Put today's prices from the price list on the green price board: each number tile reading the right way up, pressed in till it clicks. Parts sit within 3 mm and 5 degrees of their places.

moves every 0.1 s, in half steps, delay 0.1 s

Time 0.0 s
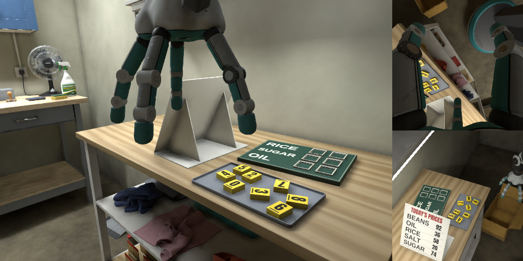C515 R498514333500600500426500568158t500410647i585472647m553573647r447573647l415472647e420386330

hold
Ri502499499l498499499
Ri510497495l490497495
Ri519494489l481494489
Ri518494489l482494489
Ri516495489l484495489
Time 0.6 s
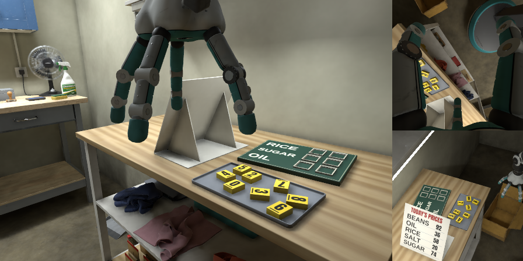C515 R498514333500600500426500568158t500410647i594469643m553573647r447573647l406469643e420386330

Ri512496491l488496491
Ri507498494l493498494
Ri504499496l496499496
hold
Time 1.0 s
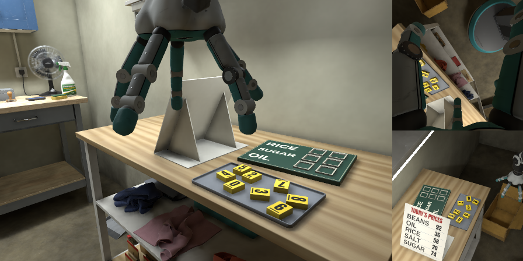C515 R498514333500600500426500568158t500410647i611464631m553573647r447573647l389464631e420386330

B503499500
B510497500
B519494500
B528491500
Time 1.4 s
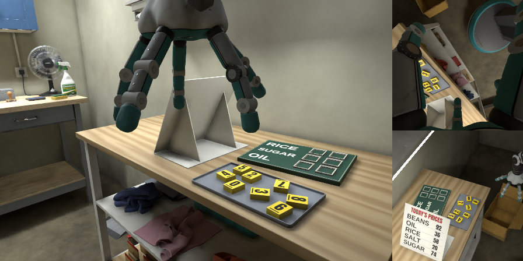C515 R499513334500600500426500568158t500410647i612464629m553573647r447573647l388464629e421386331

R505502503 B537488501
B544486501
B549484500
B552483500
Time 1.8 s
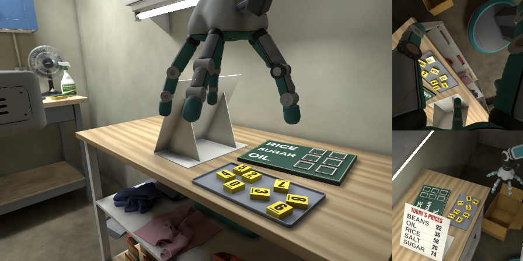C515 R516514343500600500426500568158t500410647i612464629m553573647r447573647l388464629e435386339

B553483501
B553483501
B550484500
B546485500
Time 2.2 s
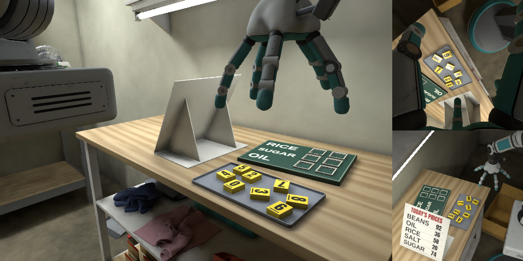C515 R536514355500600500426500567158t500410647i612464629m553573647r447573647l388464629e455386350

B540487501
B533489501
B524492500
B514496500
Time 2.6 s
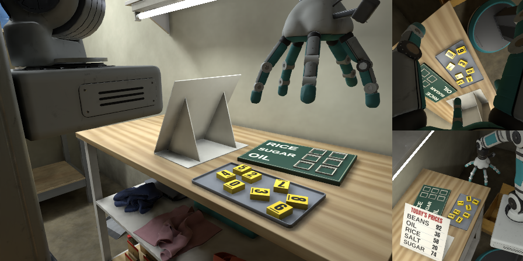C515 R551514364500600500426500567158t500410647i612464629m553573647r447573647l388464629e471386359

hold
hold
hold
hold
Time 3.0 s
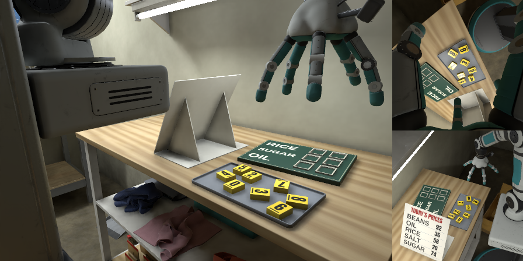C515 R553513365500600500426500567158t500410647i612464629m553573647r447573647l388464629e474386361

hold
hold
hold
hold
R489496518500512500500t500503500m499498500r501498500
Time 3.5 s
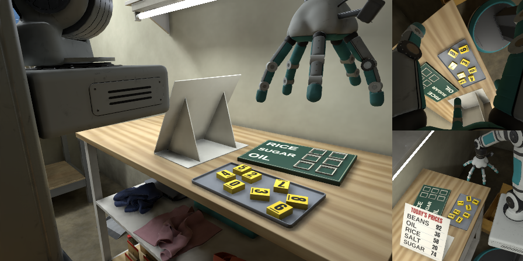C515 R553514365500600500426500567158t500410647i612464629m553573647r447573647l388464629e474386361

R476492540500524500500t500506500m497495500r503495500
R458486571500542500500t500509500m495493500r505493500
R444482593500556500500t500510500m494492500r506492500
R435480606500564500500t500505501m499499501r501499501
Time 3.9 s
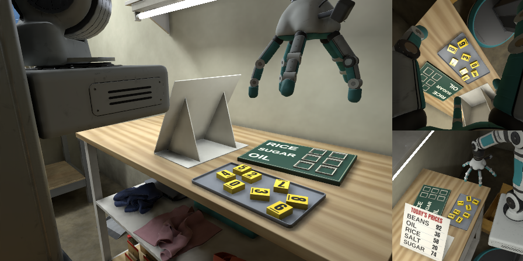C515 R548512373500600500439500579152t500416647i612464629m550568647r450568647l388464629e470385363

R434480609502566499500t500511502i499500502m494492502r506492502l501500502
R436480608502566501500t500497499i501500500m499499499r501499499l499500500
R436480608502566501500t500499499m499499499r501499499
R438480608502566501500t500498498m500500498r500500498
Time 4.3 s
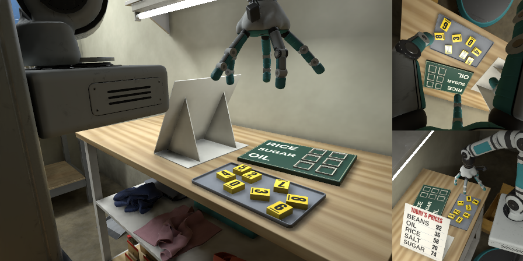C515 R537509394501600499477501597137t500425648i613463629m546562648r454562648l387463629e461384364

R436480608502566501500t500509501i498500501m496494501r504494501l502500501
R436480608502566501500t500522501i496501504m488484501r512484501l504501504
R436480608502566501500t500501500i500499500m500499500r501500500l500499500
R438480608502566501500t500493499i501500499m503505499r497505499l499500499
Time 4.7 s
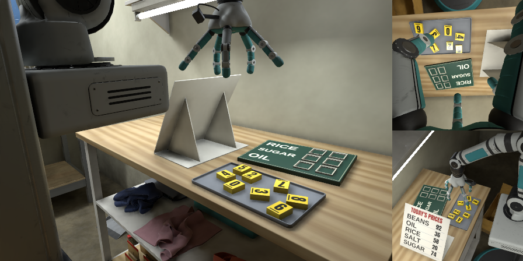C515 R521504420501600499531500595123t500431648i611464630m541557648r459556648l389464630e458384364

R438480610502566501500
R438480608502566501500t500495499i501500499l499500499
R438478608502566501500i502499498
R438478608502566501500l498499498
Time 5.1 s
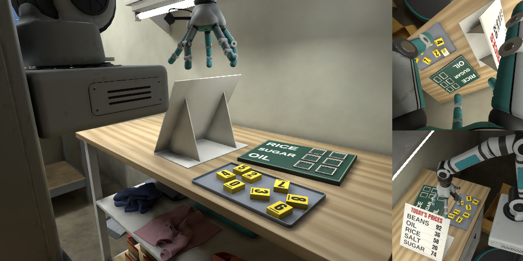C515 R508500444501600499572500569134t500425647i610464632m544561647r456561647l390464632e460385371

R438480608502566501500i503499497l497499497
R439480605502564501500
R443482598502560501500
R459486573502546501500
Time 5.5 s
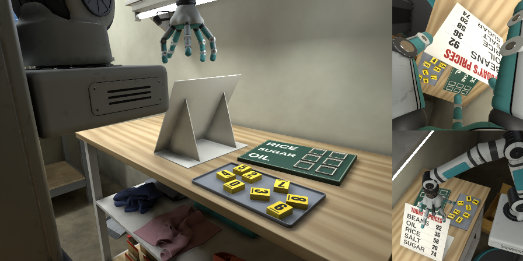C515 R496496464501600499594499533135t500425647i611464631m544561647r456561647l389464631e462387382

R474490545502530501500
R489494520502514501500
R497496503
hold
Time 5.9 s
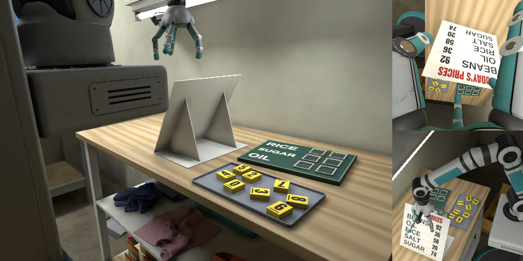C515 R488494479501600500600499503135t500425647i611464631m544561647r456561647l389464631e462389389

hold
hold
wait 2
R501496496
hold
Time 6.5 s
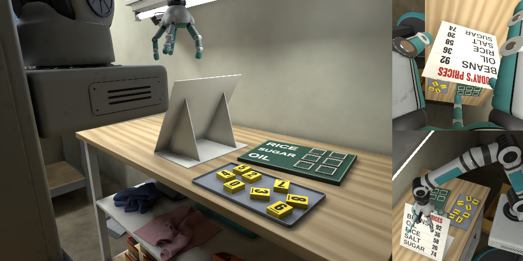C515 R488494478500600500600500503135t500425647i611464631m544561647r456561647l389464631e462389389

R501498496
hold
hold
R513498482500496500500t500504500m499497500r501497500l498499498
R529498464500492500500t500507500m497495500r503495500
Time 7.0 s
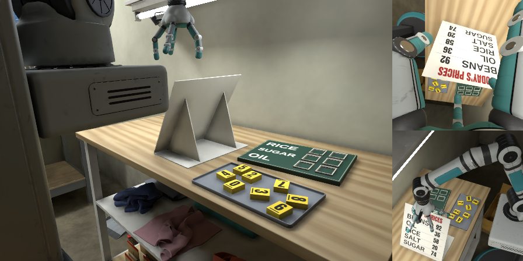C515 R489494478500600500600500504135t500425647i611464631m544561647r456561647l389464631e462389389

R549496440500488500500t500510500m495492500r505492500
R567496422500484500500t500509500m493491500r507491500l499500499
R574498412500482500500t500507500m493491500r507491500
R576500411500480500500t500505500m493491500r507491500
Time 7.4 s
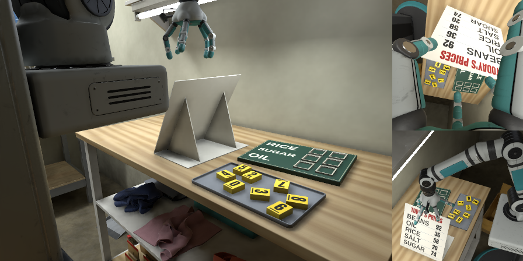C515 R498493467500600500599500512117t500434647i611464631m539554647r461554647l388463630e463387382

R576502411500480500500t500504500m493491500r507491500
R574510412498480499500t500506500m493490500r507490500
R570530417498480499500t500507500m493490500r507490500
R565552425499480498500t500508500m493490500r507490500
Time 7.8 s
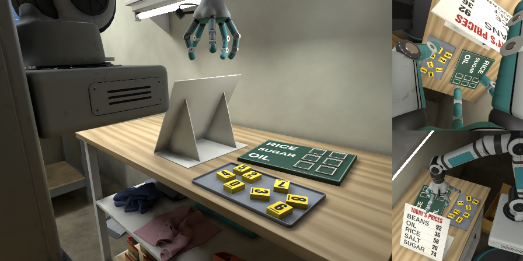C515 R516495446500600500596500528092t500442647i611464631m530542647r470542647l389464631e463385374

R554574436499480498500t500509500m493490500r507490500
R543590448499480498500t500510500m497496500r503496500
R534602461499480498500t500511500m497496500r503496500
R526606469499482498500t500511500
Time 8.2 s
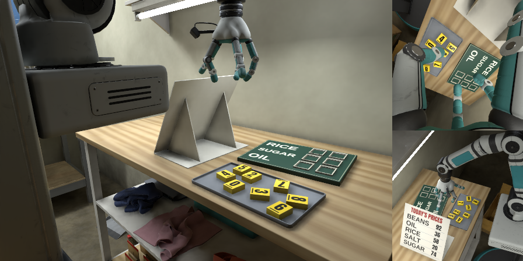C515 R527512434500600500591500542069t500453647i611464631m524533647r476533647l389464631e469387376

R519610474499482498500t500506498i501500499m495493498r505493498l499500499
R519610478500480500500t500501500m499499500r501499500l498499498
R517610478500480500500t500501500i502499498
R515610481499480498500t500506499i501499498m498497499r502497499l498499498
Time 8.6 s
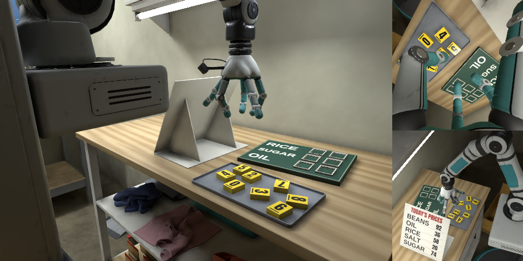C515 R531536429499600500584501555058t500460646i610464632m521529646r479529646l389464631e482393386

R510608485501480498500t500515495i499500501m493490495r507490495l502501502
R504600491502482499500t500500501i502500498m501501500r499501500l499500499
R501576496502488499500t500496502i504499496
R499548498499494498500i504499496
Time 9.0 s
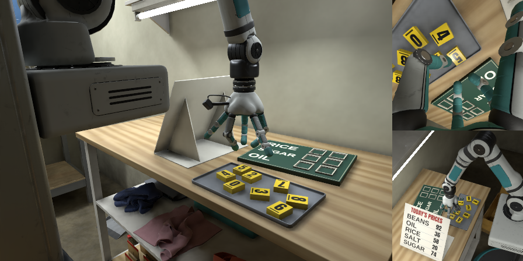C515 R533556427499600500576501565043t500470643i609464633m517524644r483524644l389464631e496404396

R499520498
R499504498i504499496l497499497
hold
hold
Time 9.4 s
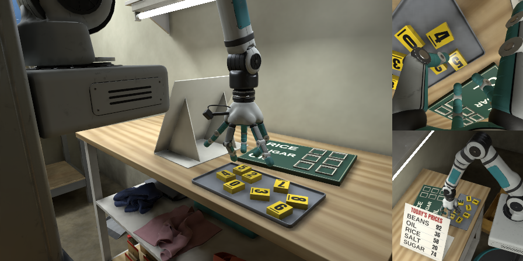C515 R533563427500600499574500567059t500463646i610464632m522530646r478530646l389464631e500408399

R499514498l498499498
R499528496502502499500
R499536496
R501532498500502500500
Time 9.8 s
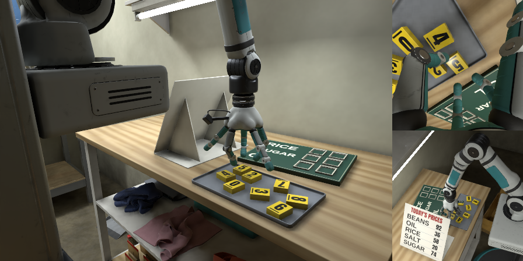C515 R533567426500600500575500566059t500463646i611464631m522530646r478530646l387463629e502410400

R499524498
R499514496
R499506498
Rl501500500
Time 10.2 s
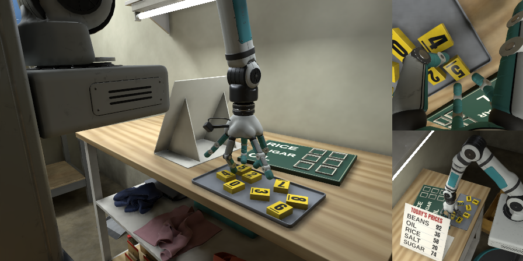C515 R533572426500600500575500566059t500463646i611464631m522530646r478530646l387463629e505414403

R499498498
hold
Rl497499497
Rl496499496
Rt500503500i502499498m498498500r502498500l496499497
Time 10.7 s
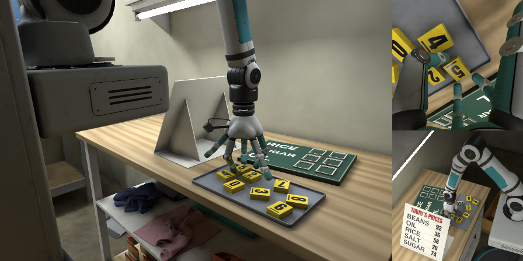C515 R533572426500600500575500566059t500463646i611464631m522530646r478530646l390464632e505414403

R499500498t500507500m496495500r504495500
R499502498t500510500m494492500r506492500
R499502498t500501500m499499500r501499500
R499502498t500504498i499500500m498497499r502497499l502501502
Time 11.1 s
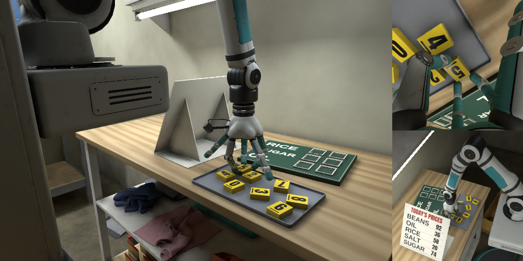C515 R533572426500600500575500566047t500469647i612464630m519526647r481526647l388463630e505414403

Rt500506497i496501504m497496498r503496498l506502505
R499490498i493502506r502496498
R499468496i493502505r503496498l506502505
R516446504i494502505l506502505
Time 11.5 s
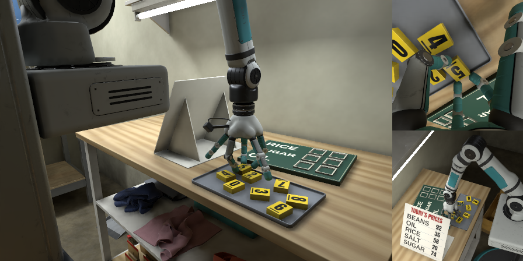C515 R533571426500600500575500566046t500469646i606465635m518526646r482525646l393465634e505414403

R542436517500496500500i495502504l506502505
R574448531500494500500i494502504r502496499l506502504
R595474541500494500500i497501502l506502504
R607494544501494502500m498496499l506502504
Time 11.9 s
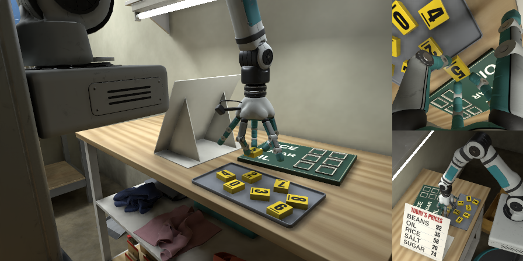C515 R542560430501600500574500567046t500469646i601467640m518525646r482525646l398467639e502409399

R609500543500492500500i498501501l506502504
R607498544500492500500
R607496544499494498500
R607498544501494498500i497501502
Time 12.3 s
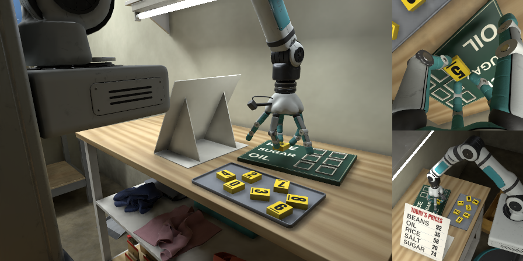C515 R568560441499600499570501572046t500469646i596469642m518525646r482525646l406469643e511419401

R607498544502492499500
R605500544502492499500
R602502543499494498500
R580508533499496498500
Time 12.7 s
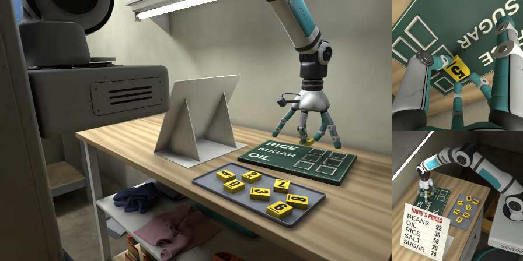C515 R590560450499600500566501575046t500469646i594470643m518525646r482525646l406470644e521435405

R547516519501496498500i501500499m498495498r502495498
R519516509
R505506503
Ri498500501
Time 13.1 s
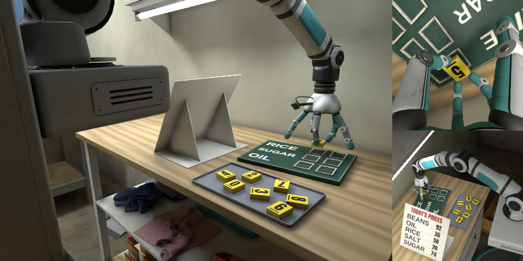C515 R600563454499600499564501577046t500469646i594470643m518525646r482525646l406470644e525449407

hold
R499498498
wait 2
R498498501
hold
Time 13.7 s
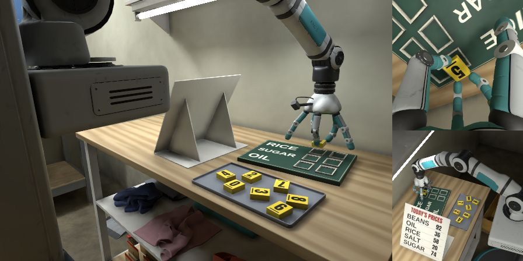C515 R600563454500600500564500577046t500469646i592470644m518525646r482525646l406470644e525449407

hold
hold
R499504498
R499512498
R499518496
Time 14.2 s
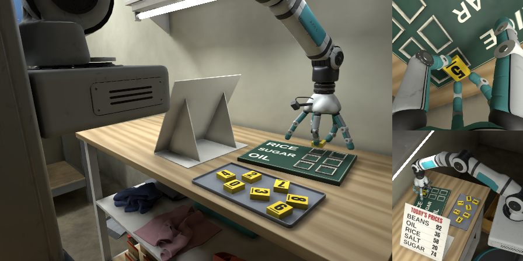C515 R600563455500600500564500577046t500469646i592470644m518525646r482525646l406470644e526450407

R499520496
R498520499r501495499
R498516499
R498510499
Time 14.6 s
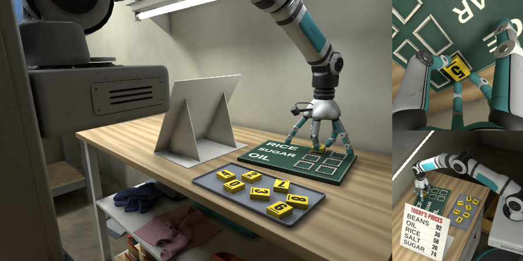C515 R600568454500600500564500577046t500469646i592470644m518525646r482525646l406470644e526453407

R499506498
hold
hold
Rt500504499m499497499r501497499
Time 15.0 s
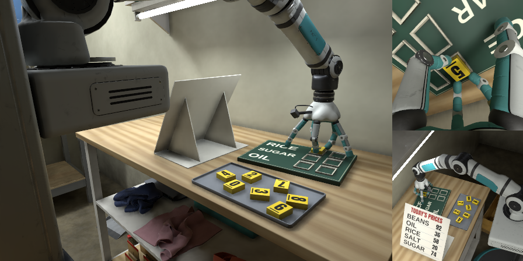C515 R600570454500600500564500577046t500469646i592470644m518525646r482525646l406470644e526454407

Rt500502500m500499500r500499500
Rt500499500m500501500r500501500
Rr499501500
Rm501501500r499501500
Rt500499500m501501500r499501500
Rt500497500m502502500r498502500
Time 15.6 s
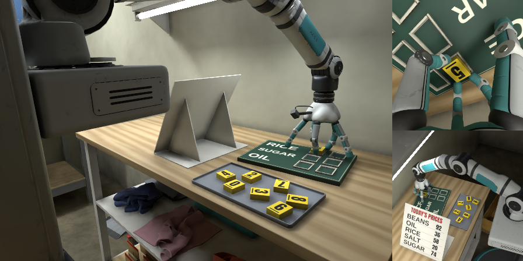C515 R600570454500600500564500577048t500467646i592470644m518526646r481526646l406470644e526454407

hold
Ri506498497r499502500l495498497
Ri512496492m501501500r499502500l490497493
R498494499i514495490m501501500l489497493
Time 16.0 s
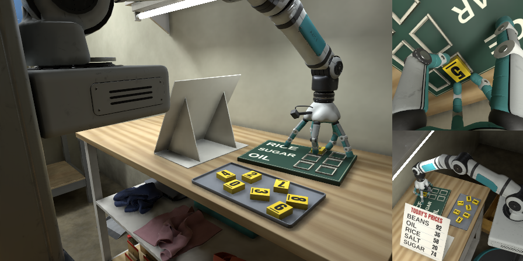C515 R600570454500600500564500577054t500464646i596469643m520528646r479528646l404469642e526454407

R498482499i510497492l490497493
R499472498l490497492
R499478498
hold
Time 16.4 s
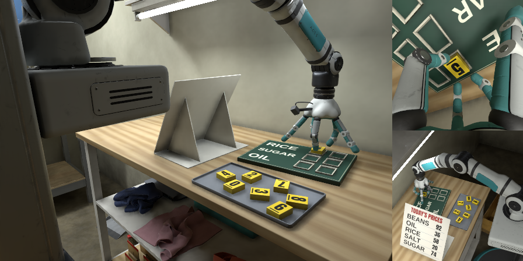C515 R600567454500600500564500577055t500464646i604466637m521528646r479529646l393465634e526452407

Ri505498496l496499496
Rl497499497
Rt500501500i508498493r501499500
R495496497t500505500m498497500r503496500
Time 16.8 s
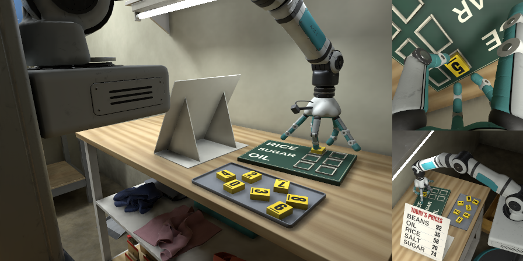C515 R600566454500600500564500577055t500464646i608465634m521528646r479529646l390465632e526451407

R493496498t500508500m496494500r505494500
R495498497t500510500m494492500r506492500
Rt500511500m494491500r507491500
R499500498t500511500m494491500r507490500
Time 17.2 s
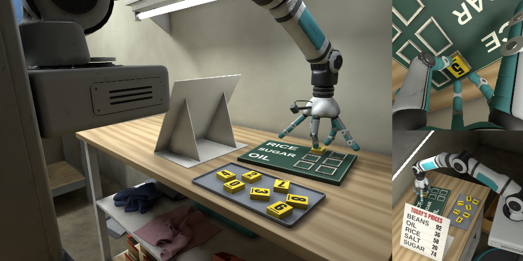C515 R599566454500600500564500577039t500473646i612464630m517523646r484523647l390464632e526450407

R499502498t500505500m494492500r504494500
R498502499t500505500m497497500r503496500
R498504499t500501500m499499500r501499500
R499512498t500504499i500499500m499499499r502497499l499499498
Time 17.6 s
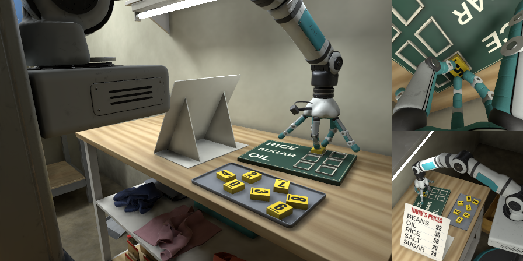C515 R599567454500600500564500577022t500481647i612464630m511515646r489516647l390464632e526451407

R499520498t500501500i501499499m500499500r501499500l498499497
R498528499t500501500r501499500
R498534499t500504498i499500501m498498499r502497499l498499498
R498536499t500506497i495502505m497496498r503496498l502501501
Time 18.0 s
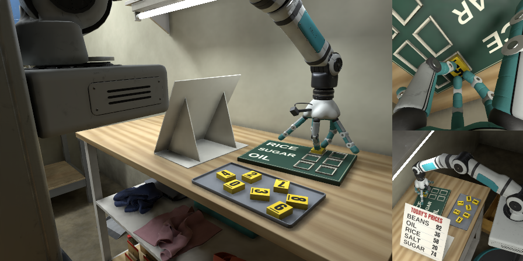C515 R599568454500600500564500577019t500483646i612463630m511514646r490514646l391465633e526453407

Ri493503506l504501504
Ri493503506l505502504
Rt500501500i494502505l504501503
R490526493i495501504m499502501l503501502
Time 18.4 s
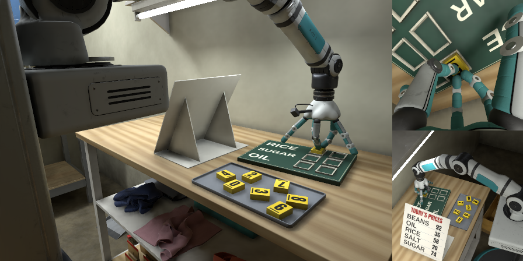C515 R600569455501600500564499577009t500489643i605466636m509509643r491510643l397466637e526454407

R490510493t500495502i499500501m501505502r499504502l499500499
R488488489t500486504i505498496m506512503r494511503l493498494
R478458469499498502500t500480504i508497493m510515503r490515503l489496491
R467436445500494500500t500483502r491513502
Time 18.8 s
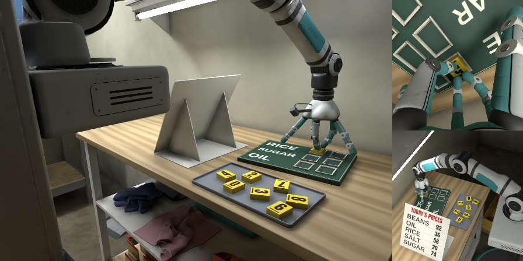C515 R599567454500600500564500577023t500481645i605466636m511516645r489516645l395466636e526452407

R451448418500490500500i506498494l494498495
R440480403501488502500t500497500i504499496
R439496399501488502500r499501500
R441498397498488501500i504499496
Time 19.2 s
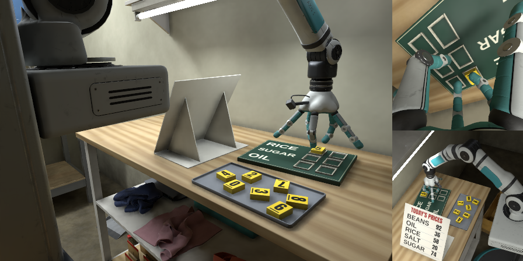C515 R588559436500600501558499581047t500468646i608465633m518525646r482526647l387463629e522431399

R439498397498488501500i506498494
R437500398498488501500
R439498397500490500500i504499496
R439498397501490502500i504499496
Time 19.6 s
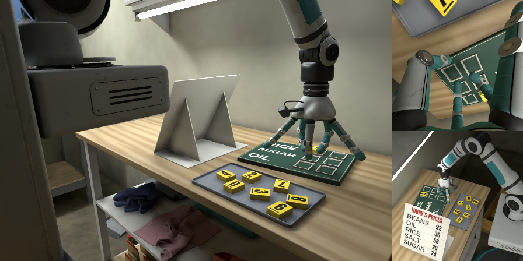C515 R575559415501600500551500586047t500468647i610464632m518525646r482526646l387463629e517418390

R439498397499488502500
R439500399498488501500i504499496
R440502403498490501500
R446506409500490500500
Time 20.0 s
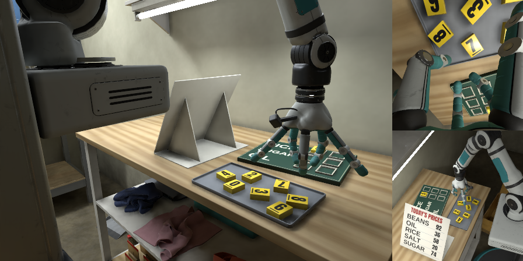C515 R562559393500600500544499590047t500468647i610465632m518525646r482526646l387463629e513410379

R463512438500492500500
R480518466
R492514488
R497506497
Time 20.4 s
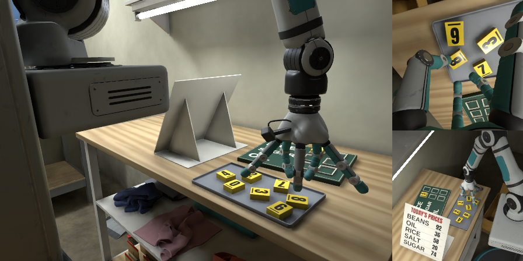C515 R555562382500600501540499592047t500468647i610465632m518525646r482526646l387463629e512407373

hold
hold
hold
hold
R500514500
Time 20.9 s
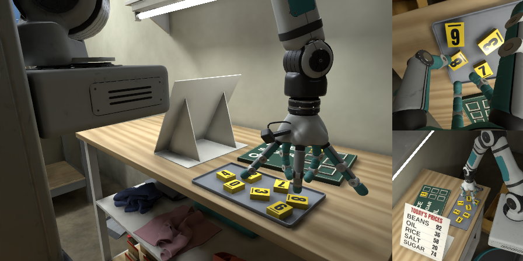C515 R555563382500600500540500592047t500468647i610465632m518525646r482526646l387463629e513408373

R500530500
R499538498
R499534498
R498526499
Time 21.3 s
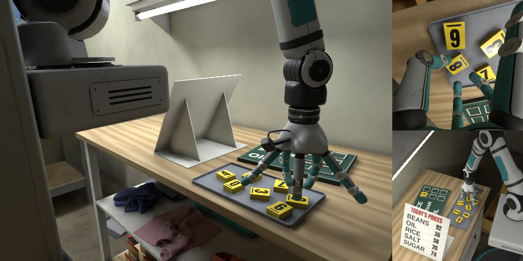C515 R556568382500600500540500592047t500468647i610465632m518525646r482526646l387463629e517412373

R498516499
R498506499
hold
hold
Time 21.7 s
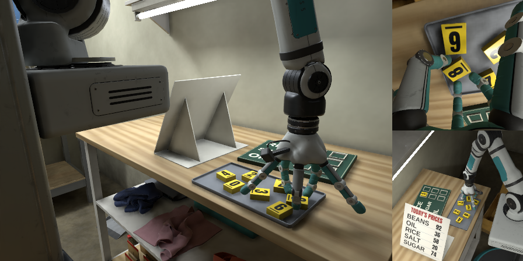C515 R556572382500600500540500592047t500468647i610465632m518525646r482526646l387463629e519415374

Rt500503500i503499497m498498500r502497500
R500500500t500507500m496495500r504495500
Rt500510500m494492500r506492500
R498500499t500503499m499498499r501498499l501500500
Rt500505497i500500499m498496498r503496498l503501502
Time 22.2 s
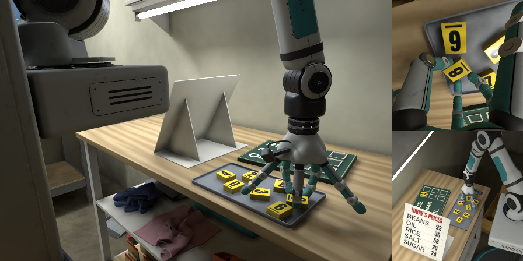C515 R556572382500600500540500592037t500474647i610465632m516522647r484522647l387463629e519415374

R498496499t500506496i496501503m497496497r503496497l506502505
R499478498i494502505r503495498l506502505
R501458504500498500500i495501504l505502504
R517442522500484500500t500505498i497501502m497495498l503501502
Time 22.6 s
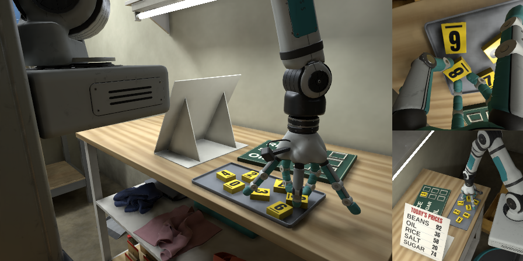C515 R556571382500600500540500592035t500475646i604467637m515521646r485521646l396466637e518414374

R538438545500470500500m498495498
R559458568500458500500
R568484582500452500500i497501502l498499499
R573498587500450500500t500506498i496501503
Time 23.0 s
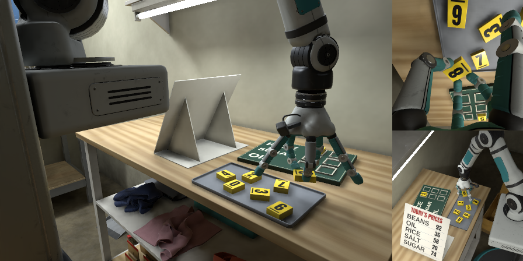C515 R563560391500600500521500598035t500475646i600468640m515521646r485521646l403468642e514409377

R573500587500450500500
R573498587500450500500
R573498587502450499500i502499499
R573498585502450499500
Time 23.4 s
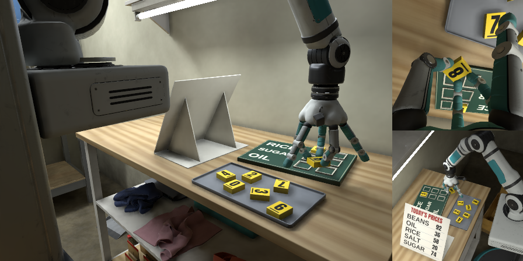C515 R579560409500600499484501599035t500475646i597468642m515521646r485521646l400467640e519419386

R573498585502450499500
R573498587502450499500
R573498585501452498500
R567500578501456498500
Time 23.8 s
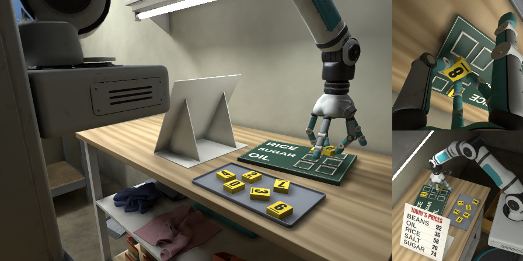C515 R596560428499600500449500586035t500475646i598468642m515521646r485521646l400467640e525432394

R561502572502460499500
R545510554502468499500
R525518530501478498500
R510514512
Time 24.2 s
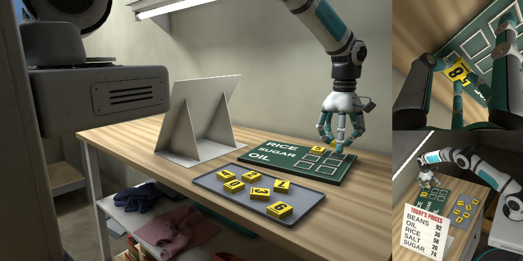C515 R608561443499600500426499567035t500475646i597468642m515521646r485521646l400467640e529451401

hold
hold
R499506498r501495498l501501500
R499514498
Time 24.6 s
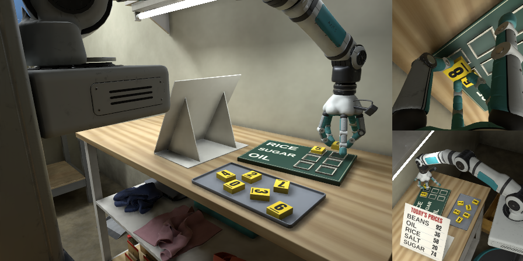C515 R610563445500600500423500564035t500475646i597468642m515521646r485521646l400467640e530454401

R499520498l502501501
R500518500500502500500l505502503
R500518500l506502504
R499514498
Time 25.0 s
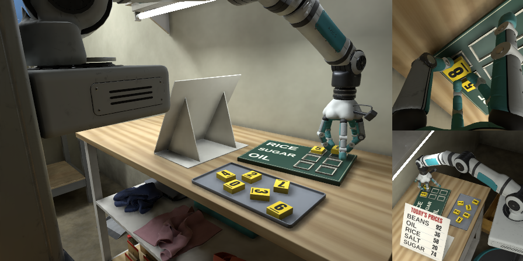C515 R610567445500600500423500564035t500474646i597468642m515521646r485520646l403469641e530457402

R498510499
R498506499
Rm499496499l499500499
hold
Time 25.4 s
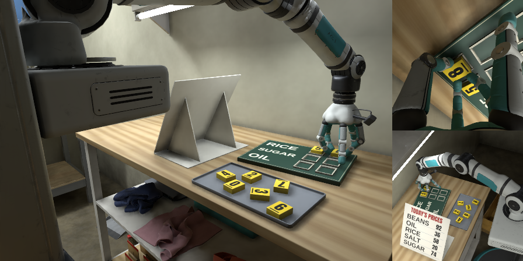C515 R610570445500600500424500564035t500475646i598468642m515521646r485520646l408470644e531460402

hold
Rt500503499i501500499m499498499r501498499l500499500
Rt500499500i501500500m500500499r500499500l501500501
Rm500501500r500501500
Rt500499500m501501500r499501500
Rt500499500
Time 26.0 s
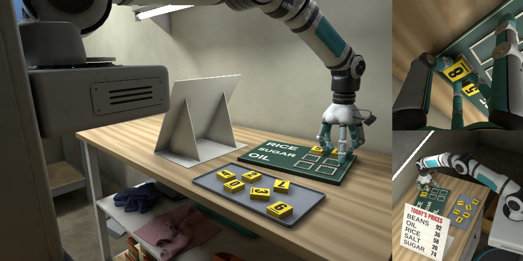C515 R610570445500600500424500564037t500473647i597468642m515521646r485521646l407470644e531460402

Ri499500501m501501500r499501500
Rt500498500m502502500r498502500
Ri499500501
Rt500498500i504499497l494498496
Ri510497492r499501500l487496491
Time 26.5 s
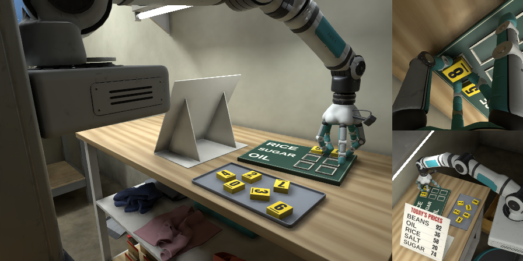C515 R610570445500600500424500564041t500471647i597468642m517523646r483523646l408470644e531460402

R499490498i509497493l486496490
R499474498m501501501l486496490
R498472499i511497491l490497492
R498484499i510497491
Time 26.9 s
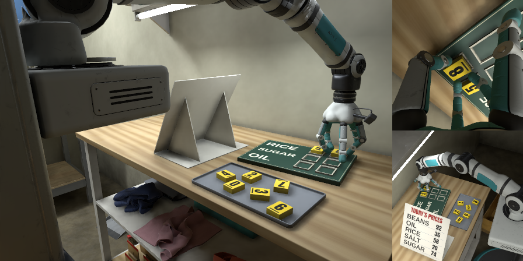C515 R610568445500600500424500564044t500470647i602467638m517524646r482524646l394466635e531458402

Rr500501500l497499497
Ri507498494l498499498
R498498499i505498495
Rt500504500m498497500r502498501
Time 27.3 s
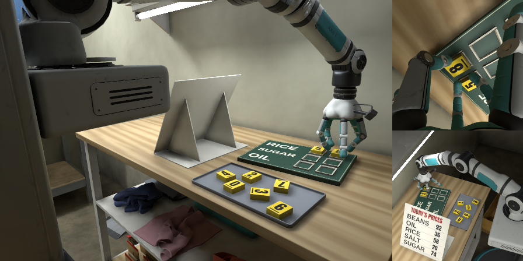C515 R610566445500600500424500564045t500470647i608465633m518525647r482524646l388464630e530457402

R495496497t500507500m495494500r504495501
Rt500510500m494491500r505492500
R498498499t500510500m493491500r506490500
R499502498t500505500m496495500r503495500
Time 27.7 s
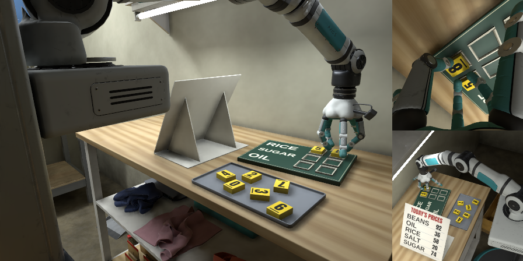C515 R610566445500600500424500564034t500476647i609464632m515520647r485521647l387463629e530456402

R499504498t500504500m497496500r504495500
R498510499t500504498i503499497m498496498r502497498l501500501
R498516499t500501500i504499496m499498499r502498499l501500500
R498522499l501500500
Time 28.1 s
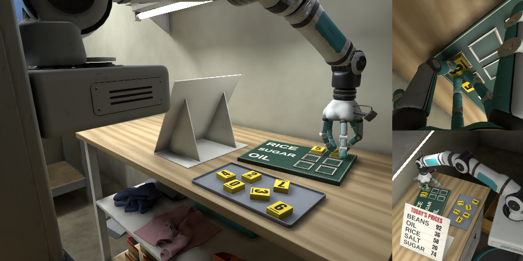C515 R610567445500600500424500564018t500483646i609464633m510514647r489514647l387463629e530457402

R497530497
R497534497t500502499i502499498m498498499r501498499l501500501
Rt500504498i499500501m496496498r503496498l502501502
Ri495502504l505502504
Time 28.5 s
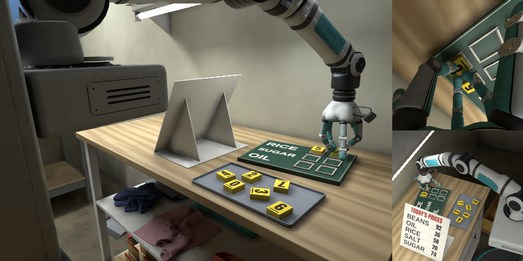C515 R610568445500600500424500565016t500485645i609465633m510513645r491513646l388463629e531459402

R497532497i494502505r502497499l506502505
Ri494502505l506502505
Ri494502504l506502505
R494518495t500498501i497501502m500502501r498501501l503501502
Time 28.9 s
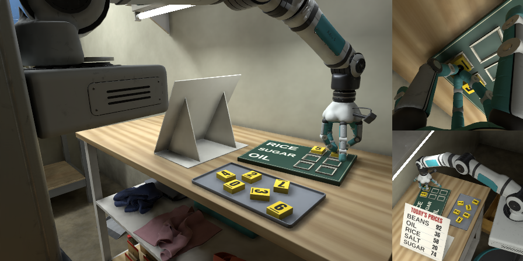C515 R610569445501600500424500564007t500489643i604466637m507508643r494511643l394465634e531460402

R494498495t500490503i504499497m505509503r494507503l498499498
R483474484498498501500t500482503i509497493m510516503r489513503l492498494
R461446468500494500500t500480503i512496490m511517503r488516503l493498495
R440438453502492499500l495498496
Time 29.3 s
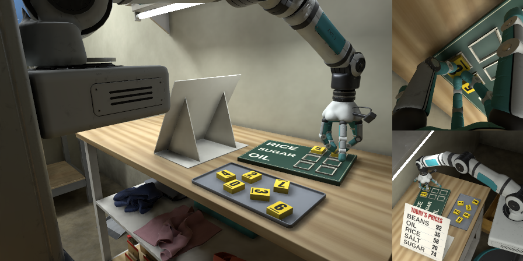C515 R609567444500600499423500564022t500481645i604466637m511515645r489515645l394466634e530456402

R424462439500490500500t500494501m505506501r496506501l496499497
R414488433500488500500
R408500429500488500500m501501500
R405500426499488502500
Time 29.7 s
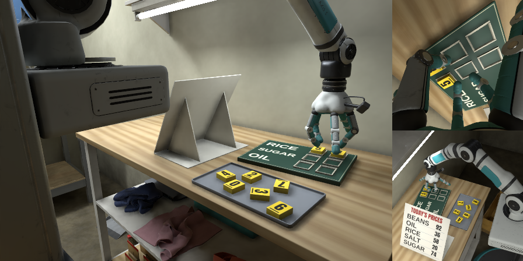C515 R594559433501600500419500558048t500468647i613463629m519526647r481526647l387464629e524432396

R403498424499488502500
R403498424498486501500
R403498424498486501500
R405500426501488502500
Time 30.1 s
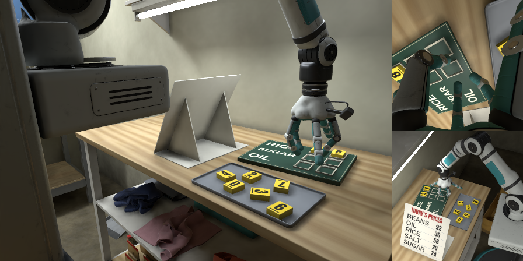C515 R574559417501600500414501550049t500467647i613463629m519526646r481526647l387464629e516417390

R408502429501490502500
R421506438498490501500
R448516457498492501500
R473520479
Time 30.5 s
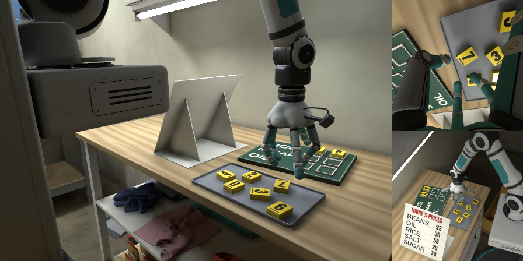C515 R557560404500600501410500544049t500467647i613463629m519526646r481526647l387464629e509408383

R490514493
hold
hold
R499514498
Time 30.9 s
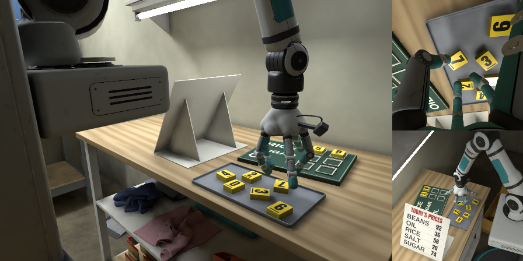C515 R552563400500600500409500541049t500467647i613463629m519526646r481526647l387464629e510408383

R499530498
R499538498
R500534500
R499524498
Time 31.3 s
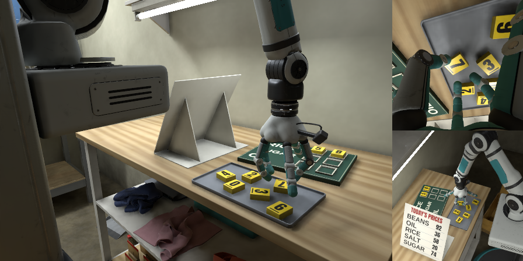C515 R552568400500600500409500541049t500467647i613463629m519526646r481526647l387464629e514412384

R499514498
R499506498
hold
hold
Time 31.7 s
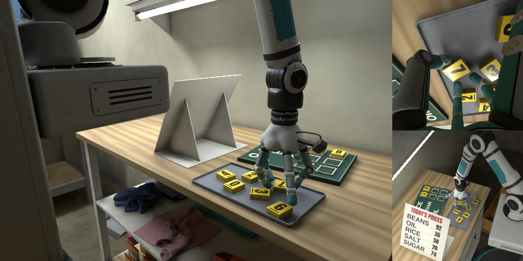C515 R552572400500600500409500541049t500467647i613463629m519526646r481526647l387464629e516415385

R499500498t500502500m499499500r501498500
Rt500506500m497496500r503495500
R498500499t500509500m495493500r505493500
R498500501t500505500m494492500r503495500
Rt500505500m497496500r504495500
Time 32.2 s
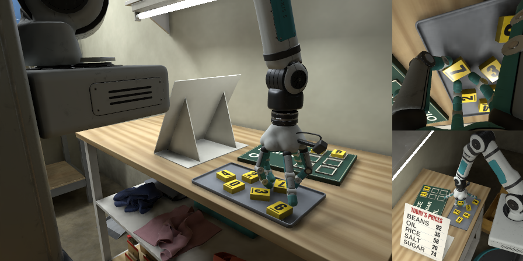C515 R552572400500600500409500541043t500471647i613463629m518524647r483524647l387464629e516415385

R499496498t500503499m499499499r502498499
R499478498t500507497i498501502m499497498r503496498l502500502
R500458500500504500500t500508496i494502505m497495497r503495497l506502505
R506448507500524500500i493502506r503494497l507502506
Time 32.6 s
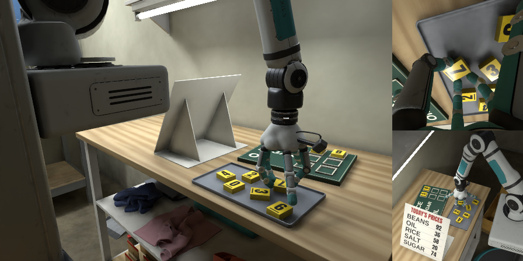C515 R552571400500600500409500541036t500474647i613463629m515521647r485521647l387464629e515414385

R510450514500548500500t500508497i494502505r503493497l506502505
R519462522500566500500i494502505m497494498l506502505
R525478528501574502500i494502505l506502505
R528488531501576502500i494502504l506502504
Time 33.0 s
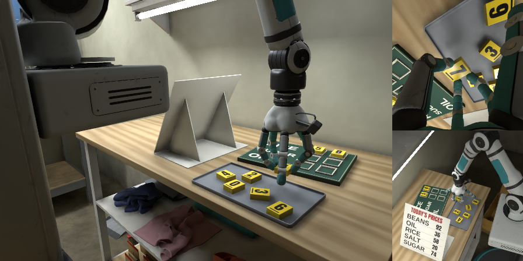C515 R554561403500600500426500567035t500475647i605466636m515521647r485521647l395466636e510409384

R528494531500576500500i495502504l505501504
R528496531500576500500
R528498531502576499500i496501502l504501502
R528498531502576499500i499500500l502501501
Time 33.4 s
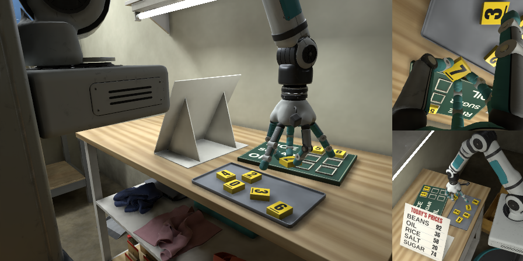C515 R561560410500600500473500596035t500475647i600468640m515521647r485521647l401467640e511411387

R528500531500576500500
R528500531500578500500i504499497l503501502
R530498533499578498500
R528498531500576500500
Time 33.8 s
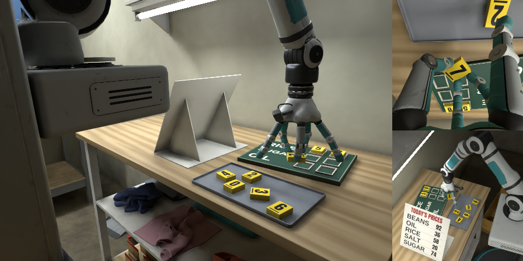C515 R567560417500600500530500595035t500475647i594469644m515521647r485521647l403469642e514415390

R528498531502576499500
R528498531502576499500
R530498533502576499500
R528498531500576500500
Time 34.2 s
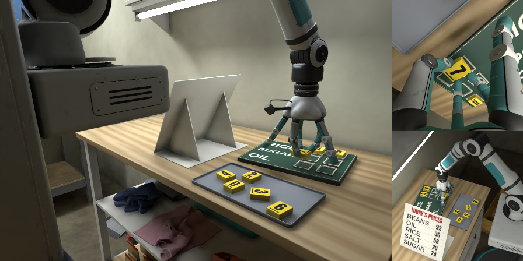C515 R573560423500600500572500570035t500475647i594470644m515521647r485521647l406469644e516419393

R528498531500576500500m498494497r502493497l499500499
R528498531500576500500
R530498531500578500500
R528500531499578498500l502501501
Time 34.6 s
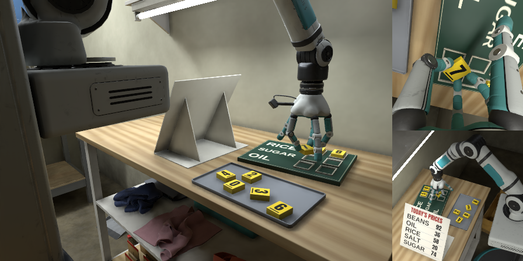C515 R580560431500600500599500514034t500475647i594470644m515521646r485520647l406470643e518424396

R528500531501576498500
R526502532502572499500
R524508526502568499500
R515514516500550500500m499494498l502500501
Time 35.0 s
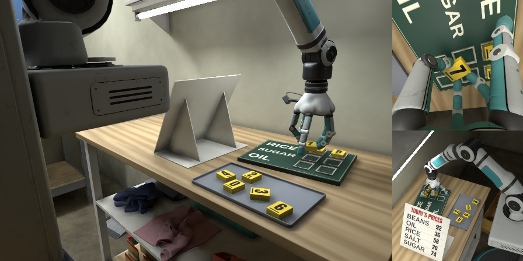C515 R586560438500600500591500459034t500475647i594470644m515521646r485520647l408470644e520429399

R506514507500530500500
R500508500
R499502498502504499500
hold
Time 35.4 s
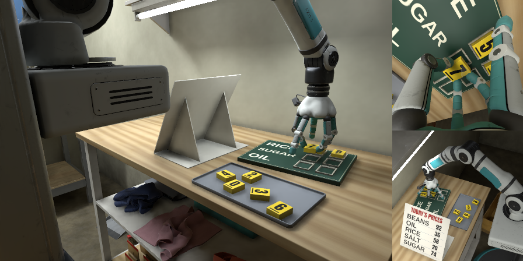C515 R588563440500600500578500437035t500475647i594470644m515520646r485520647l409470645e522434401

hold
R500504500
R500512500
R500518500499502498500
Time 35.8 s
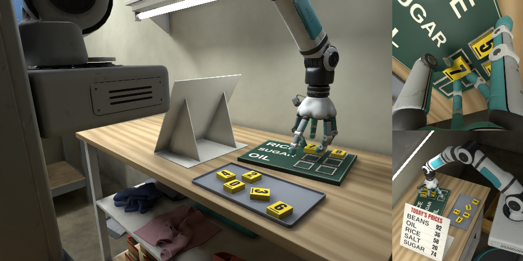C515 R589564440500600501577500436035t500475647i594470644m515520646r485520647l409470645e522434401

R499520498
R498520499500502500500
R499516498t500509496r501493498
R499510498
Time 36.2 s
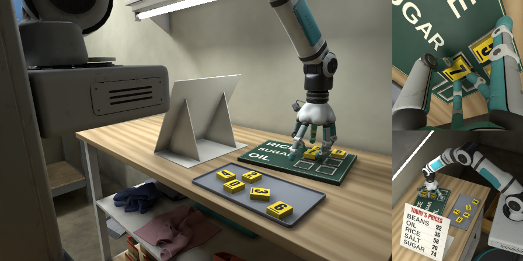C515 R589568441500600500576500435035t500475647i594470644m515520646r485520647l409470645e523437402

R499506498
hold
hold
Rt500507497i504498497m499495498r501495498
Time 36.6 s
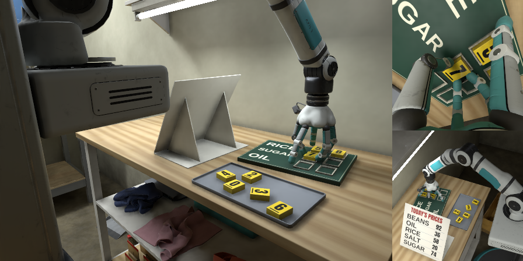C515 R589570440500600500576500435035t500475647i594470644m515521646r485520647l409470645e524438402

Rt500502499i502499499m500498499r500498499
Rt500499500i501500500m500501500r500501500
hold
R498500499t500499500m501501500r499501500
Rt500499500
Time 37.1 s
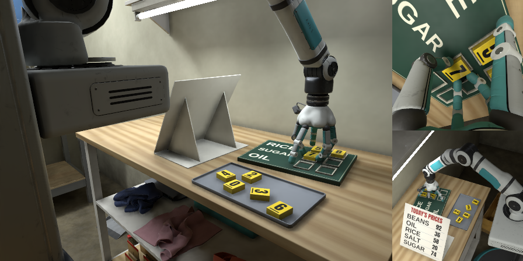C515 R589570440500600500576500435037t500473647i595470644m515522647r485522647l409470645e524438402

Rt500497500i504498497m503502500r497503500l495498497
Rr497503500
Rm501502500r497503500
Rm499500500
R499496498i506498496m499500500r499500500l492498495
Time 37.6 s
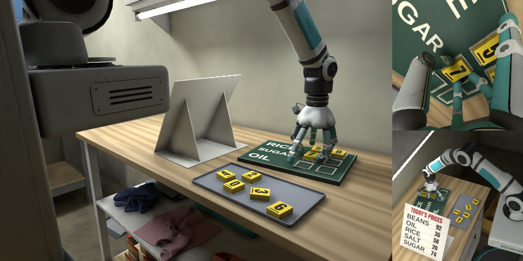C515 R589570441500600500576500435044t500470647i598468641m517524647r482524647l405469642e524438402

R499482498t500500499i510497493r501499500l488496492
R499470498i510497492l487496491
R498476499i508497493l490497492
Ri507498494l494498494
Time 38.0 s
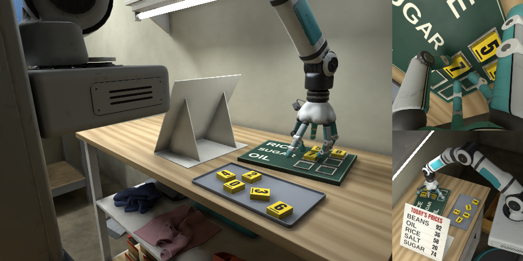C515 R589567440500600500576500435043t500470647i606466635m517524647r482524647l394465635e523436401

Rt500501500i507498494
Ri504499496l496499496
Rm499498500r501498500l496499496
Rt500504500m497496500r503496500
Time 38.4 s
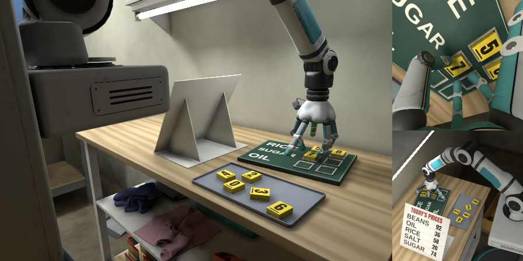C515 R589566441500600500576500435042t500471646i611464631m517524647r483524647l391465633e523435401

R500496500t500507500m495493500r505493500
Rt500510500m494491500r507491500
Rt500505500m497495500r504495500
Rt500505500m497495499r504495499
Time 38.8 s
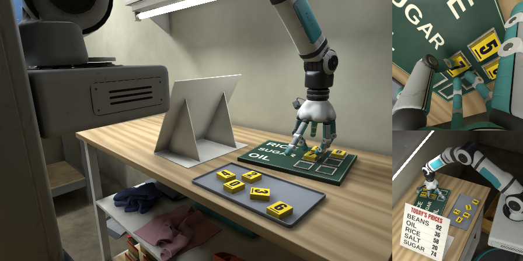C515 R589566441500600500576500435029t500478647i609465633m513518647r487518647l391465633e523435401

Rt500502499m499498499r502498499
Rt500505498i502499499m497496498r503496498l498499498
Rt500502500i504499496m499499500r501499500l496499496
Rt500501499i503499497m499499499r501498499l496499497
Rt500498501i503499497m500501501r499501501l496499496
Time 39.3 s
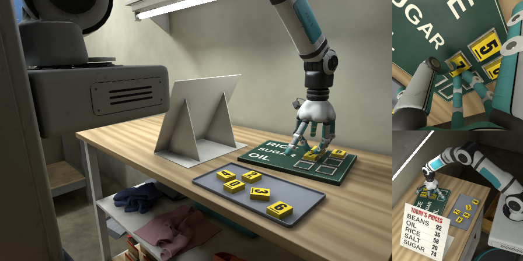C515 R589566441500600500576500435016t500484645i610464632m509513646r491513646l391465633e523435401

R499500498t500499500m500500501r500499500
R499502498t500503499i498501502m498498499r502498499l500500499
R499504498t500506497i494502505m497496497r503496497l506502505
R499506498t500499501i501500500m501500500r499501500l499499499
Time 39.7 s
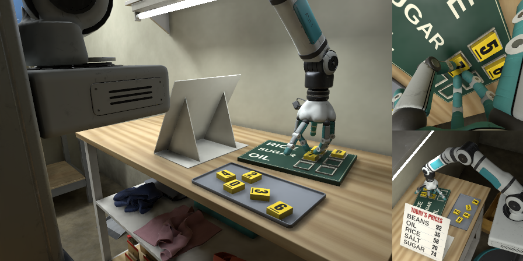C515 R589566441500600500576500435016t500483646i612464629m509513646r491512646l388464630e523436401

R498512499t500498502l498499498
R498520499r498503502l496499497
R498526499t500498501
R499534498t500501500i498500501m499499500r501499500l501501501
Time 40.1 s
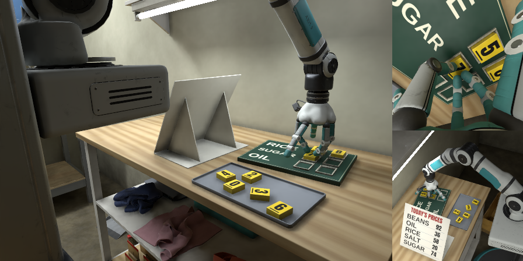C515 R589568441500600500576500435013t500485645i612464630m508512645r491512645l388463630e523437402

Rt500504498i494502505m498497498r502497498l506502505
R498532499m498497499l506502505
Ri494502505r502498499l506502505
Rt500501500i494502505l506502505
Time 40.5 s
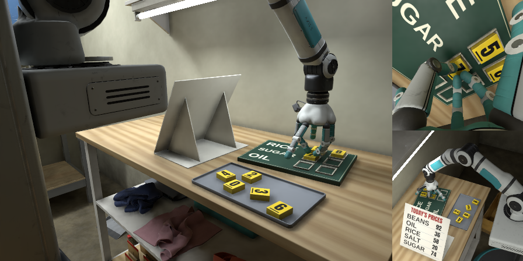C515 R589568441501600501576500435011t500486644i609465632m507511644r492511644l391465632e524438402

R493526496t500499501i495502504l505501504
R493508496t500494502i499500501m504504502r499505502l501500501
R488488495499496502500t500485504i506498495m509511504r493512504l494498495
R467458487499480502500t500479504i509497492m512516504r489517504l491497492
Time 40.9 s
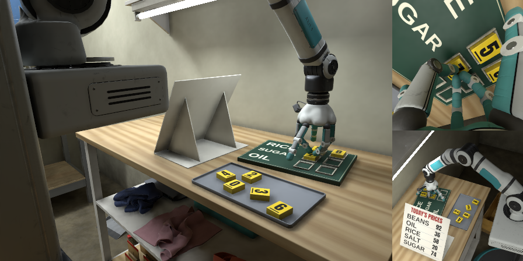C515 R589569441501600500576500435007t500489643i603467637m507509643r492509643l397466637e524438402

R441436478500462500500i508497493m510514502r490514502l492497493
R411450468500450500500t500491501
R393480462500446500500
R388496460500444500500
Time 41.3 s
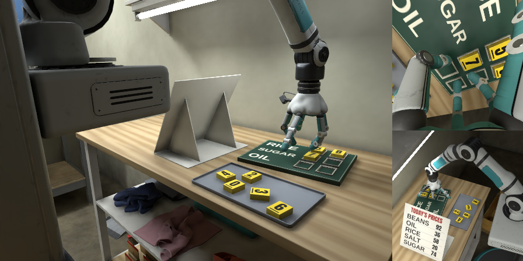C515 R578560437500600500590500455045t500469647i612464630m518524646r482524646l388463630e517424399

R388498460500442500500
R386500460498442501500
R386500460499442502500
R388498460499444502500
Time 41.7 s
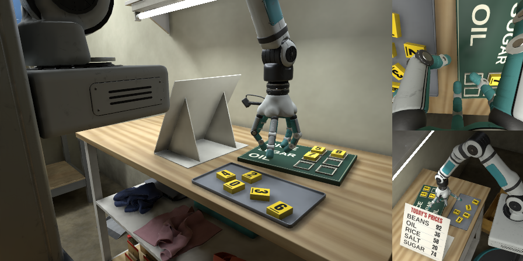C515 R554559429501600500600499497048t500468647i612463629m519526646r481526646l387463629e507412397

R390498459500444500500
R392502459500444500500
R400506463499448502500
R432514474499464502500
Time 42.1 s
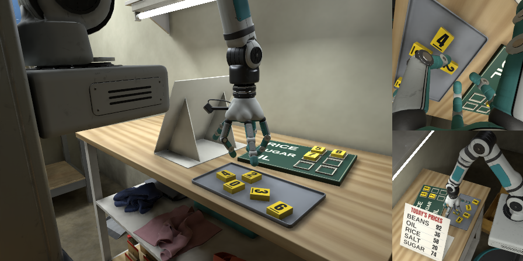C515 R530559421501600500592499538049t500468647i612463629m519526646r481526646l387463629e497404395

R465520487501480502500
R488514493501492502500
R497504497
R499498498500500500500
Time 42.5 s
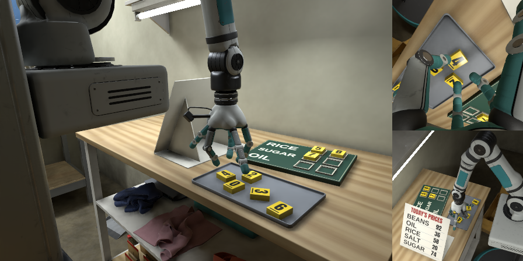C515 R520563417500600500584500555049t500468647i612463629m519526646r481526646l387463629e496403396

R499498498
hold
R499502498
R501516498
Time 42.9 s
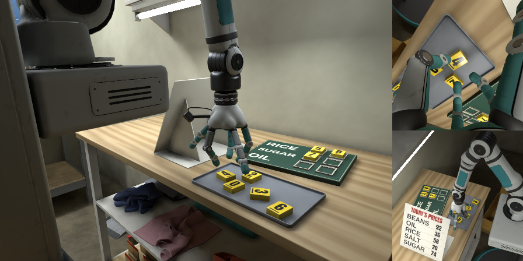C515 R520563417500600500584500555049t500468647i612463629m519526646r481526646l387463629e496403396

R501530498500502500500
R499536498
R499534498500502500500
R499526496
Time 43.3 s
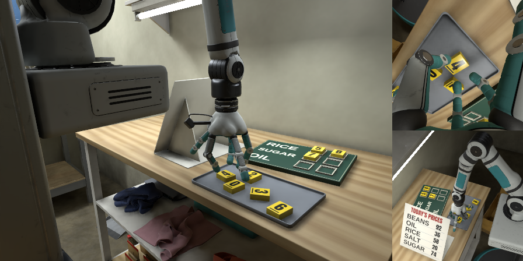C515 R521568417500600500584500554049t500468647i612463629m519526646r481526646l387463629e499407399

R499516496
R499506498
hold
hold
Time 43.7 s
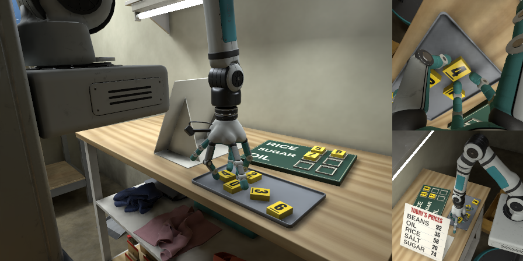C515 R520572417500600500584500553049t500468647i612463629m519526646r481526646l387463629e502411401

hold
R499500498t500504500m498498500r502498500
R499502498t500508500m496495500r504495500
Rt500511500m494492500r506492500
Rt500506500m497496500r503496500
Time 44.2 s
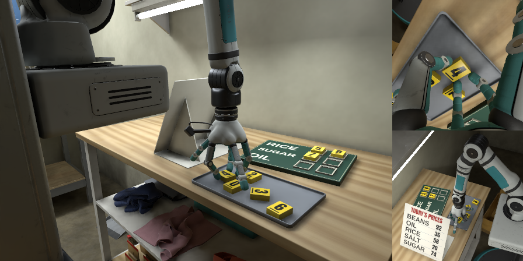C515 R520573417500600500584500554041t500473647i612463629m517523647r483523646l387463629e502411402

Rt500501499m500499500r501500500
R499496498t500505497i499501501m499498498r502498498l501501501
R499480498t500508496i495502504m497495497r503495497l505502504
R506458498500502500500i494502505m496495497l506502505
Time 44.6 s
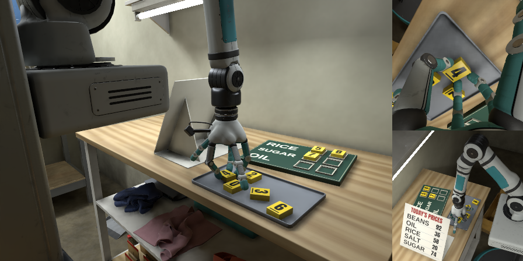C515 R520572417500600500584500554037t500475647i612464630m516522647r485522647l388464630e502411402

R528442502500516500500i494502505l506502505
R557438508500530500500i494502505m497495498l506502505
R585458513500542500500i494502505l506502505
R604484515500546500500i494502504l506502504
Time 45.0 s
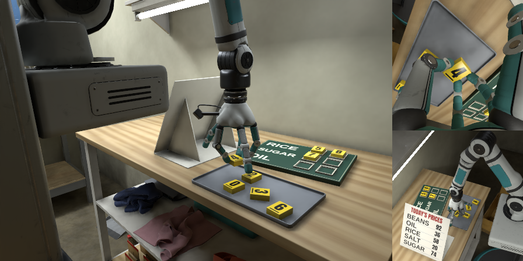C515 R529560419500600500591500540036t500476647i605466635m515522646r485522646l395466636e498404395

R611498517500548500500i494502504l506502504
R612498519500550500500i494502504r502495498l506502504
R609498518500550500500i493502504l507502504
R609498518500548500500i493502504l507502504
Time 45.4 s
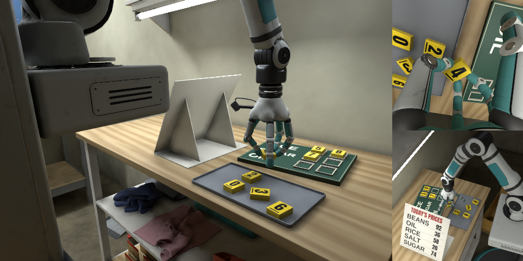C515 R549560422500600500600500510036t500476647i599468640m515522646r485522646l401468640e506410394

R611498517499548498500i493502504m498495498
R611498517499550498500i494502503l505502502
R609500518501550498500
R609500518501548498500
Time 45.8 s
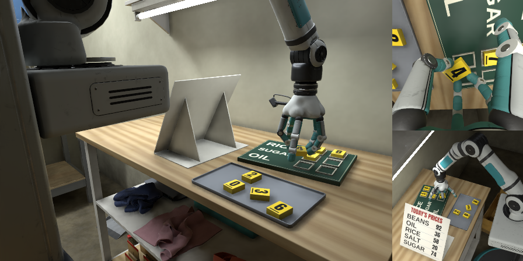C515 R573560426499600499596501473036t500476647i591470644m515522646r484521646l408470644e516420395

R605500517499546498500
R596504516499542498500
R565512510500532500500
R533518505502518499500
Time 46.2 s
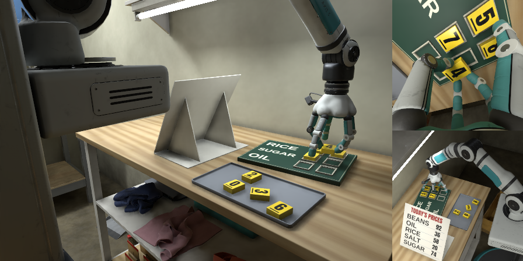C515 R598561430499600499580500440036t500476647i589471645m515521646r485521646l411471645e525434395

R509512504501508498500
R500504500
hold
hold
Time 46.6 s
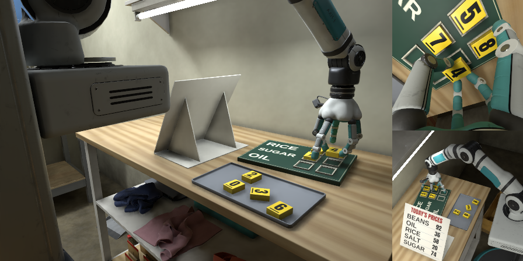C515 R600564431499600500576500435036t500476647i589471645m515521646r484521646l411471645e528439396

R498504501
R498512501
R496518501
R496518501500498500500
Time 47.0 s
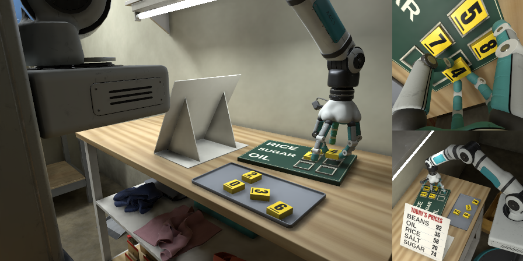C515 R600565431499600500576500435036t500476647i589471645m515521646r484521646l411471645e528440396

R496518501
R498516501
R498510499
R498506499
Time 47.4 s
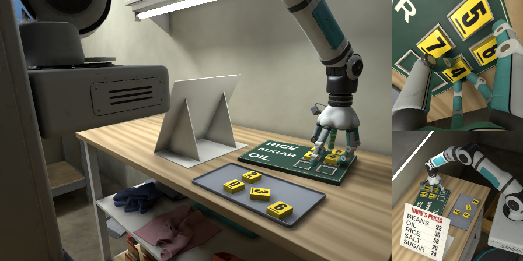C515 R600569431499600500577500436036t500476647i589471645m515521646r484521646l411471645e529443397

Rm499494498r502494498
hold
hold
Rt500503499m499497499r501497499
Rt500501500m499500500r500500499
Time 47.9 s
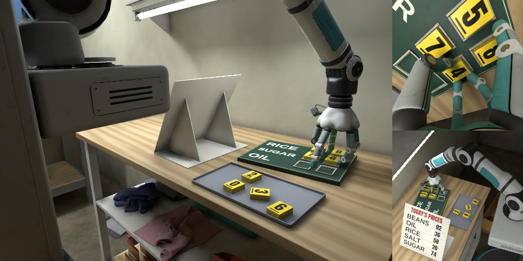C515 R600570431499600500577500436036t500475647i589471645m515522646r484522646l411471645e529443397

Rt500499500m500501500r500501500
Rm501501500r499501500
Rt500499500
Rt500498500i502499499m501501500r499501500l498499499
Rt500497500m502502500r498502500
Rm503502500
hold
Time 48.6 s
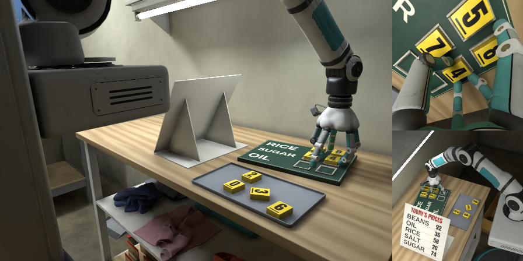C515 R600570431499600500577500436041t500473647i590471645m516524646r483524646l410471644e529443397

Rm501501500r500499500
R499490498
R499476498
R499472498t500499500i509497495m500499500l491497495
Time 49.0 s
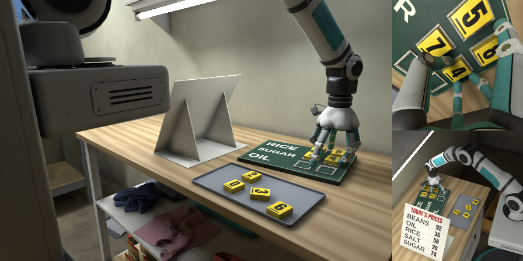C515 R600569431499600500577500436044t500471647i591470644m518525646r482524646l409470644e529443397

R498484499i515495491l488496493
R498494499i516495490l483495489
Ri513496490l487496490
Ri509497493l490497492
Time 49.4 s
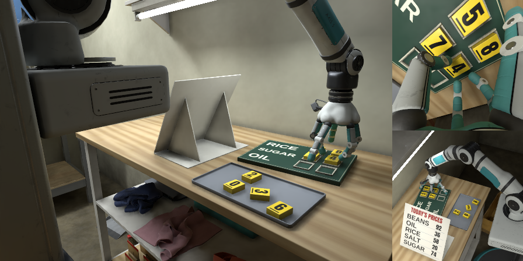C515 R600566431499600500577500436044t500471647i605466636m518524646r483524646l395466636e528441396

Rt500504500i506498495m498498500r502498500l494498495
R499496496t500508500m496495500r504495500
Rt500510500i501500499m494492500r506492500
R499500498t500506500m494491500r506491500
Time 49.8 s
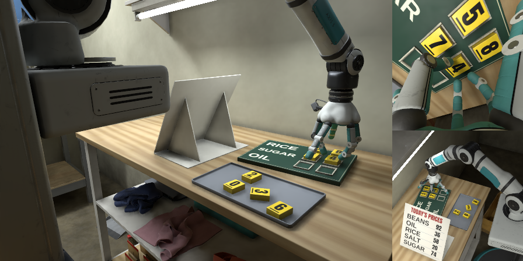C515 R600566431499600500577500436039t500474647i613463629m516523646r484522647l388464629e528440396

R498504499t500506500m497496500r503496500
R498504499m497496500r503496500
R499508498t500504499m499498499r501498499l501500501
R499516498t500506496i499500501m497495497r504495497l505502505
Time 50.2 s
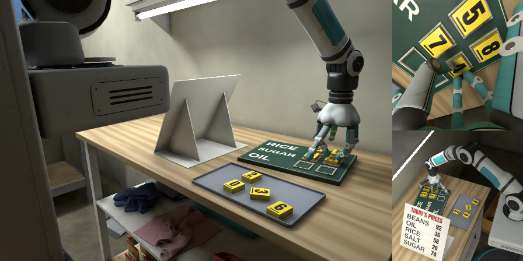C515 R600567431499600500577500436021t500483647i611464631m511515647r489515647l387463629e528441396

R498524499t500501500i502499498m500499500r500499500l499500500
R498532499l499500499
R496532499500500500500t500500501i501500498m500499500r501500500l499499499
R495532497t500503499i497501503m499498499r502498499l504501503
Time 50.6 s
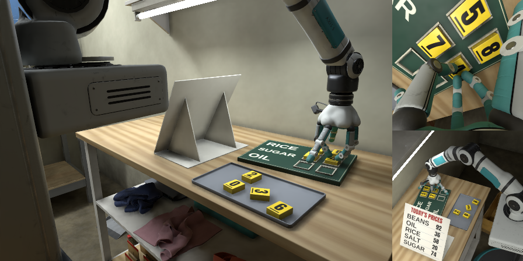C515 R600568431500600500577500436013t500487645i611464631m509513645r491512645l389464631e529443397

Ri494502506l506502505
Ri493502505l507502506
Rt500501500i494502505l506502505
R497518497t500498501i498501501m501501501r500501501l503501502
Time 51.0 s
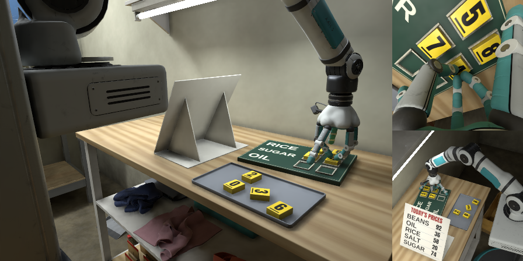C515 R600569431500600500577500436009t500489643i603466638m508511643r492510643l394466636e529443397

R497498497t500490502i504499497m505507502r495507502l498499498
R482472487498510501500t500481503i510497491m510513503r490514503l493498494
R456444471500528500500t500480503m511515503r489516503l490497492
R430440454502542499500t500487502i508498494
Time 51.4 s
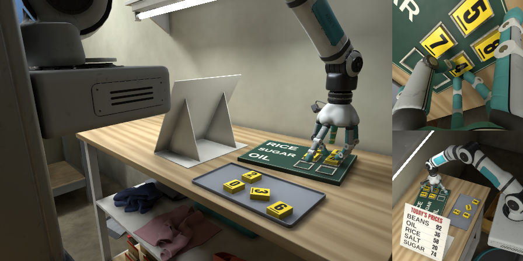C515 R598565430500600499573500432030t500477645i604466637m513519645r487518645l393465634e528440396

R409466439500548500500i505498496
R399490432498550501500
R397498432498552501500i504498496
R397500432500552500500i503499497
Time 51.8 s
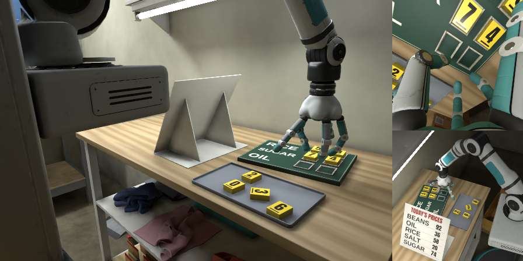C515 R582559419500600500549500413049t500468647i610464632m519526647r481526647l387464630e519421390

R396500430500552500500
R396498430501552502500i503499497
R397498432501552502500
R397500434498550501500
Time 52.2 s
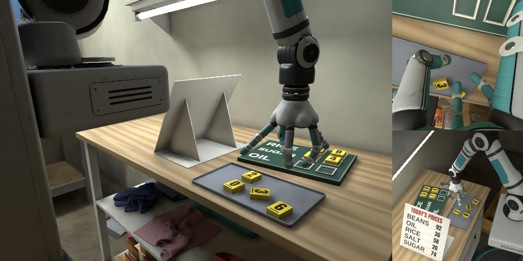C515 R557559403500600500507500400049t500468647i611464631m519527647r481526647l387464629e511409384

R402502435498548501500
R422508448501540502500
R451518468501526502500
R477520486498512501500
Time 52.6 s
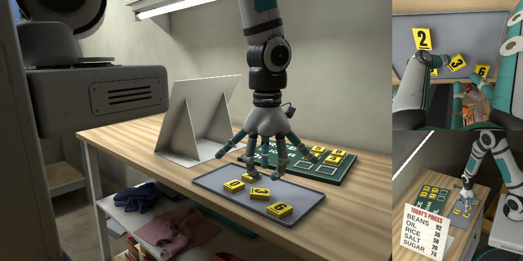C515 R540560392501600500477500403049t500468647i611464630m519527647r481526647l387464629e505403379

R492512494498504501500
hold
hold
hold
R499514498
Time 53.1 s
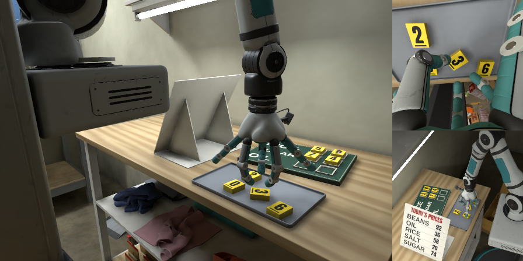C515 R537563390500600500472500404049t500468647i611464630m519527647r481526647l387464629e506404379

R499530498
R499538498
R500534500
R500526500
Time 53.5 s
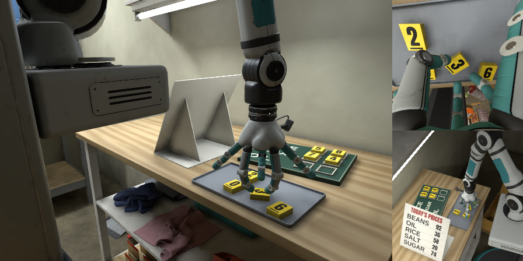C515 R537568390500600499472499404049t500468647i611464630m519527647r481526647l387464629e510408381

R499516498
hold
R498500499
hold
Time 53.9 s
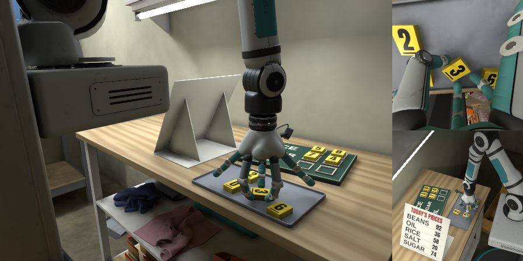C515 R537572390500600499472500404049t500468647i611464630m519527647r481526647l387464629e513411382

hold
R499500498t500502500i501500499m499499500r501499500
Rt500506500m497496500r503496500
R499500498t500509500m495493500r505493500
Rt500505500m494491500r506492500
R498500499t500506500m497496500r503496500
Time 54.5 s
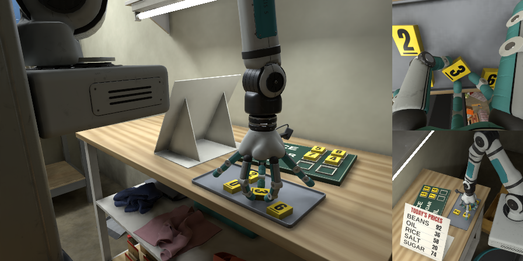C515 R537572390500600500472500404044t500471647i611464631m518525647r482525647l387464629e514411382

R498496499t500503499m499499499r501499499
R498480499t500507497i501500499m499498498r501497498l502500502
R502460501500496500500t500508496i497501503m497495497r503495497l506502505
R520442517500480500500i494502505
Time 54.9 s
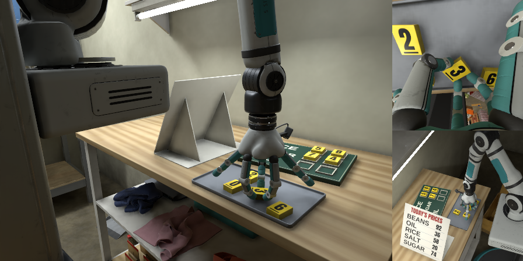C515 R537571390500600500472500404036t500475647i610464632m515522647r485522647l387464629e512410382

R540438538500462500500t500508497i493502505m497493497r503493497l506502505
R561458557500448500500i494502505l506502505
R574482568500440500500i494502504l506502505
R580498573501438502500i494502504l506502504
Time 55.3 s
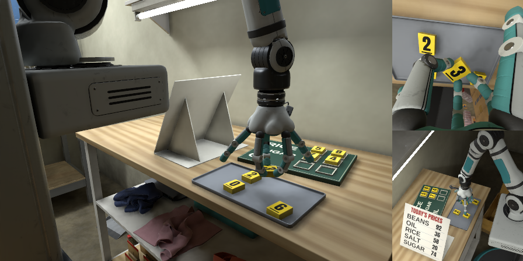C515 R543560396501600500491500400035t500476647i604466637m515521647r485521647l394466635e506405382

R582498574502438499500i496501503l506502504
R580498575502436499500i496501503m498494498
R578498573502438499500i497501502l506502503
R575502572500440500500i501500499
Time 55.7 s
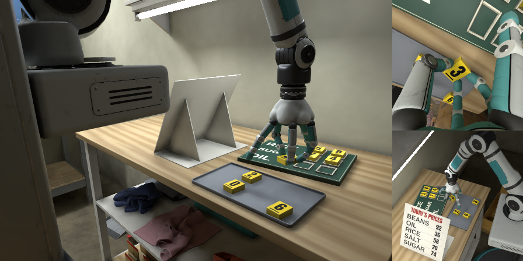C515 R563560413500600500542500409035t500476647i598468641m515521646r485521647l401468641e512412389

R571506565499444498500
R548512544501460498500r502494498l505502502
R523518520502476499500
R506512505502490499500
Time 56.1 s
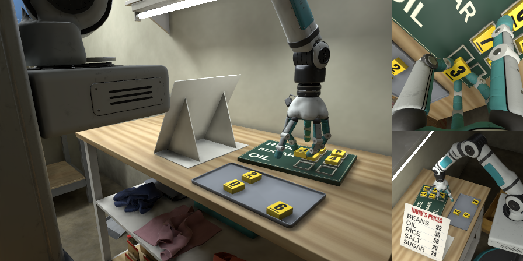C515 R577561427500600499573499432035t500476647i595469643m515521647r485521647l407470643e517422395

R502504499
R499498498
hold
hold
R499506498
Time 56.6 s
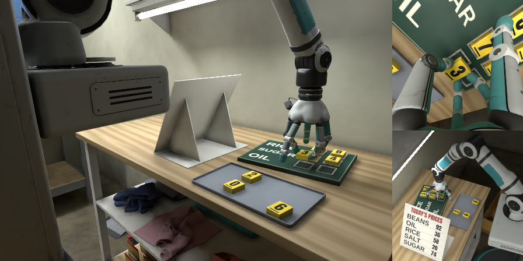C515 R578563428500600500576500435035t500476647i595469643m515521647r485521647l410471644e519424396

R499512498
R498518501
R498520501500502500500
R498520499
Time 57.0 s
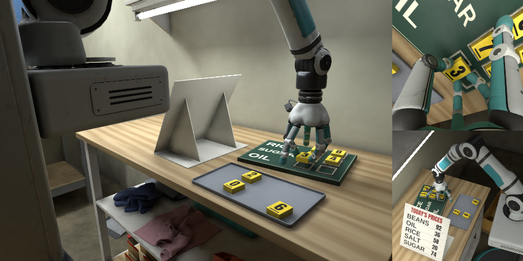C515 R578566428500600500576500435035t500476647i595469643m515521647r485521647l410471644e520425396

R499516498
R499510498
R499506498t500508496m499493498r501493498l501500501
hold
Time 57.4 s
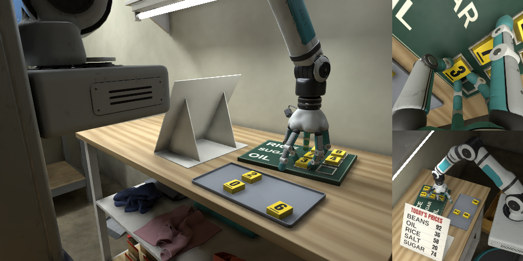C515 R578570428500600500576500434035t500476647i595469643m515521647r485521647l410471644e521428397

hold
Rt500506497i504499498m499495498r501495498
Rt500502499i501500499m500498499r500498499
Rt500500501i499500500m500501500r500501500l499500500
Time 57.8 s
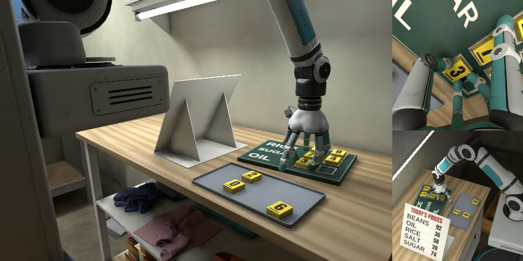C515 R578570428500600500576500434035t500475647i596469643m515521647r485521647l411471645e521428397

Rt500499500i499500501
Rm501501500r499501500
Rt500499499
Rt500496500i502499499m503502500r497502500l496499498
Ri503499498m503503500r497503500
Rt500498500l497499498
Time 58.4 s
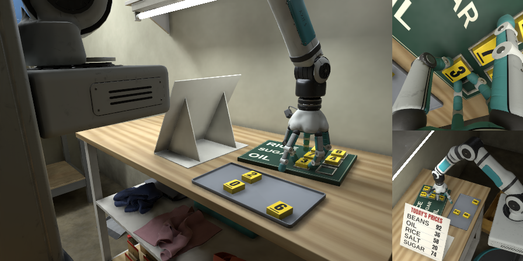C515 R578570428500600500576500434039t500473647i596469643m516523647r484523647l409471645e521428397

Rm501501500r498502500
R499496498i502499499m499499500r499500500l498499499
R499482498i506498496r501499500l490496493
R499470498i511496492r501498500l487496492
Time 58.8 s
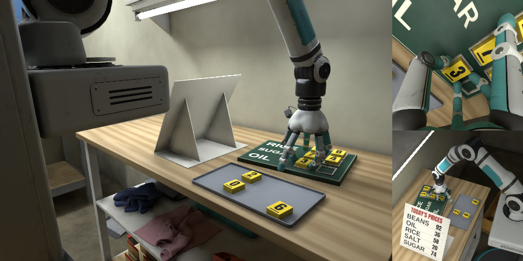C515 R578570428500600500576500434045t500471647i597468642m518525647r481525647l405470643e521428397

R498478499i508498494l487496491
R498492499i510497492r501499500l490497492
Rl494498495
Ri507498494
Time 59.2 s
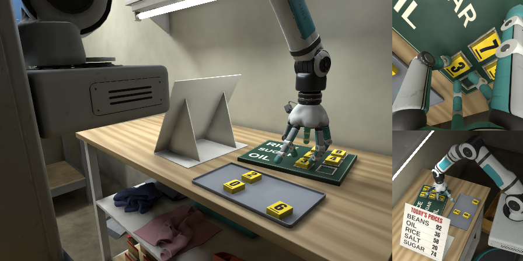C515 R578566428500600500576500434043t500471647i606466635m517524647r483524647l392465634e520426396

Rt500502500i505498495m499498500r501499500l495498495
R499496498t500506500m497495500r503496500
Rt500509500m495493500r505493500
R499498498t500511500m494491500r506491500
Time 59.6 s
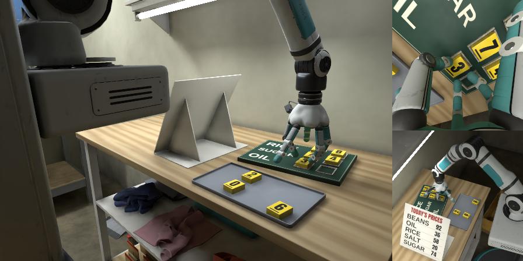C515 R578566428500600500576500434039t500473647i611464631m516522647r484523647l390464632e520426396

R499502498t500506500m497495500r503495500
R499504498t500504500m497496500r503495500l497499497
R499506498t500504498i502499498m497497498r503497498l498499498
R499512498t500501500i503499497m499498500r501499500l497499497
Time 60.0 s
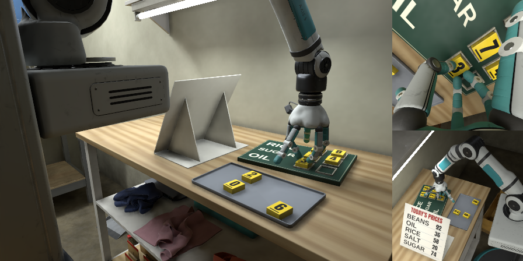C515 R578567428500600500576500434020t500483647i610464632m511515647r489515647l390464632e520426396

R499520498i504499496m499499500r501499500l496499496
R498526499
R498534499
R498534499r500501501
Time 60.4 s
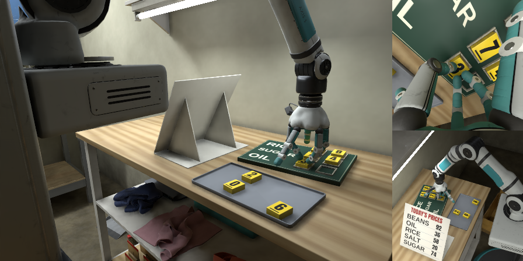C515 R578568428501600500576500434016t500485646i610464631m509513646r490513646l390464632e521427397

Rm501501501
Rt500498501
Rt500498502
R496532499t500495502m503503502r499504502
R496514499t500490502m506507502r496508502
R494490493t500485502m509511502r493512502
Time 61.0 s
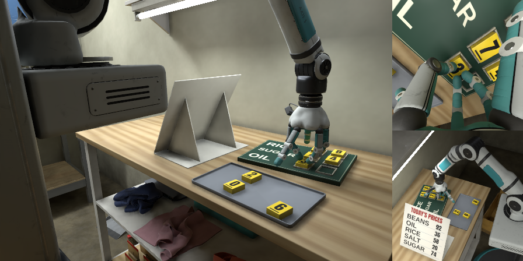C515 R578568428501600500576500435016t500485646i611464631m509513646r490513646l389464631e521428397

R478462469500504500500t500479502m512516501r490517502
R461440438500510500500t500486500m510513500r491513500
R445452410500512500500t500496499m504505499r496505499
R436480396500514500500t500502500m499500500r499499500
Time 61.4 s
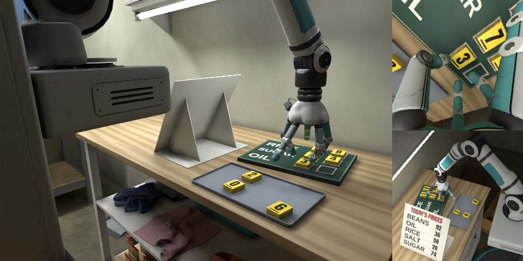C515 R574562422500600500573500432050t500466647i611464631m519526647r482527647l389464631e517419392

R433498392500514500500t500503500m498498500r501498500
R433500392500512500500t500502500r501498500
R433500392498512501500
R433500392499514502500
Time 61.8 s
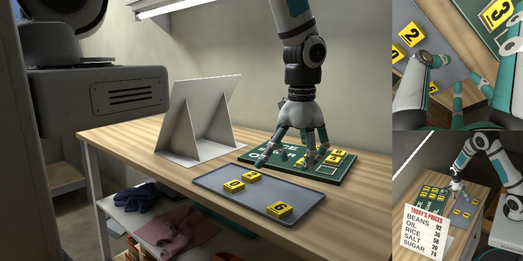C515 R561559399501600501567500425049t500467647i611464631m519526647r481526647l389464631e511409381

R434502394499512502500
R440504403500512500500
R458512433500508500500
R477520465498506501500
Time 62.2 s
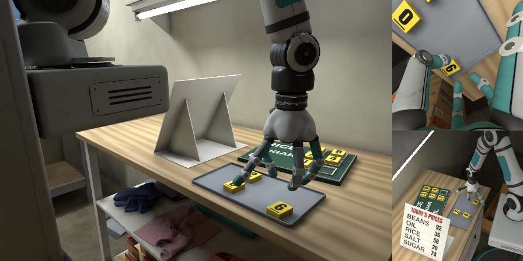C515 R547560377500600501559500419048t500468647i611464631m519526647r481526647l389464631e508403370

R492516486
R499506496
hold
hold
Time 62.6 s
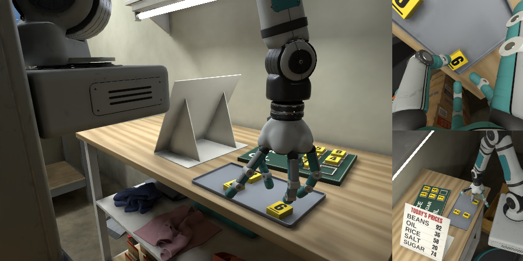C515 R544563373500600500557500418048t500468647i611464631m519526647r481526647l389464631e510404368

hold
hold
R498500501
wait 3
R498514499
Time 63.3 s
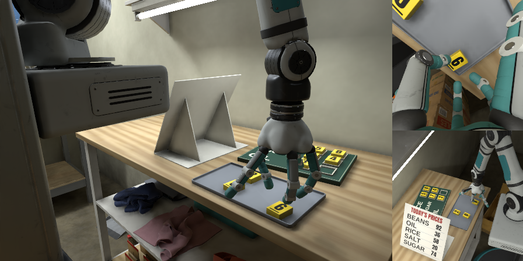C515 R544563373500600500557500418048t500468647i611464631m519526647r481526647l389464631e510404368

R499530498
R499536498
R499534498
R498524499
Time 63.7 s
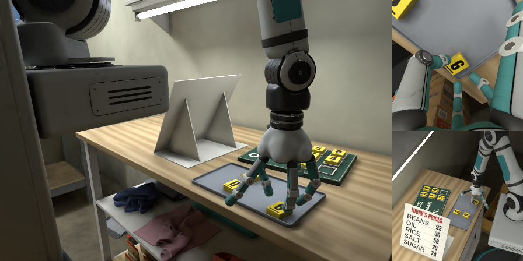C515 R544568373500600500557500418048t500468647i611464631m519526647r481526647l389464631e514408369

R500514500
R498506501
hold
hold
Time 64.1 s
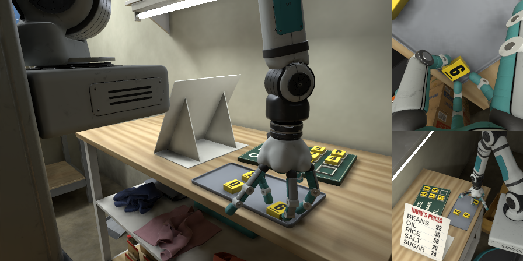C515 R544572373500600500557500418048t500468647i611464631m519526647r481526647l389464631e517411369

hold
R499500498t500504500i502499498m498497500r502497500l498499498
Rt500507500m496494500r504494500
Rt500510500m494492500r506492500
R498500499t500505500m497496500r503495500
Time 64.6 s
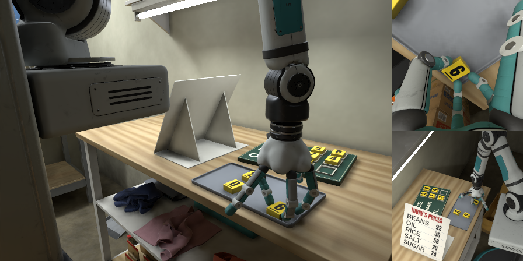C515 R544572373500600500557500418040t500473647i611464631m517523647r484523647l389464631e517411369

Rt500501500m499499500r501499500
R498498499t500504498i501500499m498497498r502497498l499500499
R498478501t500508496i497501502m496494497r504494497l502501502
R503456503i494502505r503494497l506502505
R524440524500496500500t500508496i493502506r504494497l507502506
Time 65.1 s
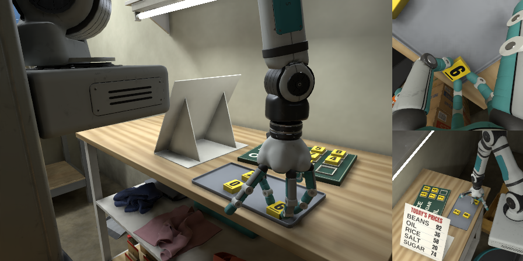C515 R544572373500600500557500418036t500474647i611464631m515521647r485521647l389464631e516410369

R550440550500490500500i495502504l507502506
R573460572500488500500i497501502m497494497r503494497l506502505
R583486584500486500500
R587500589500486500500i498501501
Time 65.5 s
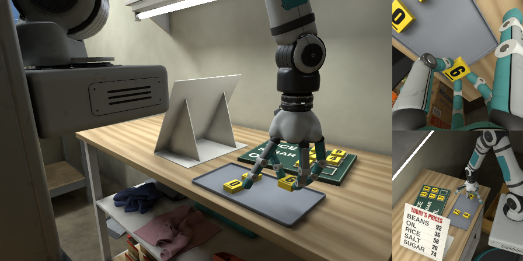C515 R554560382500600500562500421034t500475647i601467639m515521647r486521647l397467638e510406373

R588500589502486499500t500508497i496501502
R588498587502486499500i495502503m498494498
R585498585502486499500i495502503
R583500584502486499500i495502503
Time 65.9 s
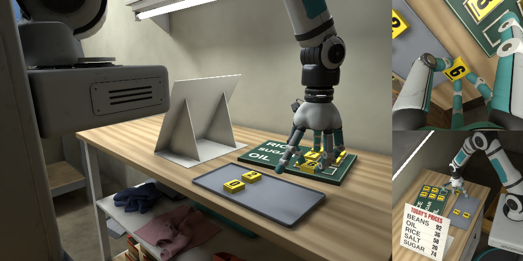C515 R570560399500600500569500427034t500475647i598468641m514520646r486520647l401468640e517414382

R576504576502486499500
R553512553499490498500
R527520528
R507514508501498498500
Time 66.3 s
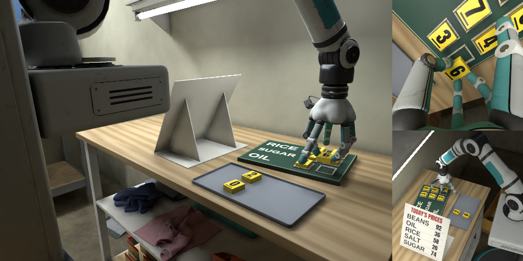C515 R589561417500600499576500435034t500475647i593470644m515520647r486520647l401468640e523426389

Ri498500501r502494498
hold
R499498498
R500500500
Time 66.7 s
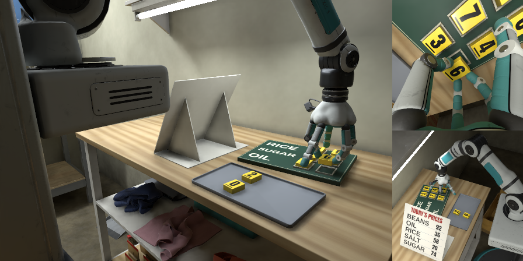C515 R590563418500600500577500436034t500475647i592470644m515520647r486520647l401468640e524427390

R498506499500502500500
R498512499
R497518497500504500500
R498518499
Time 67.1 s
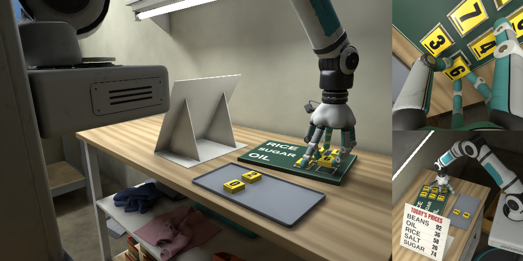C515 R590565418500600500576500435034t500475647i591470645m515520647r486520647l401468640e524429390

R498518499500504500500
R498516499
R498510499
R498506499
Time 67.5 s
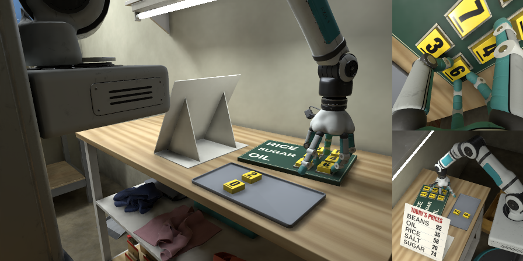C515 R589569418500600500574500433034t500475647i591470645m515520647r486520647l401468640e526431391

hold
Rr501493497
hold
R498502499
Rt500506497m498495498r501495498l500500499
Rt500502499m499498499r500498499
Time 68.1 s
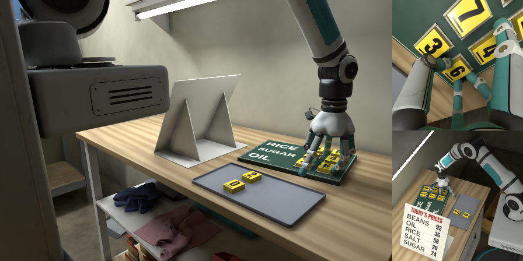C515 R590570418500600500574500433034t500475647i591470645m515520647r486521646l401468640e526432391

Rt500499500m500501500r500501500
Rm501501500
Rt500499500r499501500l496499498
Rt500499500m501501500
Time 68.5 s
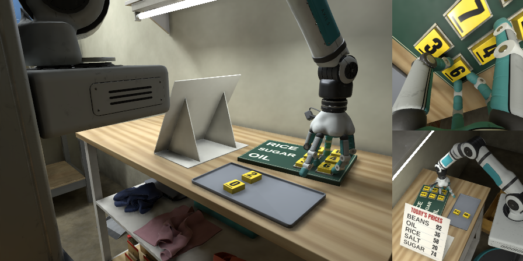C515 R590570418500600500574500433037t500474647i591470645m515522647r486522647l405469643e526432391

Rt500497500m502502500r498502500
Rm503502500r498502500
Rm503503500r498502500
hold
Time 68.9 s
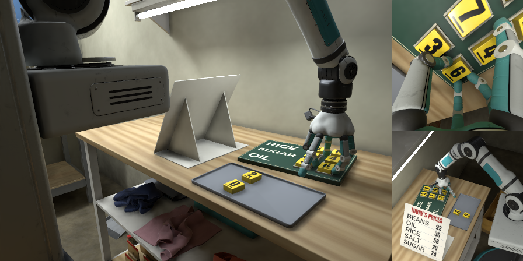C515 R589570418500600500574500433040t500472647i591470645m516522646r485523646l401468641e526432391

R499496498m501501500r499500500
R499484498
R498472499i506498496m499499500l496499497
R498476499i512496492l491497493
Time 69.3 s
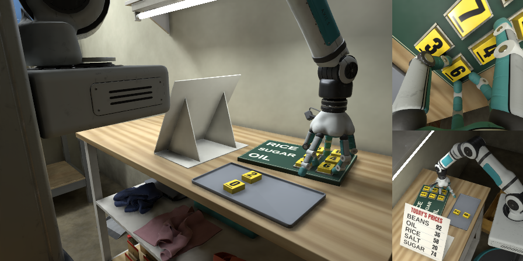C515 R589569418500600500574500433044t500471647i591470645m518525647r483524646l401468641e526431391

Ri516495489
R500498500i513496491l492497493
R500498500i510497493l494498494
Rt500502500i508498494m499499500r500499500l495498495
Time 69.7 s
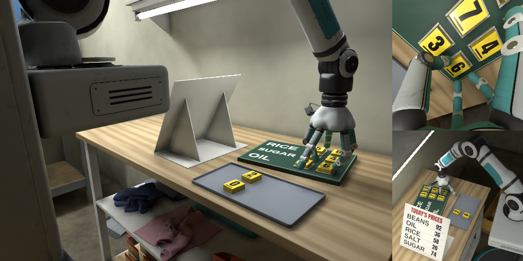C515 R589566418500600500574500433043t500471647i605465635m517524646r483524646l393465634e525429391

R498496499t500506500m497496500r502496500
R497496497t500509500m495493500r505493500
Rt500511500m494491500r506491500
R499502498t500506500m497496500r504494500
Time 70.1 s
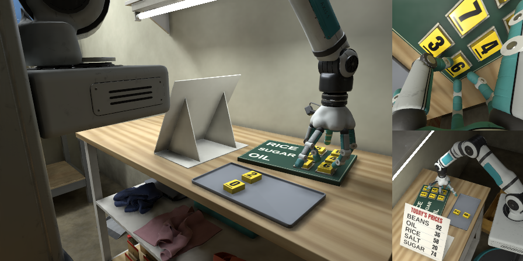C515 R589566418500600500574500433035t500476647i612464630m515521647r484521646l388464629e525429391

R500504500t500504500m497496500r503496500
R498506499t500503499m498498499r501499499
R498512499t500506497i499500501m497496498r503497498l503501503
R498520499t500501500i501500499m498498500r501498500l499500500
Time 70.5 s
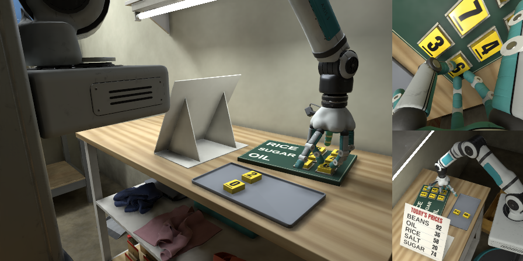C515 R589567418500600500574500433020t500483647i612464630m511515647r489515647l388464629e525430391

R498528499t500502499m499498499r501498499l500500501
R497534497t500504499i498501502m498497499r502497499l505502504
R495534497t500504498i494502505m498497498l506502505
Ri492502506r502498499l508503507
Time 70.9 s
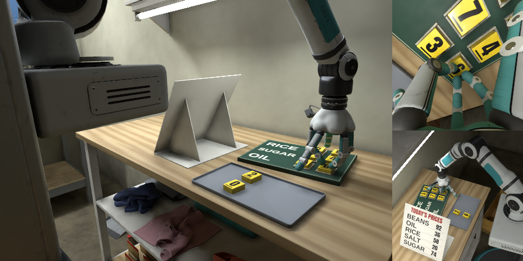C515 R590568418501600500574499433014t500486645i611464631m509513645r490513645l389464631e526431391

R497532497i493502506l505501503
Ri494502505l503501502
R493526498t500499501i495502504m500500501
R493512498t500493503i499500500m503505503r498506503l497499498
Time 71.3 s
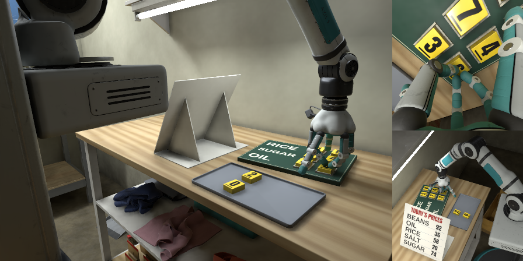C515 R590569418501600500574499433008t500490642i603466637m508510643r491510643l399467639e526432391

R493490498t500481505i504499497m510514504r491515504l492497494
R491454496t500478504i513496489m514519504r489518504l491497492
R488416493t500476502m513518502r488518502
R473400485i509497492m507510501r492511501l496499496
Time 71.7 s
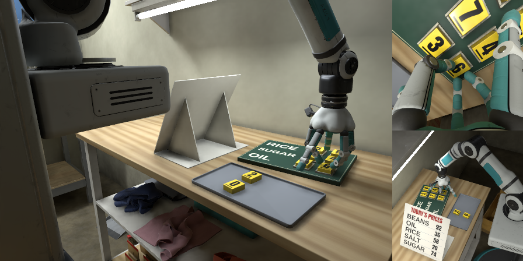C515 R589565418500600500574500433034t500475646i603467638m515521646r485520646l393465634e524428390

R461404480t500493500l493498494
R452416477501500502500i505498495r498502500
R449428475i502499498
R459448481i502499498l497499497
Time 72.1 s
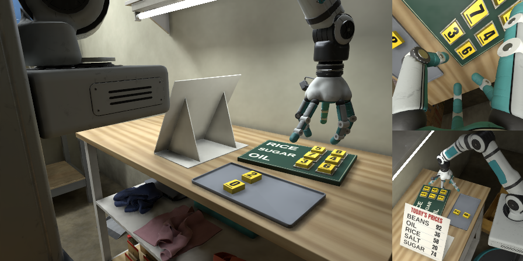C515 R583547415501600500574499433059t500462646i608465633m522530647r478531647l391465633e513412386

R473466487i503499498
R488484493i504499496
R495494497
Ri503499497
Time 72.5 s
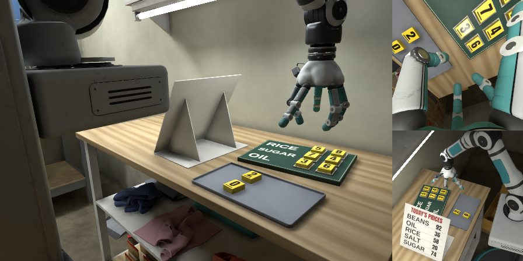C515 R576538411500600500574500433060t500462646i610464632m522530647r478531647l388464630e507405383

hold
hold
hold
hold
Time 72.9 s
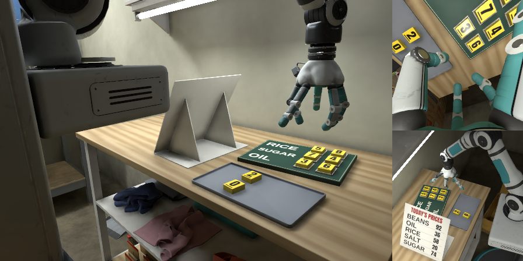C515 R576537412500600500574500433060t500462646i613464629m522530647r478531647l389464631e507405383

hold
hold
hold
hold
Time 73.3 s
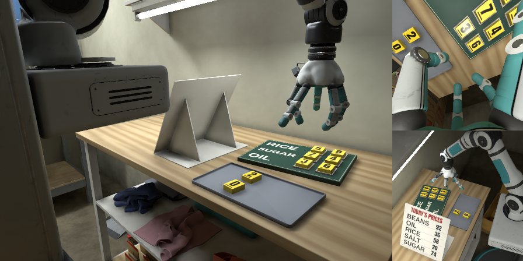C515 R576538412500600500574500433060t500462646i613464629m522530647r478531647l389464631e507405383

done
